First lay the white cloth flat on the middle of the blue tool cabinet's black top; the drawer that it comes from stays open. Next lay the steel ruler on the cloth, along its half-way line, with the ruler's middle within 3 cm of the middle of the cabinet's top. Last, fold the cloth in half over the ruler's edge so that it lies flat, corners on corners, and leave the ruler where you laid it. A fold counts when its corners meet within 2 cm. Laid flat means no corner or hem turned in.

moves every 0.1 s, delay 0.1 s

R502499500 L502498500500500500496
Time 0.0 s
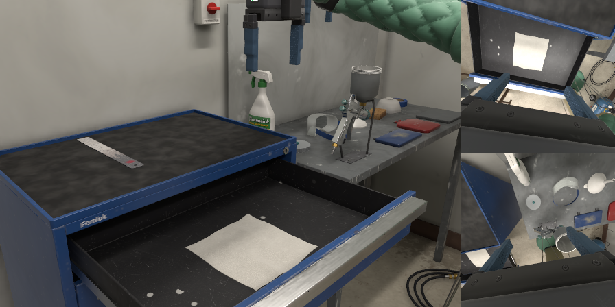C520 R570515598500600500573500569110e683485647 L518528441500600500573500568110e572490551

L498500502
L491503506500500500488
L479507512
L468510519500500500490
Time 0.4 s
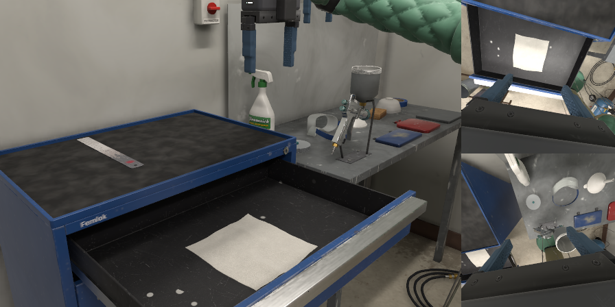C520 R570515598500600500573500569110e683485647 L515530443500600500573500568098e572491552

L461513523
L458515524500500501491
L456515525e496517501
L457515525500500501490e495514499
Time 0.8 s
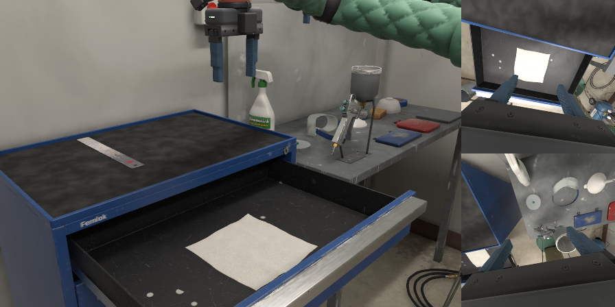C520 R569515598500600500573500569110e683485647 L497536453501600500573500568079e570498552

L458514524
L457515525501500501491
L457514525
L456515525500500501490
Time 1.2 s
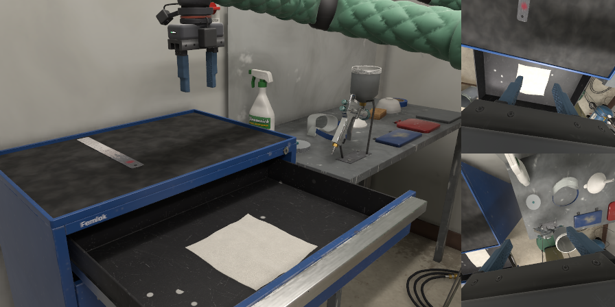C520 R570515598500600500573500569110e683485647 L478543464501600500573500568060e567502551

L457515525500500501500
L457514525500500501491
L458514524
L457514525501500501491
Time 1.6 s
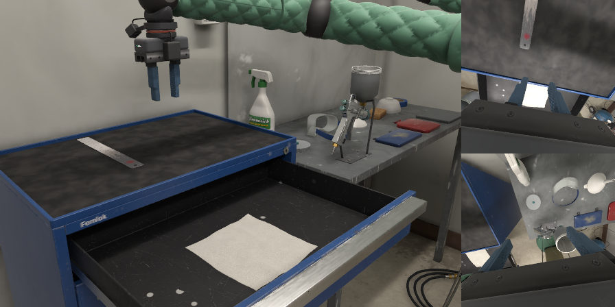C520 R569515598500600500573500569110e683485647 L459551474501600499573500568041e562507547

L457514525
L456514525500500501490
L457514524
L457514525501500502489
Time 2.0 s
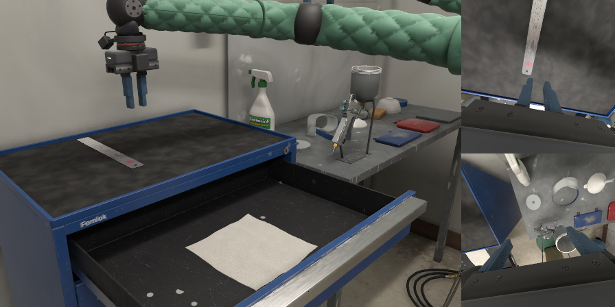C520 R570515598500600500573500569110e683485647 L440558485501600499573500568022e555511541

L458516524
L459519523500500501497
L468525518
L480531512
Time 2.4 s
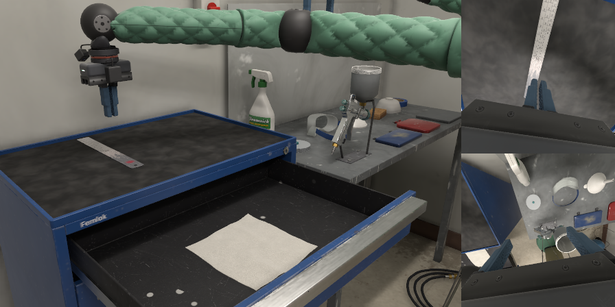C520 R570515598500600500573500569110e684485647 L424565495501600499573500569006e545515530

L491530506
L498523502
L502513500
L502504499501500501504
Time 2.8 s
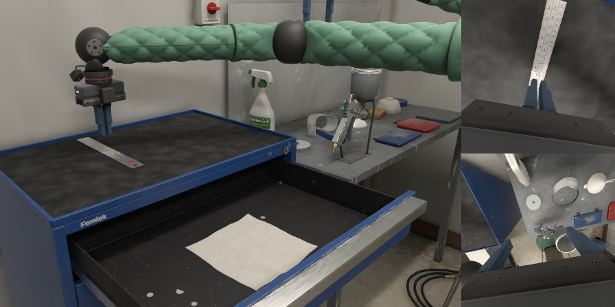C520 R569515598500600500573500569110e684485647 L418579498501600500573500568006e542522526

L502499499501500501504
L501497499500500500504
L501498500500500500504
L502498499500500500497
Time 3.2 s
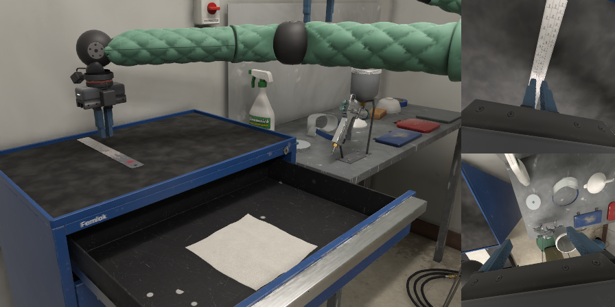C520 R570515598500600500573500569110e684485647 L418580498500600500573500568010e542523526

hold
L502497500
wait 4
L502497500
L503495500
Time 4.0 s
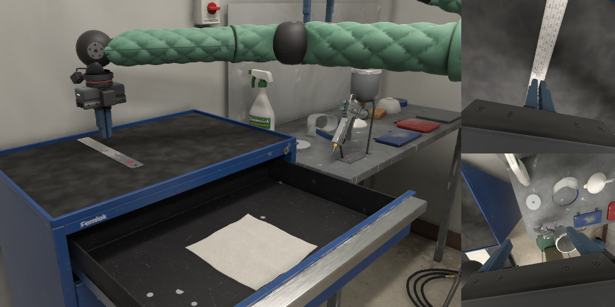C520 R570515598500600500573500569110e684485647 L418580498500600500573500568004e542523526

hold
L503497499
hold
hold
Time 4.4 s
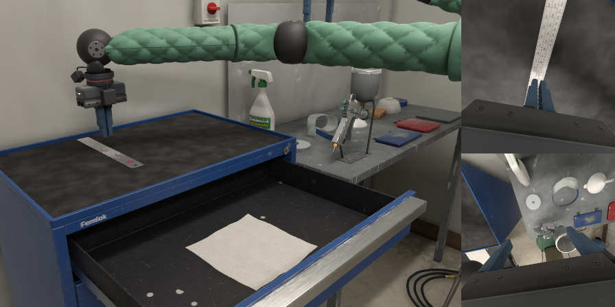C520 R570515598500600500573500569110e684485647 L418579498500600500573500569004e542522527

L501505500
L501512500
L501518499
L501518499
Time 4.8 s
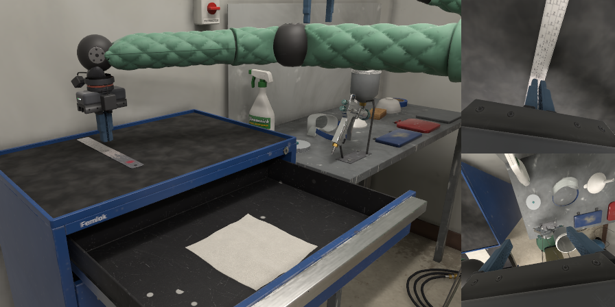C520 R570515598500600500573500569110e684485647 L418584498500600500573500568004e542524526

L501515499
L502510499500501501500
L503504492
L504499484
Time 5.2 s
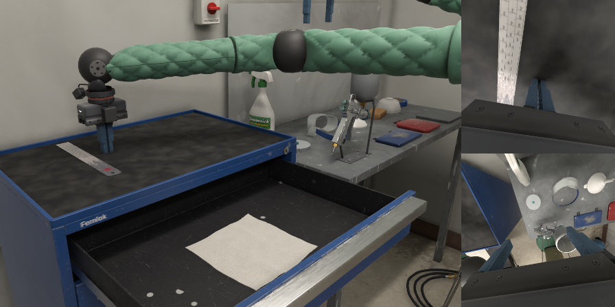C520 R569515598500600500573500569110e684485647 L418590497500600500573500568004e542528526

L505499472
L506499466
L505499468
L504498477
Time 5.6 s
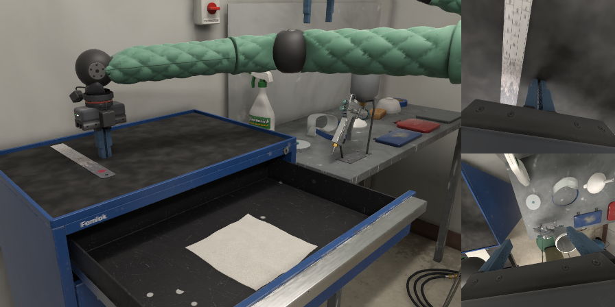C520 R570515598500600500573500569110e684485647 L419590486500600500574500568004e541528524

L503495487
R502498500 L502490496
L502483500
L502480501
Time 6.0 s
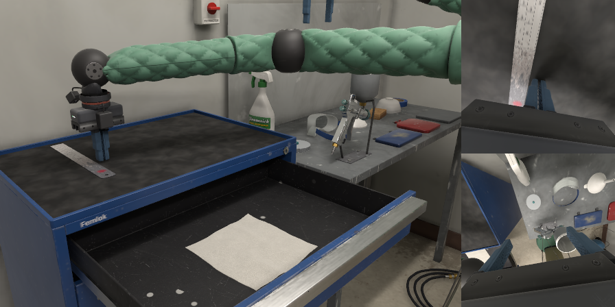C520 R569515598500600500573500569110e683485647 L420588481500600500573500568004e540527523

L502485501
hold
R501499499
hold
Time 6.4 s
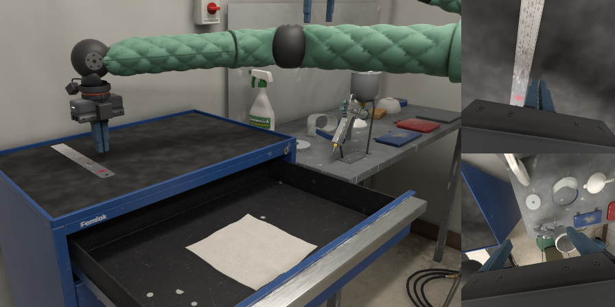C520 R570515598500600500573500569110e684485647 L420584481500600500574500568004e540525523

hold
hold
L504489499
L507483496500500500505
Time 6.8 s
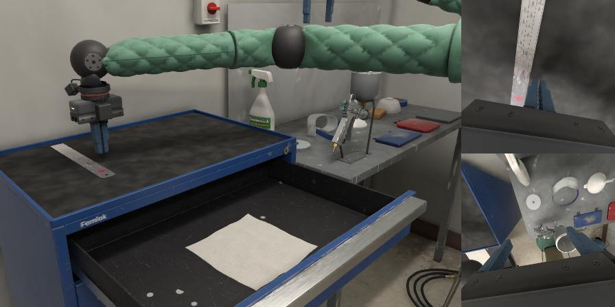C520 R569515598500600500573500569110e684485647 L420584481500600500574500568004e540525523

L520484485500499500500
L533490473500499500508
L540494467
R502498500 L542497466500499499505
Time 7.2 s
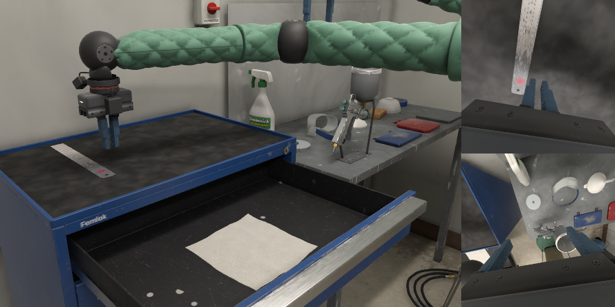C520 R570515598500600500573500569110e684485647 L429579473499600501573500569012e543522528

L542499466
L543499465500500499504
L543499465500500499500
L543498465500499499504
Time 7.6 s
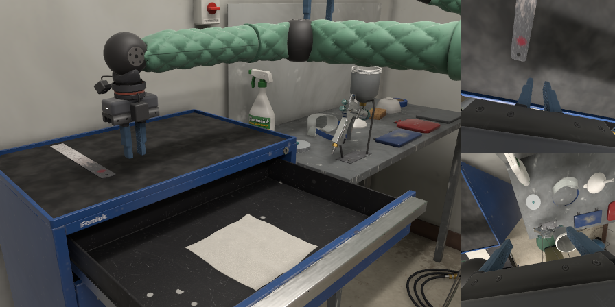C520 R570515598500600500573500569110e684485647 L447579458500600501572499569021e547522533

L543498465
L542498466500499499504
L543499465
L543501464500499499505
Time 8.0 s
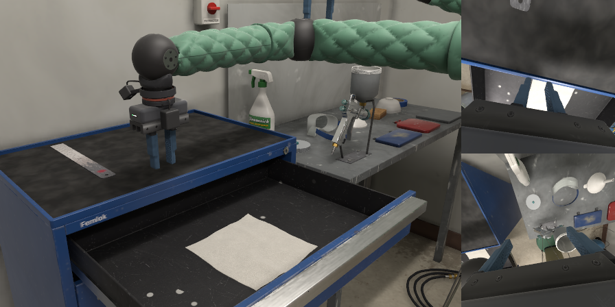C520 R570515598500600500573500569110e684485647 L465579444500600502571499570029e549521535

L542505465
L539511467500499499500
L534519471
L529526475
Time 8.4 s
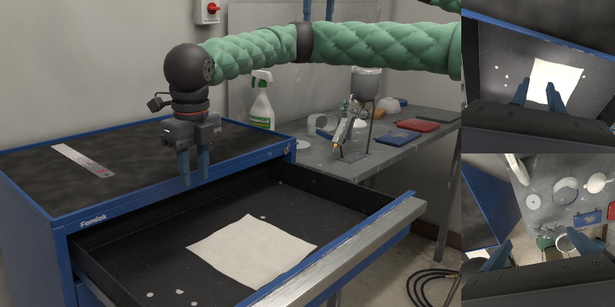C520 R570515598500600500573500569110e684485647 L481583429501600502570498571034e548523534

L523532480
L517535484
L514538486
L514538488
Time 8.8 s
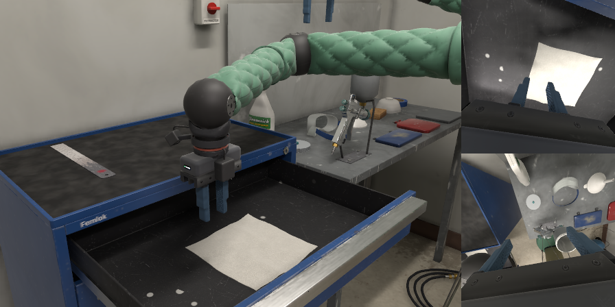C520 R570515598500600500573500569110e683485647 L490598421502600502570498571034e546531531

L510529491
L508519493
L504508497
hold
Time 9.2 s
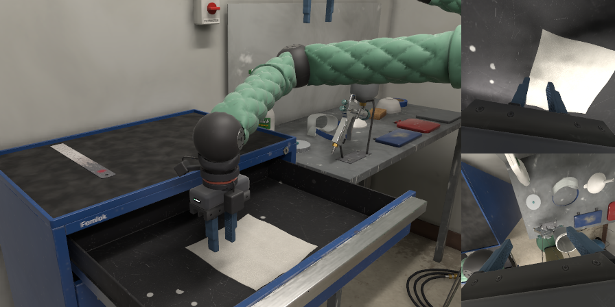C520 R570515598500600500573500569110e684485647 L494610417502600502570497571034e545538529

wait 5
L501498500
hold
hold
L499506498e501511499
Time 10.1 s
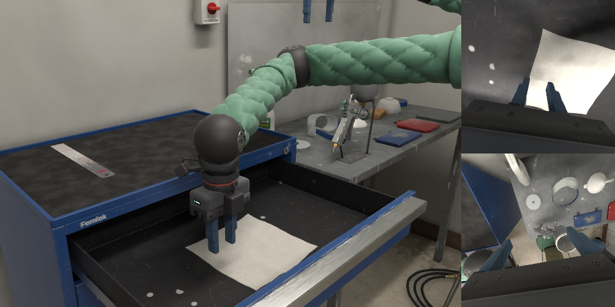C520 R570515598500600500573500569110e684485647 L493610417502600502570498571034e545539528

L498514497
L498520497
L499521498
L500517499
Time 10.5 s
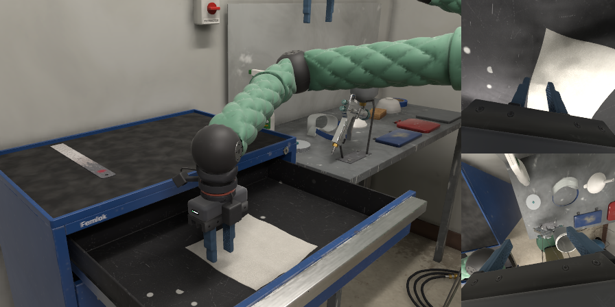C520 R570515598500600500573500569110e683485647 L492616417502600502570498571034e544543527

L502511500500500500493
L504504501
L504503502500500500491
L504503502
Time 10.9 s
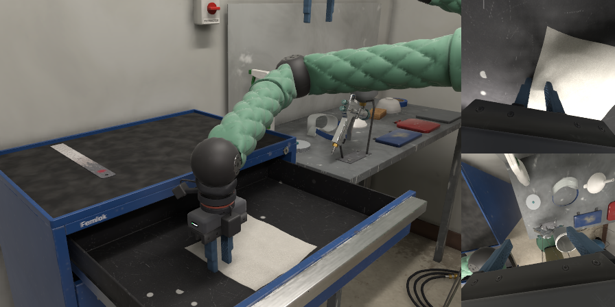C520 R570515598500600500573500569110e684485647 L492621417502600502570497571027e544545527

L504503502501500499490
L505503503501500499490
L505503503501500499495
L506503504501500498500
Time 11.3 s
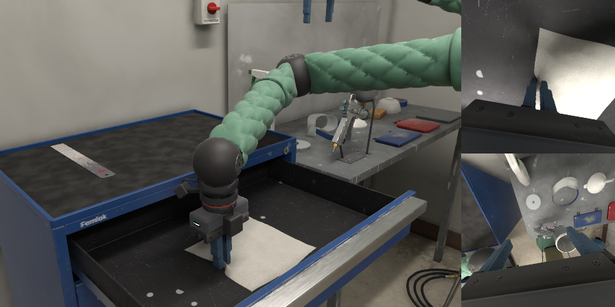C520 R570515598500600500573500569110e683485647 L493621418503600503570496571009e545545527

L505503504502500498500
L504502503
L503500501
L503494501
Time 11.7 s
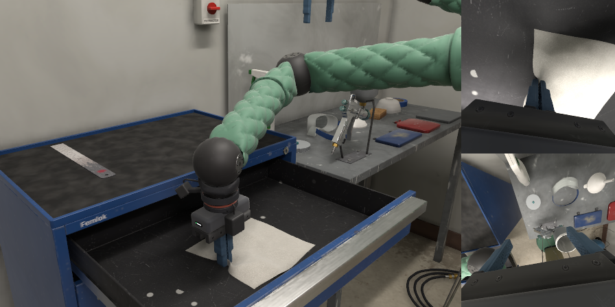C520 R570515598500600500573500569110e683485647 L495621419505600505570493571003e544544527

L504485503
L507473505
L510464508499501501500
L514458512
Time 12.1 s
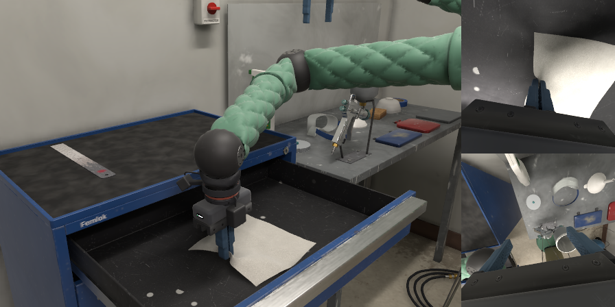C520 R569515598500600500573500569110e684485647 L496615420505600505570493571003e545541529

L517453516498500502500
L518451518
L517452517498500501500
L515451516498500501500
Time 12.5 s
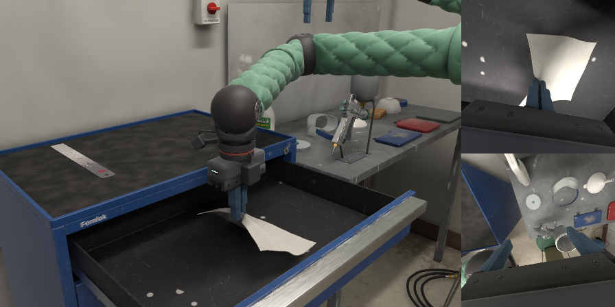C520 R570515598500600500573500569110e684485647 L502596427502600503571497571003e552530538

L514450516498500502500
L513449516
L511448515
L507449514
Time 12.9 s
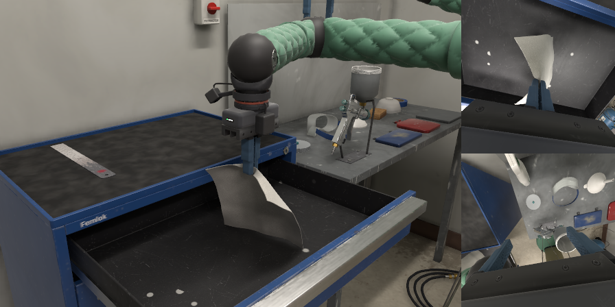C520 R570515598500600500573500569110e683485647 L507578433500600500571500571003e560519547

L504448514
L502447514
L502451512
L502463509
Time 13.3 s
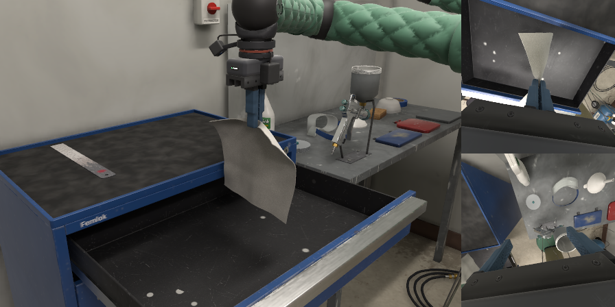C520 R570515598500600500573500569110e683485647 L509556439500600500571500571003e565507550

L501475506
L501487503
hold
hold
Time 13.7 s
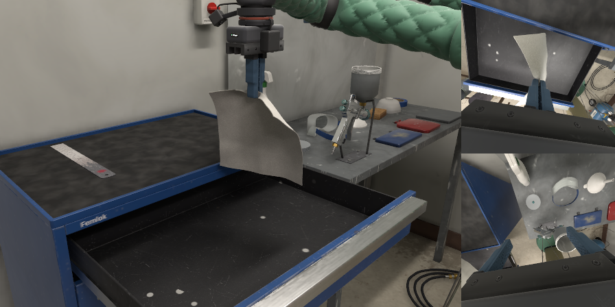C520 R570515598500600500573500569110e683485647 L509542443500600500571500571003e568501551

hold
hold
hold
L503498499
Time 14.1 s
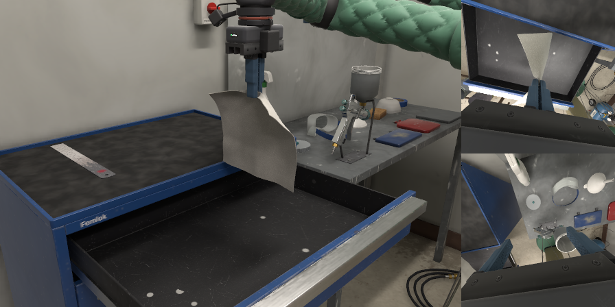C520 R570515598500600500573500569110e683485647 L509543443500600500571500571003e568501551

hold
hold
hold
hold
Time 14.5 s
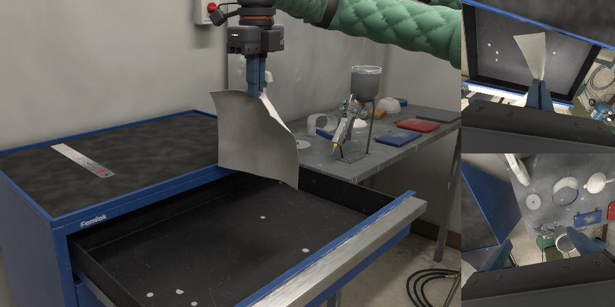C520 R570515598500600500573500569110e683485647 L510542443500600500571500571003e568501551

hold
hold
hold
hold
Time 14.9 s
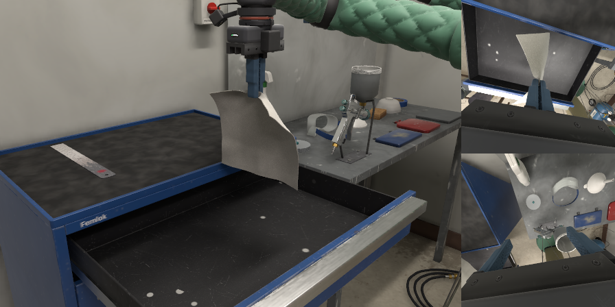C520 R570515598500600500573500569110e683485647 L510543443500600500571500571003e568501551

hold
hold
hold
hold
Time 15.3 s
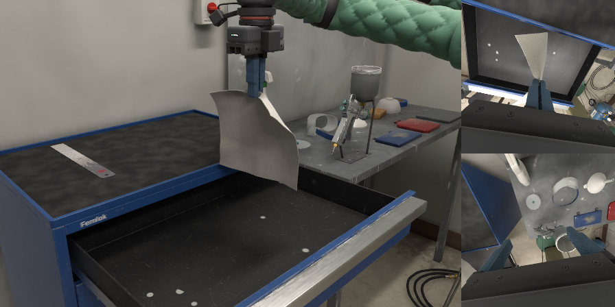C520 R570515598500600500573500569110e683485647 L510543443500600500571500571003e568501551

hold
hold
hold
hold
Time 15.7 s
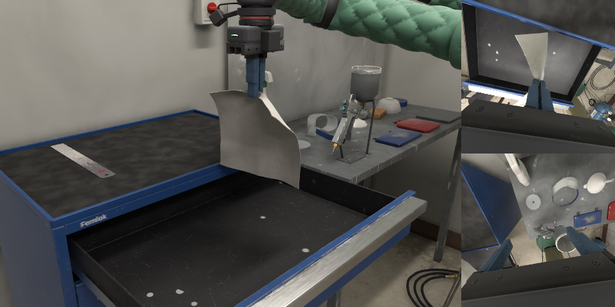C520 R570515598500600500573500569110e683485647 L510543443500600500571500571003e568501551

hold
hold
hold
hold
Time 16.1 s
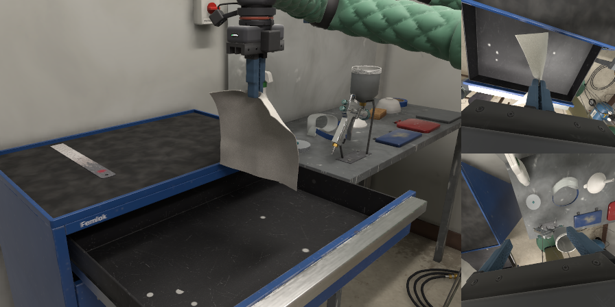C520 R570515598500600500573500569110e683485647 L510543443500600500571500571003e568501551

hold
hold
hold
hold
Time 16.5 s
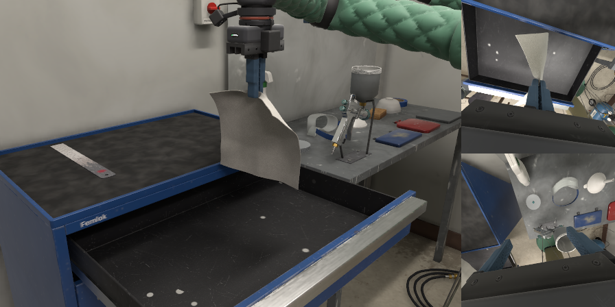C520 R570515598500600500573500569110e683485647 L510543443500600500571500571003e568501551

hold
hold
hold
L494498503
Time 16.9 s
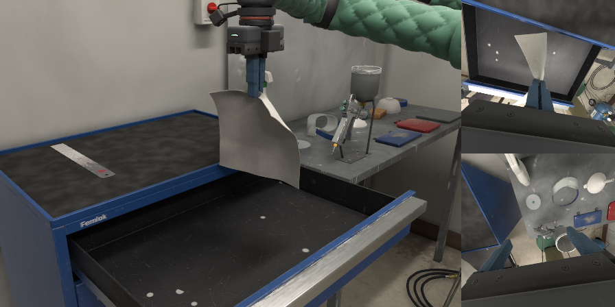C520 R570515598500600500573500569110e683485647 L510543443500600500571500571003e568501551

L484497507
L470497512
L459498516
L452498519500501501500
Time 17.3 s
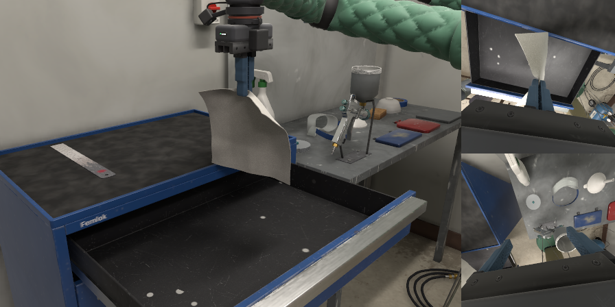C520 R570515598500600500573500569110e683485647 L502542446500600500571500571003e567502551

L450498521
L451498521500501501500
L452497520
L451497520500501500500
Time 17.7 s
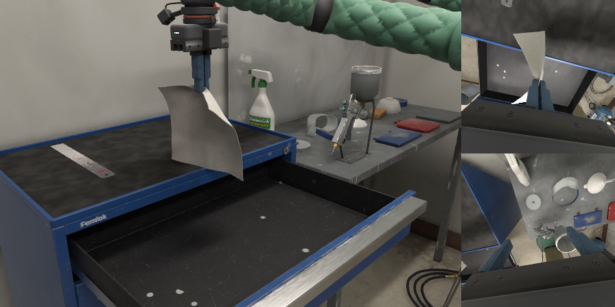C520 R569515598500600500573500569110e683485647 L481542454500600500571500570003e562504547

L451497521500502501500
L452498523
L453498526501501501500
L456498528
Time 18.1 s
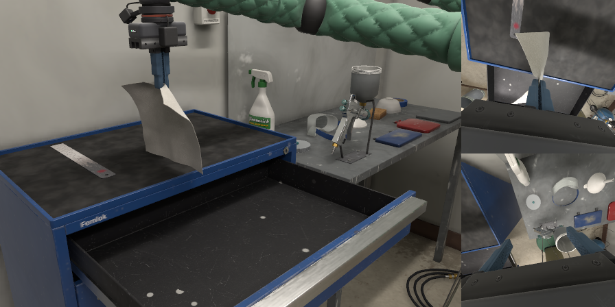C520 R570515598500600500573500569110e683485647 L459542464500600499573500569003e556504541

L457498531
L461499535
L464501539
L473507541499500502500
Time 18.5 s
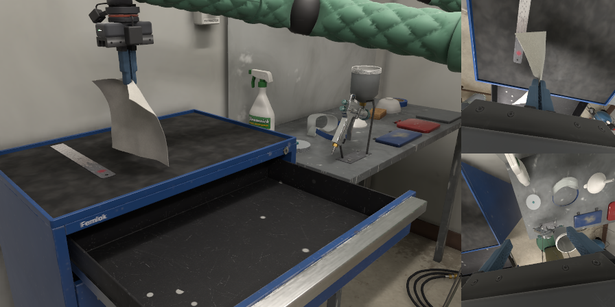C520 R570515598500600500573500569110e684485647 L440542477501600500573499568003e550504535

L483515541498500503500
L501524533497500505500
L517531525496500506500
L524536522496500506500
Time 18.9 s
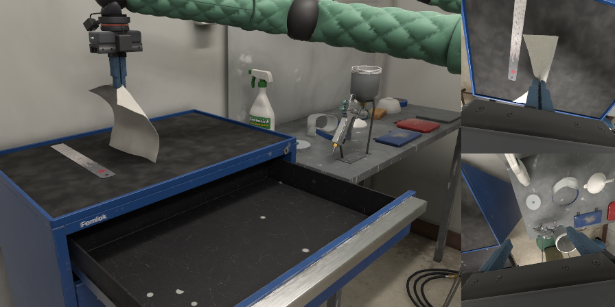C520 R569515598500600500573500569110e684485647 L432549493498600497573504568003e552509538

L525536520495500506500
L524536519495500505500
R501499499 L524536519495500505500
L523534519495500505500
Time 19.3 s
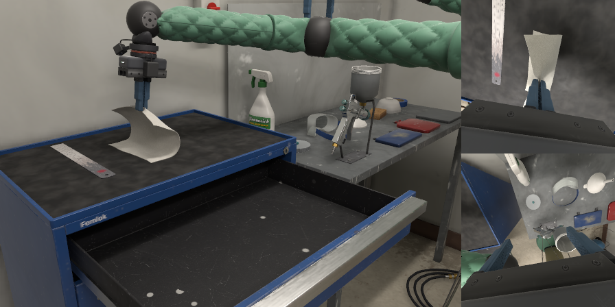C520 R570515598500600500573500569110e683485647 L442566502489599490572515568003e566523552

L523532520495501505500
L521525517496500504500
L518518515497500503500
L515512513497500502500
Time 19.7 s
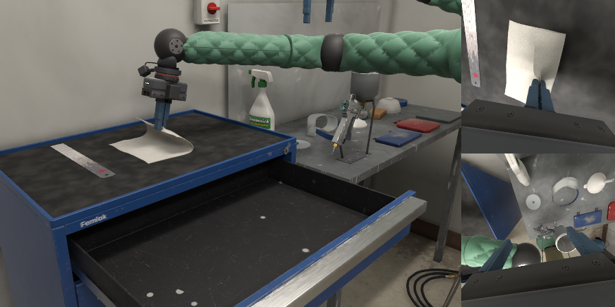C520 R570515598500600500573500569110e683485647 L451580510482597484571524566003e580534561

L515512513497500502500
L514510511498500503500
L512508510499500502513
L508503506500500499500
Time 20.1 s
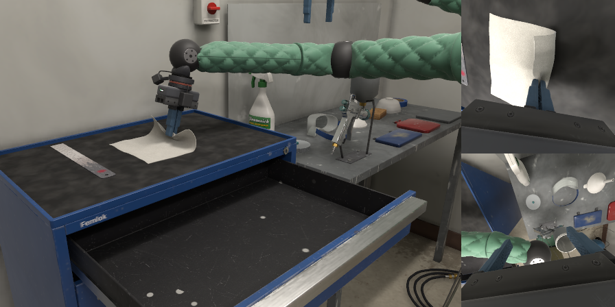C520 R570515598500600500573500569110e683485647 L457586516478596480570529565003e589540566

L505500503503500496522
L504498502507500493500
L506497504510500489500e479480491
L512494509512500488500
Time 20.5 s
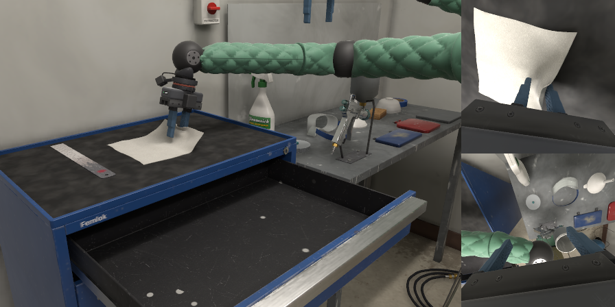C520 R570515598500600500573500569110e683485647 L460587518483597484571523566029e589538566

L516491513512500488500
L516494513510500490500
L512499510507500492500
L510504508505500495500
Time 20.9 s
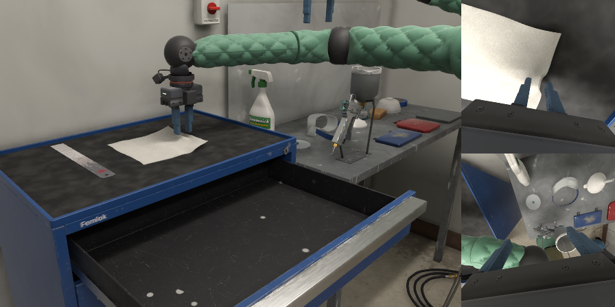C520 R570515598500600500573500569110e683485647 L465585523500600500573500568029e585528565

L507506506502500497500
L506508504501500499500
L505508502
L503504501
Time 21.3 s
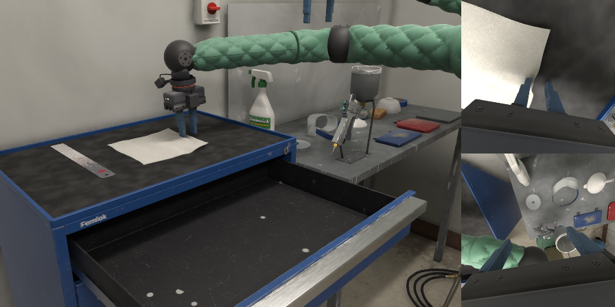C520 R570515598500600500573500569110e683485647 L468588526505600505573493568029e585528565

hold
hold
L501501500
L501499500
L501492500
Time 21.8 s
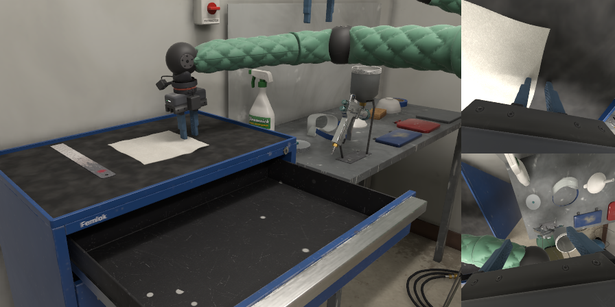C520 R570515598500600500573500569110e683485647 L468589526504600505573494568029e585528565

L501483499
L497470496
L490465491500500500505
L477474480
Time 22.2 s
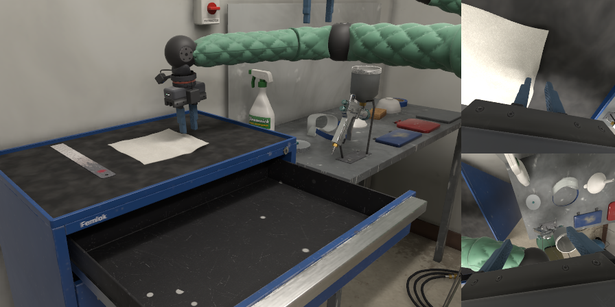C520 R570515598500600500573500569110e683485647 L468583526505600505573493568029e585525565

L464487470499500501504
L457498466
L457500467499500501505
L457499465499500502500
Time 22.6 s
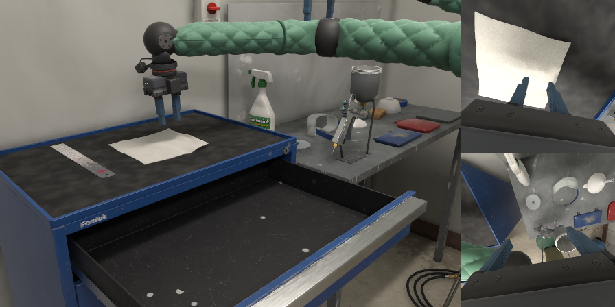C520 R570515598500600500573500569110e683485647 L454576516504600504573494568038e571522556

L459497467499500502504
L460497467
L460497467499500502504
L459498467
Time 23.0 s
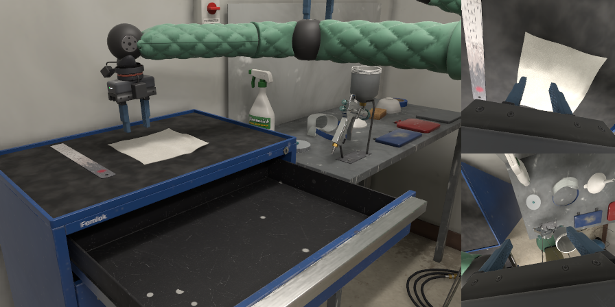C520 R570515598500600500573500569110e683485647 L435577501503600502573496568047e553522540

L457498466499501502505
L459499467499501502500
L462500469499500503500
L474503479
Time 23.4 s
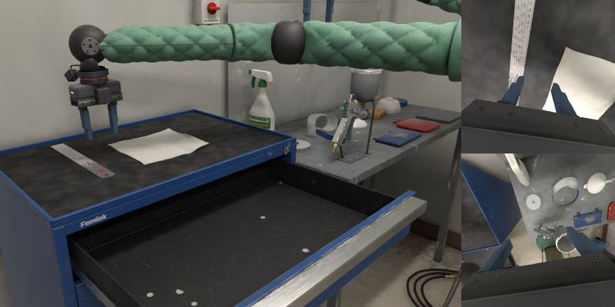C520 R569515598500600500573500569110e684485647 L418577489502600500574498568056e538522520

L489506490
L497504497
hold
hold
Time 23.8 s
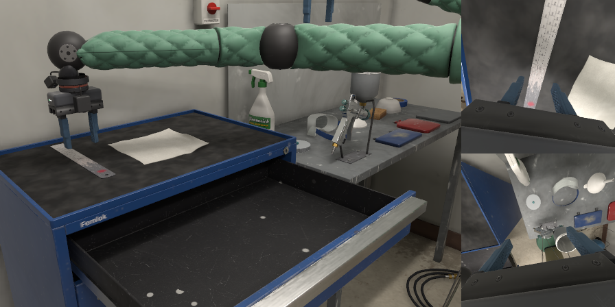C520 R570515598500600500573500569110e684485647 L408580481500600500573500568056e532523511

hold
L501505499
L501512499
L501519500
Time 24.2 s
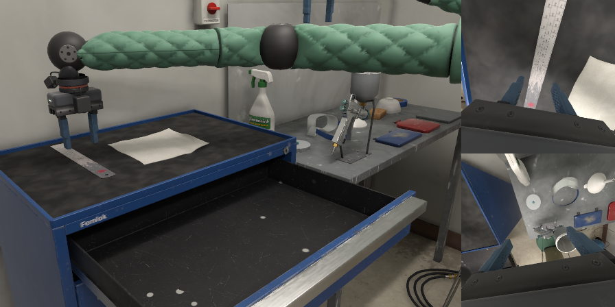C520 R570515598500600500573500569110e684485647 L408581481500600500573500568056e532524510

L500520500500500500497
L501517500
L501510499
L502504500500500500484
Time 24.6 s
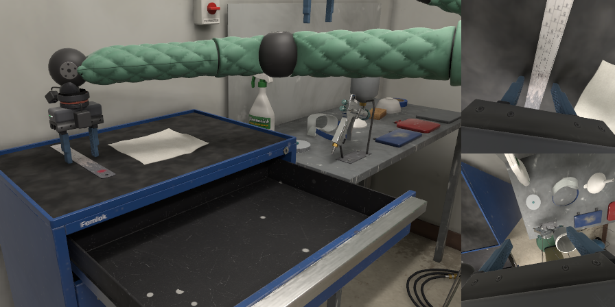C520 R570515598500600500573500569110e684485647 L407590481500600500573500568054e532529509

L502502500501500500467
hold
L502501499500500500500
L502500499
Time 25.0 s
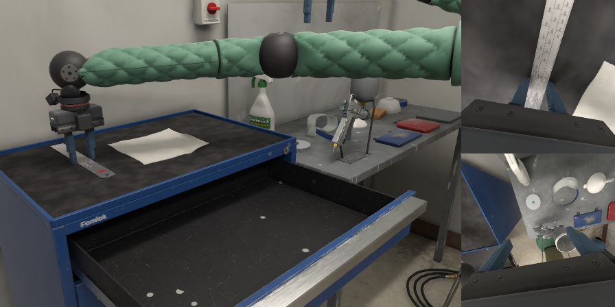C520 R570515598500600500573500569110e684485647 L407590481500600500573500568034e531529509

hold
hold
hold
L502492499
L503483500
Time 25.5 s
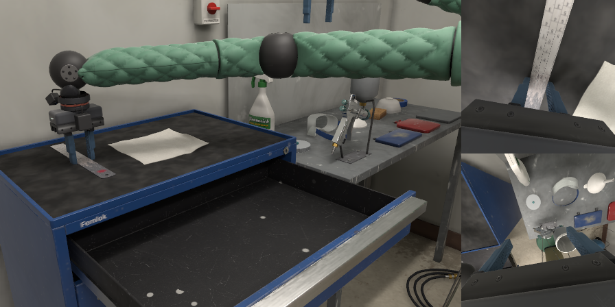C520 R570515598500600500573500569110e684485647 L407590481500600500573500568034e531529509

L511475504
L521474510
L535481517500501500500
L545492522
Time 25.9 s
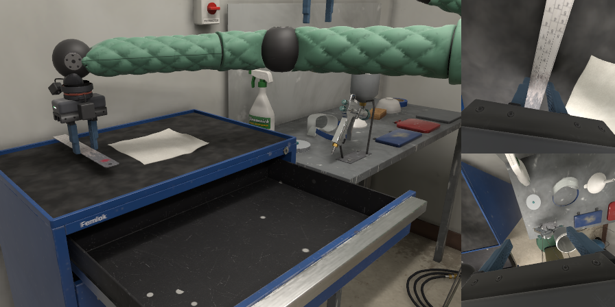C520 R569515598500600500573500569110e684485647 L411583483500600501573500568034e535525515

L549497524499501500500
L548499523499502499500
L547501523
L545504521500501499500
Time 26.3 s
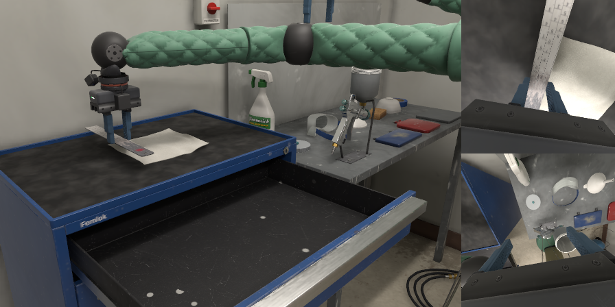C520 R570515598500600500573500569110e684485647 L431581492499600500575501566034e550524536

L533511515
L519518509
L508519503
R500499499 L502512500500500500510
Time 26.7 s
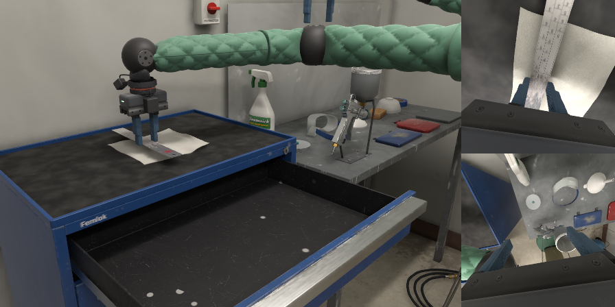C520 R570515598500600500573500569110e683485647 L444586499500600500575500566034e561527547

L501504500
L502498500500500500512
L503496501
L502494501
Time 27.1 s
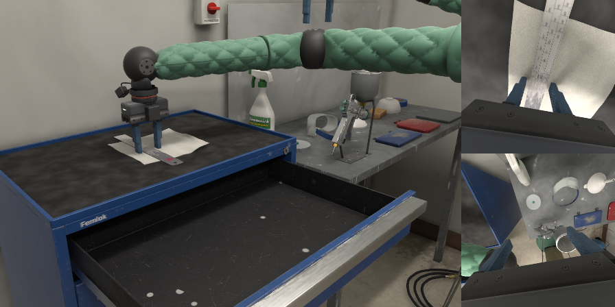C520 R569515598500600500573500569110e683485647 L444590499500600500575500566046e561529548

L501488500
R502499500 L502481501
L510473508
L519471519500500501494
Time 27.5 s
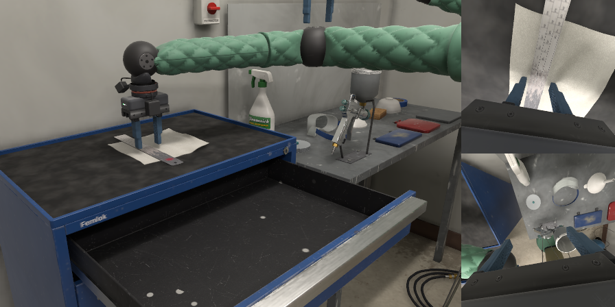C520 R569515598500600500573500569110e683485647 L445585499500600500575500566046e561527548

L529480530499500501500
L535491538499500501491
L538498541
L535499537499500500500
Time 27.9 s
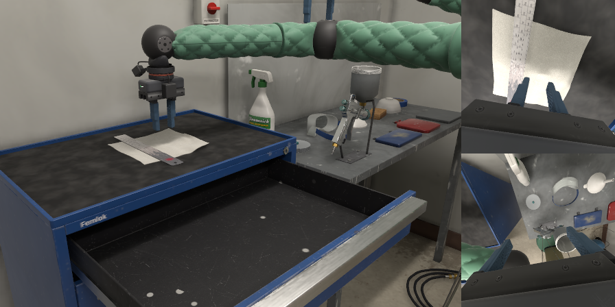C520 R570515598500600500573500569110e684485647 L455578511499600500575501566036e574523558

L526502526
L515504515
L506503505500500500500
R500498498
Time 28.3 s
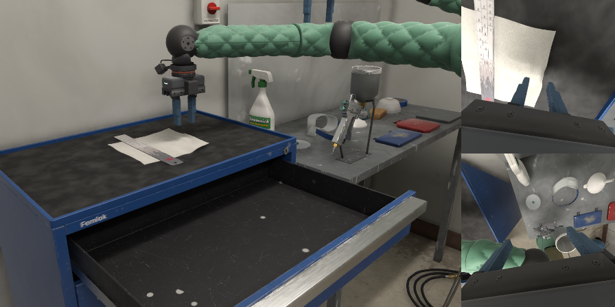C520 R570515598500600500573500569110e683485647 L466579523498600498575502566036e586525565

L501499499
hold
hold
R502499500
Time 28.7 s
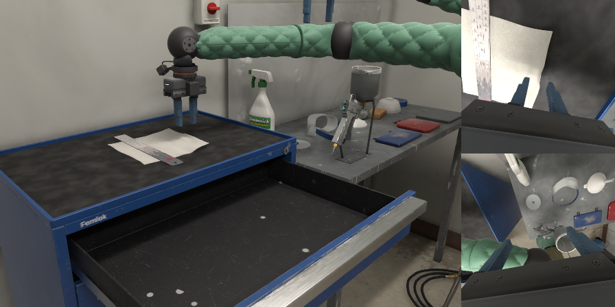C520 R570515598500600500573500569110e683485647 L467580524498600498576502566036e587525566

hold
L500498498
R501498499
hold
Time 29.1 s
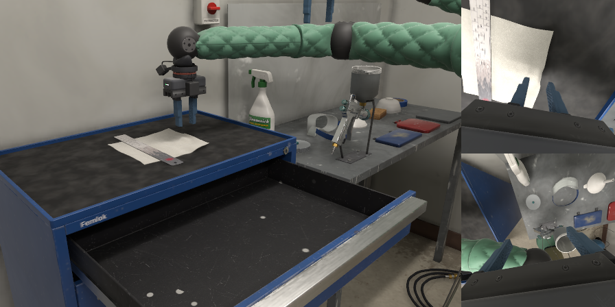C520 R570515598500600500573500569110e683485647 L466580523498600498575502566036e587525566

hold
hold
L501507500
L501515500
L500520500
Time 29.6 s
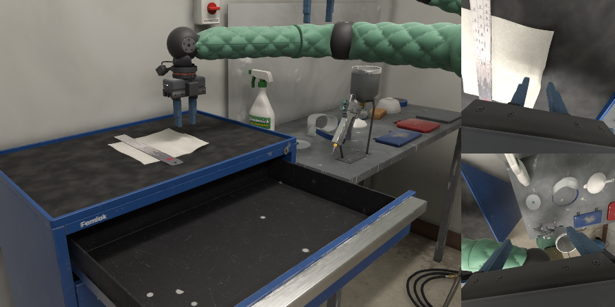C520 R570515598500600500573500569110e683485647 L466581523498600499575502566036e587525566

L500521501
L500517500
L501511500500501500492
L500504499
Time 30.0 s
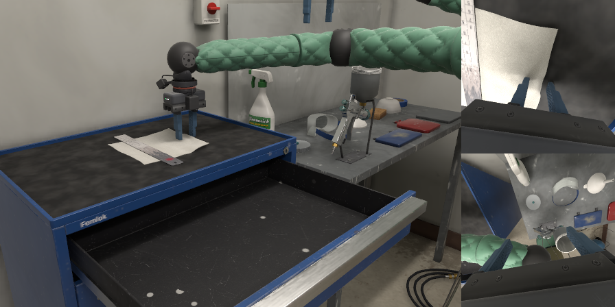C520 R570515598500600500573500569110e683485647 L466590524498600498575502566036e586530565

L500504498500500501485
L499504498
L499504498499500500490
L499504498499500500491
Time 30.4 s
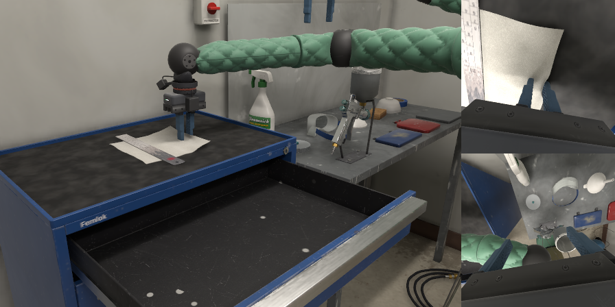C520 R570515598500600500573500569110e683485647 L466590523497600498576504565019e586531565

L499504497499500501495
L498504497499500502495
L498504497
hold
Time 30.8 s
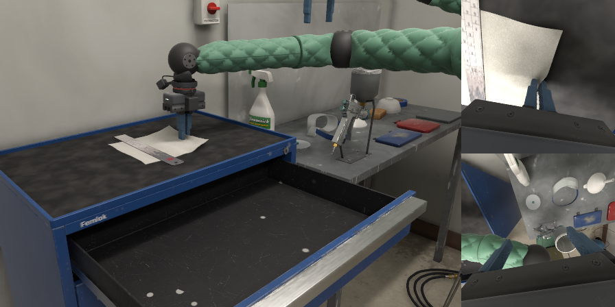C520 R570515599500600500573500569110e683485647 L465590523495600496576506565006e587532566

L500503498
L500502498499500500500
L500501498
L501501498500500500490
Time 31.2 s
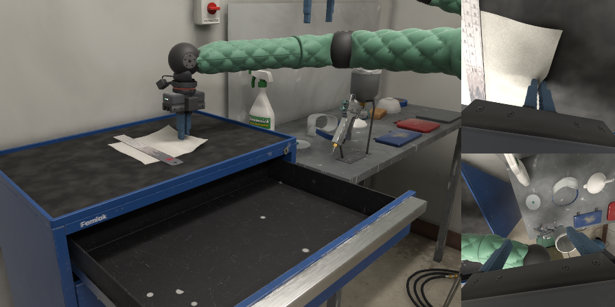C520 R570515599500600500573500569110e683485647 L464590522495600495576507565006e587532566

hold
hold
hold
L500503499
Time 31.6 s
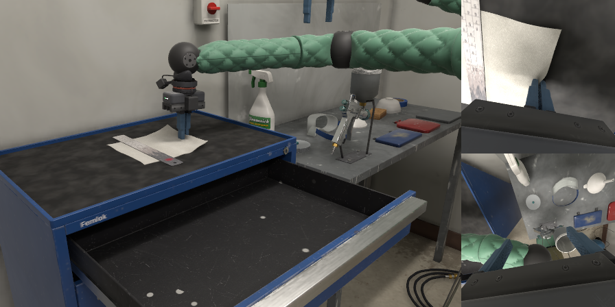C520 R570515598500600500573500569110e683485647 L465589522494600495575507565003e587532566

hold
hold
L500495498501499499500
L498486496502499498500
L492477491503499497500
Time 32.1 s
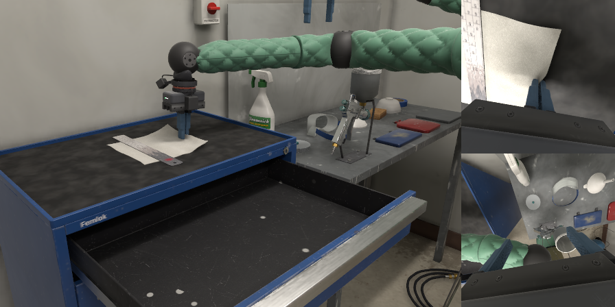C520 R570515599500600500573500569110e683485647 L464588522495600496575507566002e587531565

L486471485503499497500
L480468479
R502498498 L476472476502500498500
L473483474
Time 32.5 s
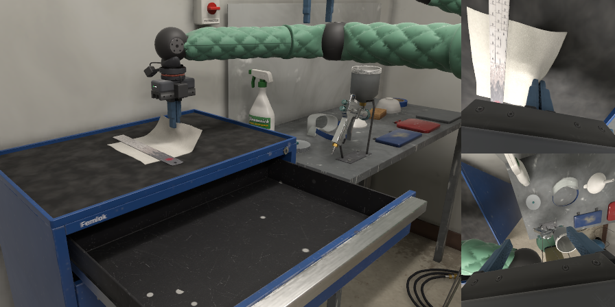C520 R570515598500600500573500569110e683485647 L458578517499600499574502567002e578524560

L470492472
L471501472500500501500
L472504472499500502500
L476512477498500503500
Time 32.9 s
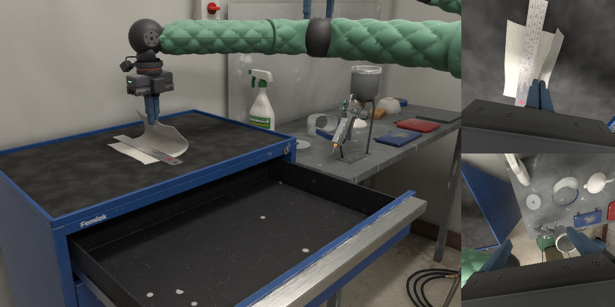C520 R570515598500600500573500569110e683485647 L445575505500600500575500567002e564521550

L479517480497500504500
L483520483497500504500
L486519486496500505500
L491516490495500506500
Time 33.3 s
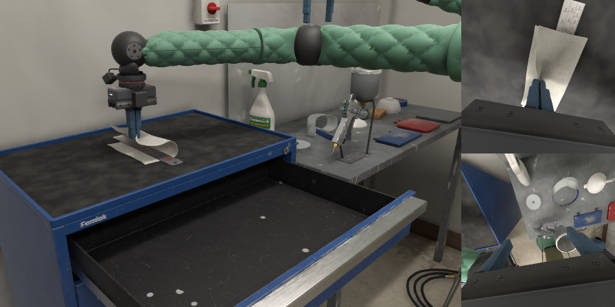C520 R570515598500600500573500569110e683485647 L435582496496600496574505567002e556527543

L495512494494500507512
L498506496495500506500
L499500497496500505523
L498498496495500506500
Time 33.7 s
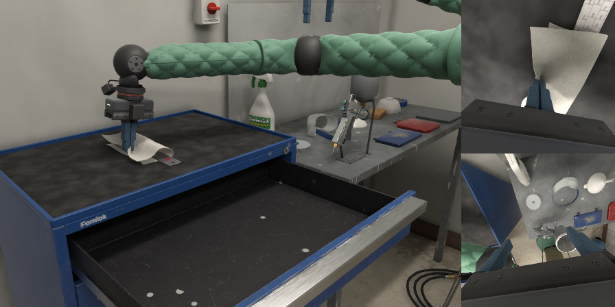C520 R570515598500600500573500569110e683485647 L432588493488599489574516566010e557533544

L497497496494500507500
L497497496494500506500
L498496497496500505487
L501498499498500503500
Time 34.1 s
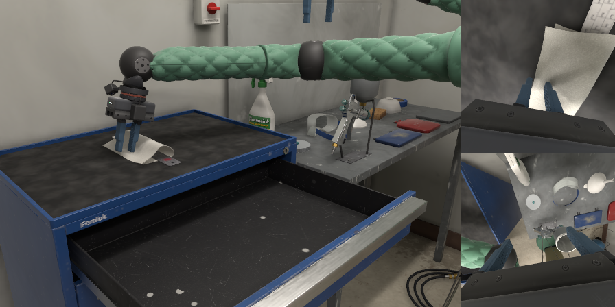C520 R570515598500600500573500569110e683485647 L430588492479596481572528564025e560538546

L503498501499500501475
L505499502500500500500
L505500503501500499500
L505501504504500496500
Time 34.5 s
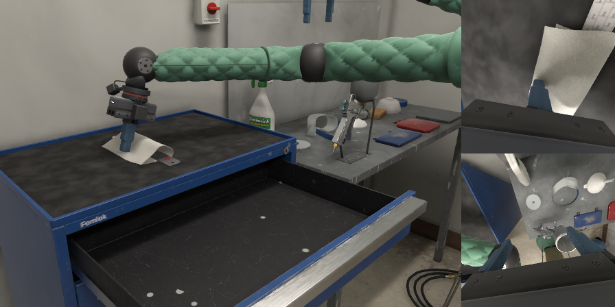C520 R570515598500600500573500569110e683485647 L430588492477595480571531563000e562539547

L504500503506500493500
L503500501508500491500
L502501499511500489500
L502502500512500487500
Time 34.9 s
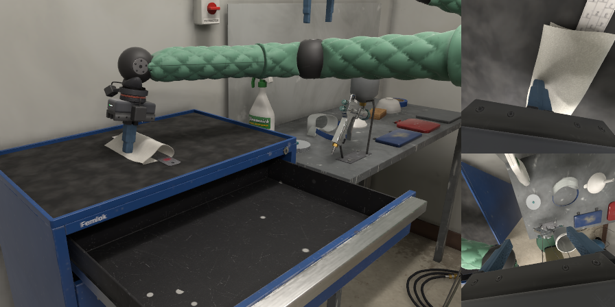C520 R570515598500600500573500569110e683485647 L432589493486598487573519565000e558535544

L502503499511500487500
L502502500507500492500
hold
L502502501
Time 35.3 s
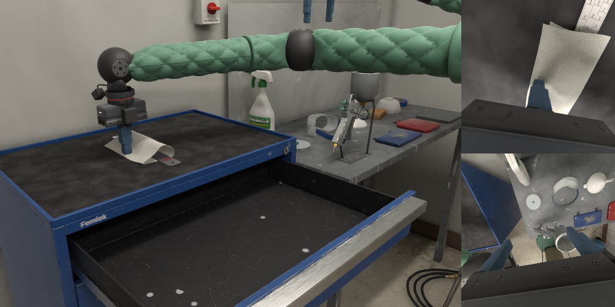C520 R570515598500600500573500569110e683485647 L432589493502600502575497567000e549528536

R502499501
L502502501501500500514
L503502501502500498500
R501498499 L504501502503500496527
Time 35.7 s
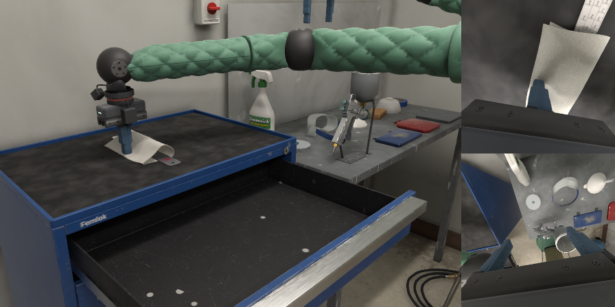C520 R570515598500600500573500569110e683486647 L432589493502600503574497567000e549528535

L505500503506500493500
L506500504508500492519
L508500504506500493500
L509502505503500496509
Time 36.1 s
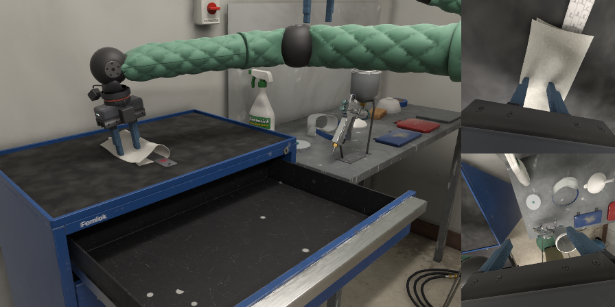C520 R570515598500600500573500569110e683485647 L433588494511599510574485566045e546525532

L509503507499500501500
L508505507496500505505
L508504507496500505500
L507504504496500503508
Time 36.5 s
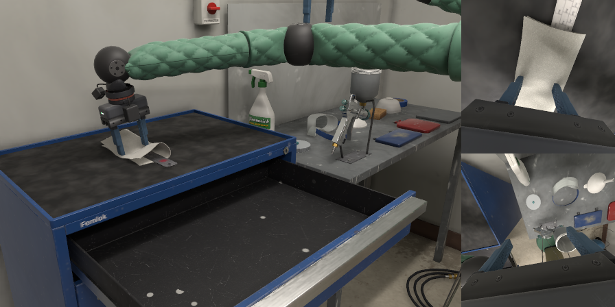C520 R570515598500600500573500569110e683486647 L436588497509599509574487566059e549525536

R502498499 L506504503497500503500
L505504502497500504509
L506504503497500503500
L505504503497500503500
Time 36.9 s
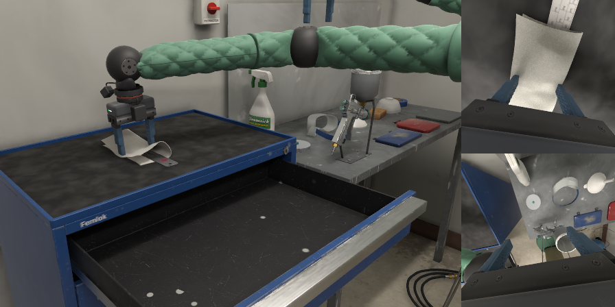C520 R570515598500600500573500569110e683485647 L437589498503600504574495567076e554527541

L505503503497500502500
L505503504498500501497
L506502503500500500490
L506502503500500500505
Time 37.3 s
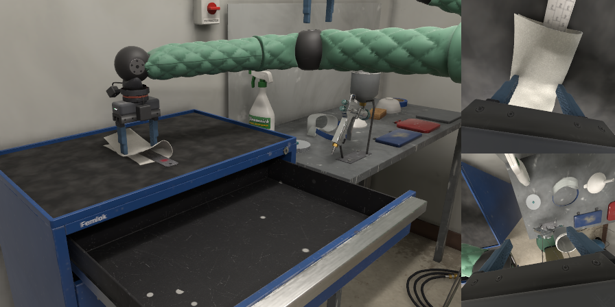C520 R570515598500600500573500569110e683485647 L439590499499600499574501567074e557529544

L506502503500500500509
L506502503
hold
hold
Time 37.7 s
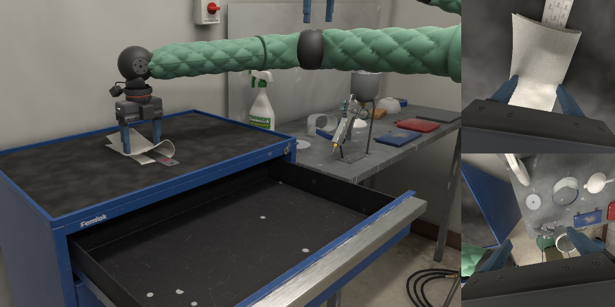C520 R570515598500600500573500569110e683485647 L440590500499600500574501567077e559529545

L502502501
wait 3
L502495501
L502488501500501500500
L502477500500506500500
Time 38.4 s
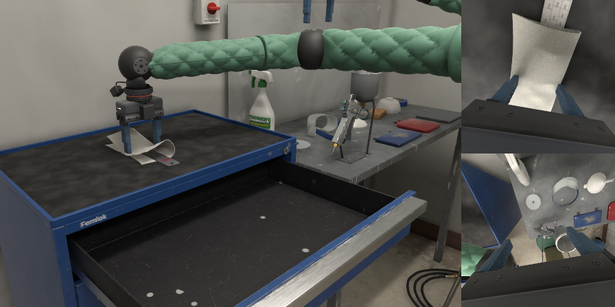C520 R570515598500600500573500569110e683485647 L440589501499600499574501567076e559529546

L503469501500513500513
L504470506500528500500
L505479512500542500531
L506488517500551500500
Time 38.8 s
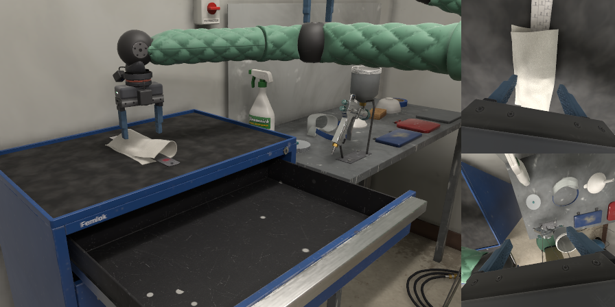C520 R570515598500600500573500569110e683485647 L441579502499600500587501549089e560524547

L506496520500555500503
L506499520500555500500
L506499517500553500500
L505502512500548500500
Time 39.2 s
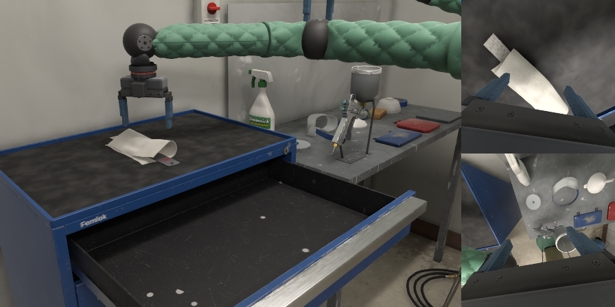C520 R569515598500600500573500569110e683485647 L443577510500600500596500472110e563523550

Re495505499 L504508507500539500500e499515499
L501514502500523500500
L498518498500508500500
L496518496
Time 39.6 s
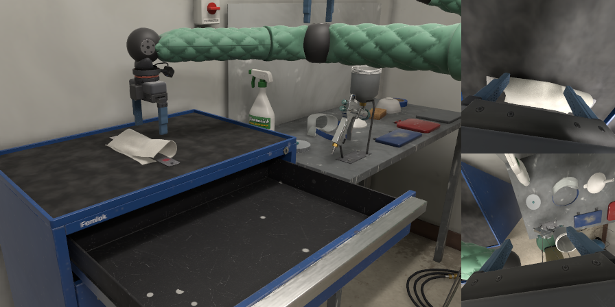C520 R570515598500600500573500569110e683485647 L444581513500600500567500425110e565526551

L497515495
L498511496
L499509497
L502508500
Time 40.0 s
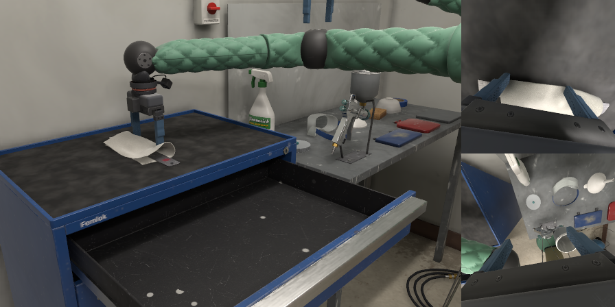C520 R569515598500600500573500569110e683485647 L442588512500600500566500425110e563530549

L504505502
L505504503
L505502504
L505495503
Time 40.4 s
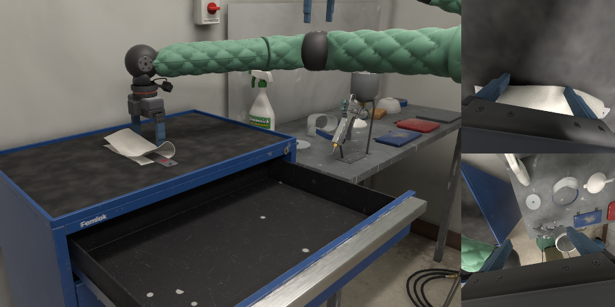C520 R570515598500600500573500569110e683485647 L442590512500600499566499425110e563531549

L504485501
L506474495
L509469491
L513481491
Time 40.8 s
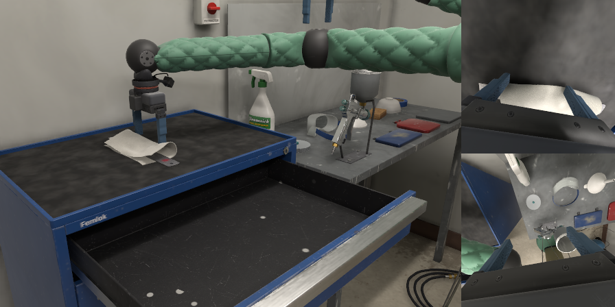C520 R569515598500600500573500569110e683485647 L444585512500600500566500425110e564528550

L515497492
L509511493
L499517494
L495518495
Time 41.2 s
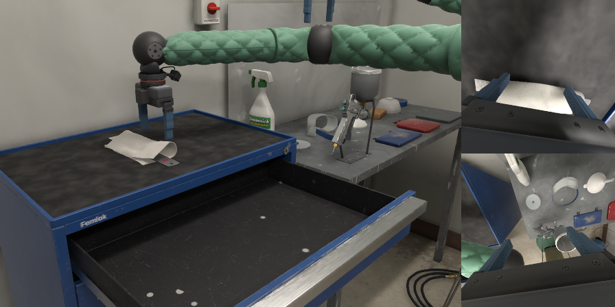C520 R570515598500600500573500569110e683485647 L448583508500600500566500425110e567527552

L497516495
L502510499
L505506502
L506504504
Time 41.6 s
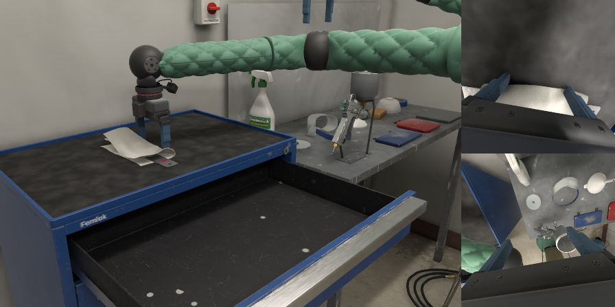C520 R569515598500600500573500569110e683485647 L446590507500600500566500425110e565530551

L505502504
L504495503
L503486500
L505475495
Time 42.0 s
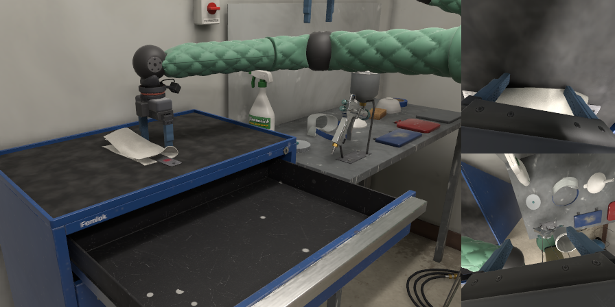C520 R570515598500600500573500569110e683485647 L448590508501600499566499425110e567531552

L509470491
L514481490
L515496492
L508510493
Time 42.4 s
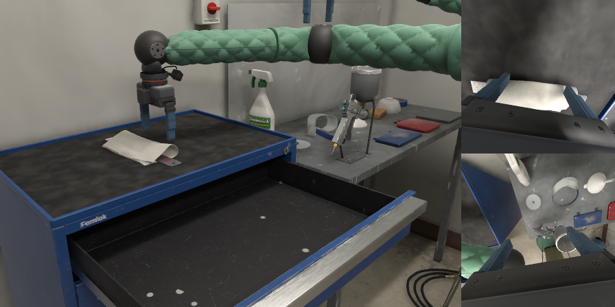C520 R570515598500600500573500569110e683485647 L451581505500600500566500425110e568526553

L499517494
L495519494
L496516495
L502510500
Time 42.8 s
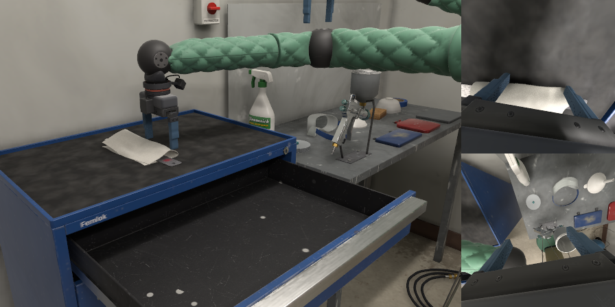C520 R569515598500600500573500569110e683485647 L452587503500600500566500425110e567530553

L507505504
L507505504
hold
L501504501
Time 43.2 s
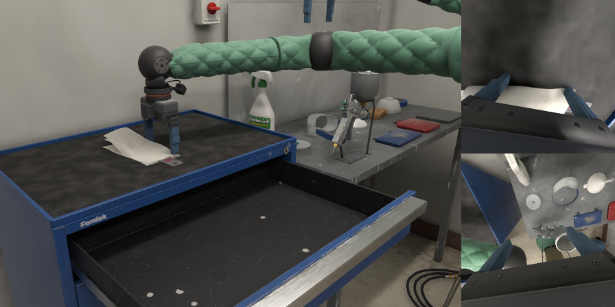C520 R570515598500600500573500569110e683485647 L453590503501600499566499425110e568531553

hold
L501503501
L501497501
L501488501
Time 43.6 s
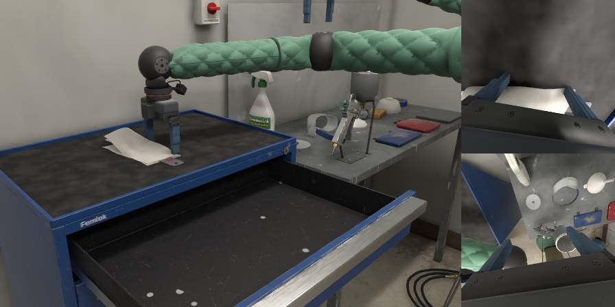C520 R570515598500600500573500569110e683486647 L453590503501600499566498425110e568532553

L501472500
L503457499
L508450495
L512452490
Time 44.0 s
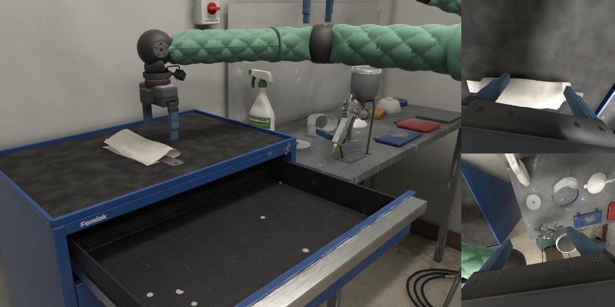C520 R569515598500600500573500569110e683485647 L453578503500600500566500425110e568526554

L514457485
L516462483
L514472486
L510481490
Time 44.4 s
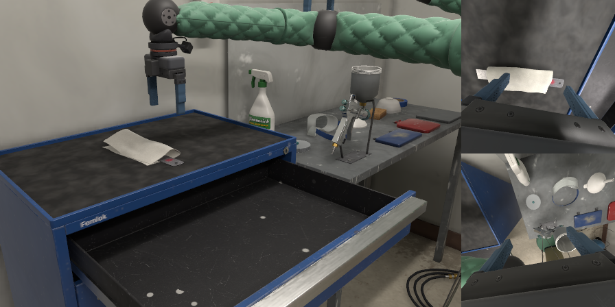C520 R570515598500600500573500569110e683485647 L459561497500600500566500425110e570517555

L506490495
hold
hold
hold
hold
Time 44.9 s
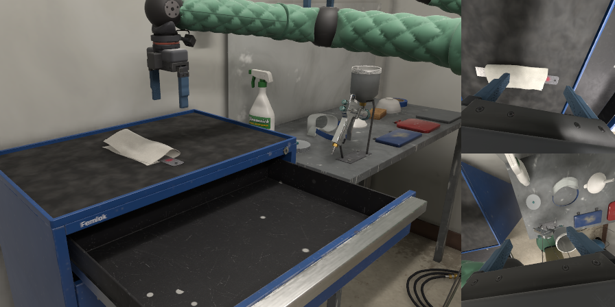C520 R570515598500600500573500569110e683485647 L460558495500600500566500425110e570514555

hold
L502497501
hold
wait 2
L497501504500500500492
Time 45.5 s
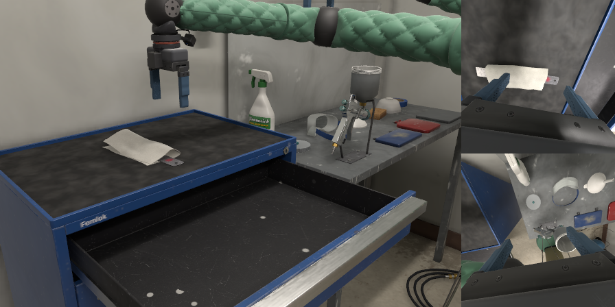C520 R570515598500600500573500569110e683485647 L460557495500600500566500425110e571514555

L490505509500499500471
L480512516500497500500
L471517522500496501460
L467519526500496501500
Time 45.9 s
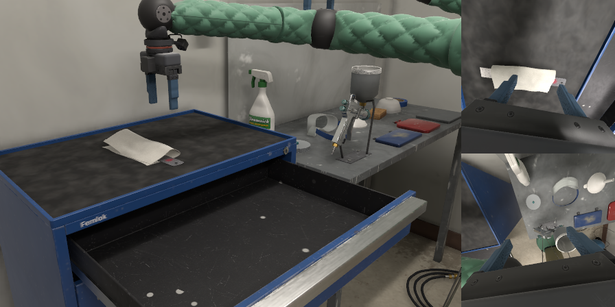C520 R570515598500600500573500569110e683485647 L454562500500600500568500427070e568516554

L467520527500496500473
L467520526500496500500
L469520525501496501490
L477522519501497501500
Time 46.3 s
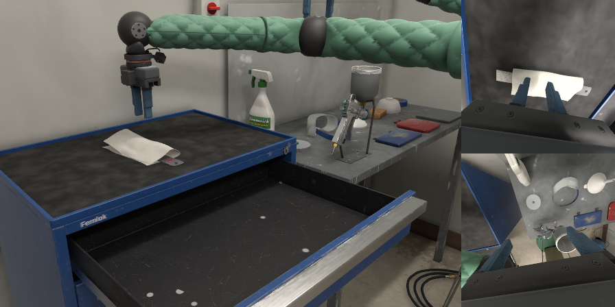C520 R569515598500600500573500569110e683485647 L438571512501600499572499431026e561520548

L486524512
L493525506
L498523501
L501521499
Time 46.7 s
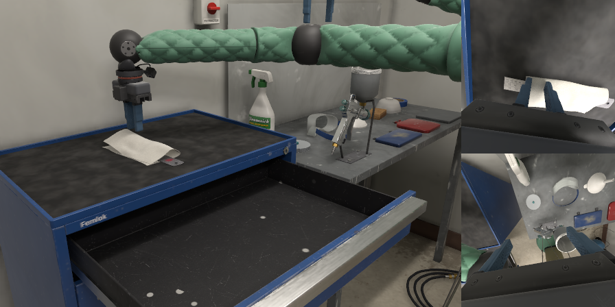C520 R570515598500600500573500569110e683485647 L432582517501600500574499432026e557525543

L502518499
L502513500
L502509500
L502504500
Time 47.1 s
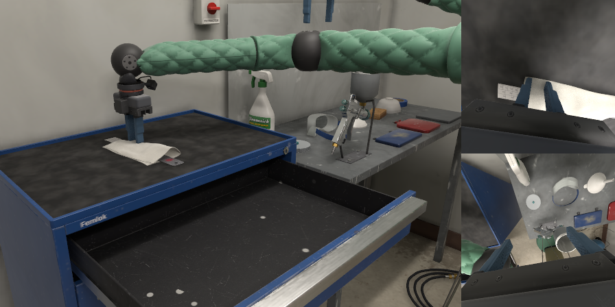C520 R570515598500600500573500569110e683485647 L432589517500600500574500432026e556530543

L502504500
hold
hold
L503504501
L504504502500501500500
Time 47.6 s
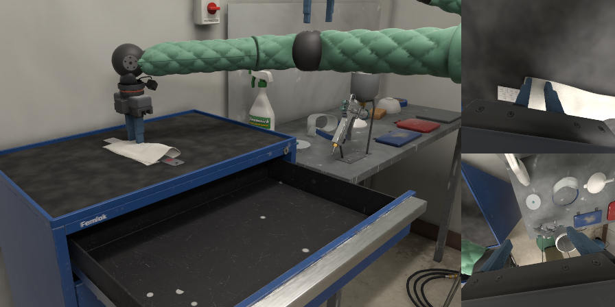C520 R570515598500600500573500569110e683485647 L432589517500600500574501432026e556530543

L505503504500503500500
L507503506500504499500
L507503506500504499500
L507503505500503499500
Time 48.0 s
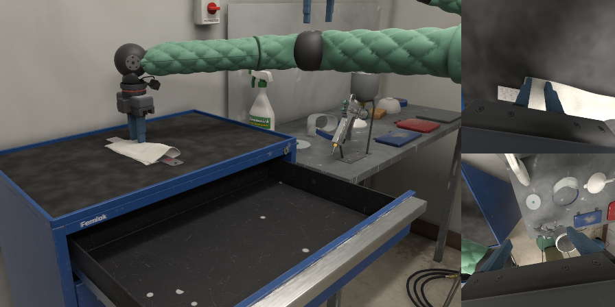C520 R570515598500600500573500569110e683486647 L434589518499600500571501430026e558530544

L506503504500502499500
L504503503500502499500
L503503502
hold
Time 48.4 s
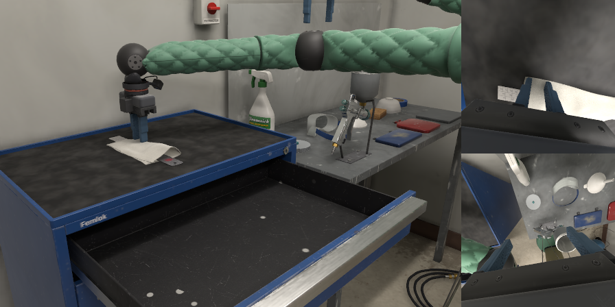C520 R570515598500600500573500569110e683485647 L435589519499600500569501428026e559530545

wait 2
L502495501
L503485501500500500525
L503467500
L504453498500500500540
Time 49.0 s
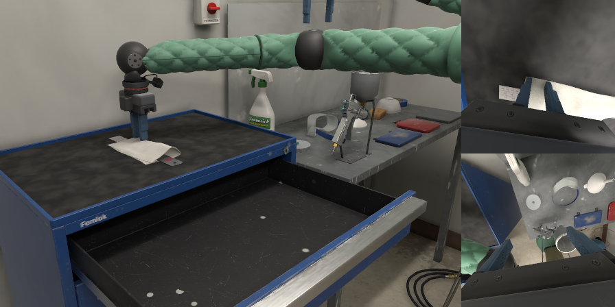C520 R569515598500600500573500569110e683486647 L435588520500600500569501428032e559529546

L510447490500500500529
L517452483500500500530
L523461478
L525466475499500499509
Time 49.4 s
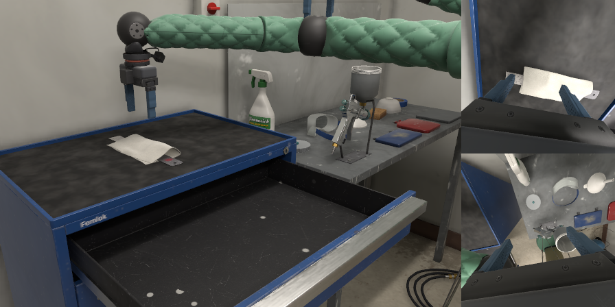C520 R570515598500600500573500569110e683485647 L438568516499600501569501428101e561519548

L520476479
L514484486
L508491493
L504496498500500500500
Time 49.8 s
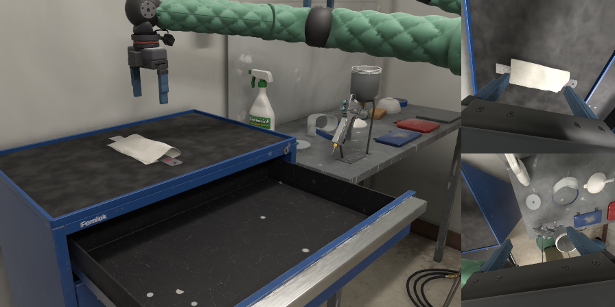C520 R570515598500600500573500569110e683485647 L447558507500600500569500428110e565514550

hold
hold
L505502496500500500490
L509508492500500500461
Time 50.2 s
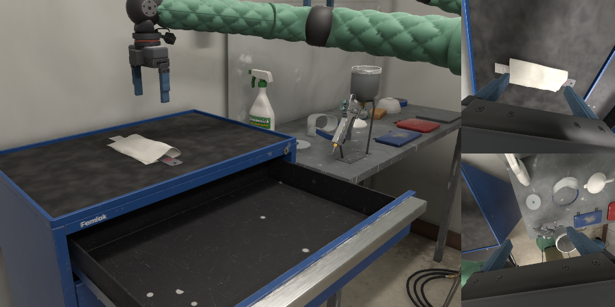C520 R570515598500600500573500569110e683485647 L447557507500600500569500428110e565514551

L516517487500501500500
L522525482500501500460
L525530479500501500460
L525532478500501500460
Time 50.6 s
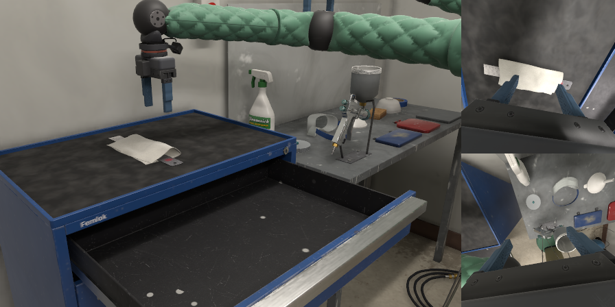C520 R570515598500600500573500569110e683485647 L453565502500600500568500427068e568518553

L519529483
L512527488
L506526493
L501524496
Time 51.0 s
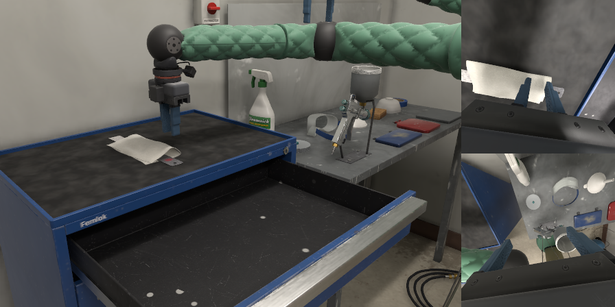C520 R570515598500600500573500569110e683485647 L461578494500600501568500426028e570525555

L499520497
L499515497
L500512498
L501508499
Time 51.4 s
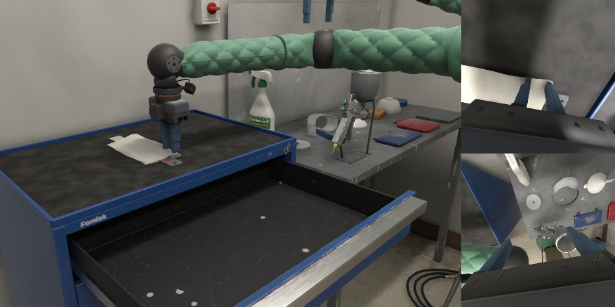C520 R569515598500600500573500569110e683485647 L460588493500600500568500426028e570530554

L502504500
R501499500 L502504501
L503504502
L504504503500500500500
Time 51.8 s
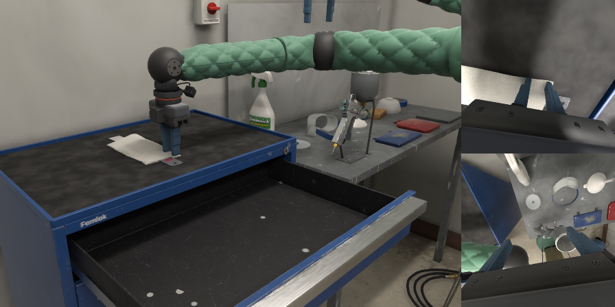C520 R570515598500600500573500569110e683485647 L460589493500600500568500426028e569531554

L504504503
L504504502
hold
hold
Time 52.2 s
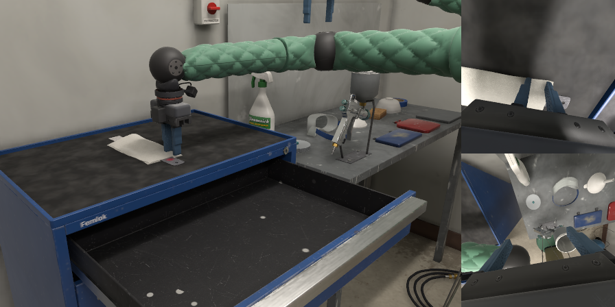C520 R570515598500600500573500569110e683486647 L461589493500600499568500426028e571532555

hold
L502497501
L502488501501500500519
L502472500
L503458499500500500540
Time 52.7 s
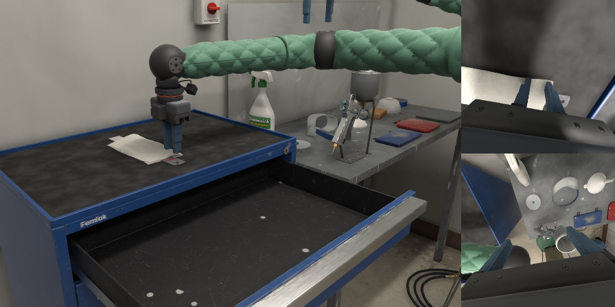C520 R569515598500600500573500569110e683486647 L461587494500600500568500426028e571531555

L506450495500500500540
L510452491500500500540
L515456486500500500526
L518463483500500500515
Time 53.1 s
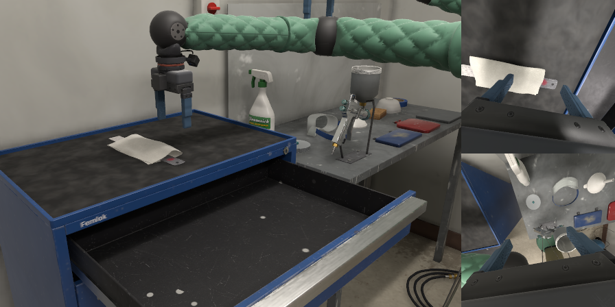C520 R570515598500600500573500569110e683485647 L463567491500600500568500426101e571521556

L515472485
L510481490
L505491496
L503496498
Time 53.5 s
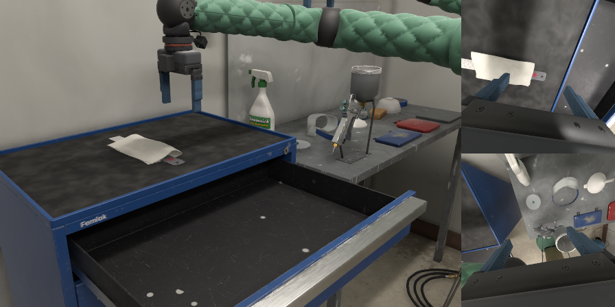C520 R570515598500600500573500569110e683485647 L468557486500600500568500426110e572515556

hold
hold
hold
hold
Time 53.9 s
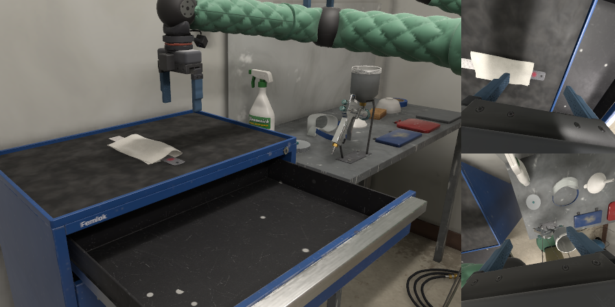C520 R570515598500600500573500569110e683485647 L469557485500600500568500426110e572515556

hold
hold
hold
hold
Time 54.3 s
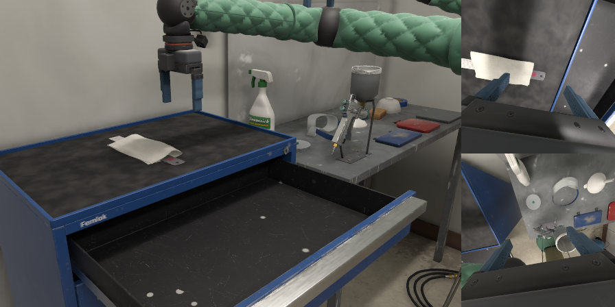C520 R570515598500600500573500569110e683485647 L469557485500600500568500426110e572515556

done
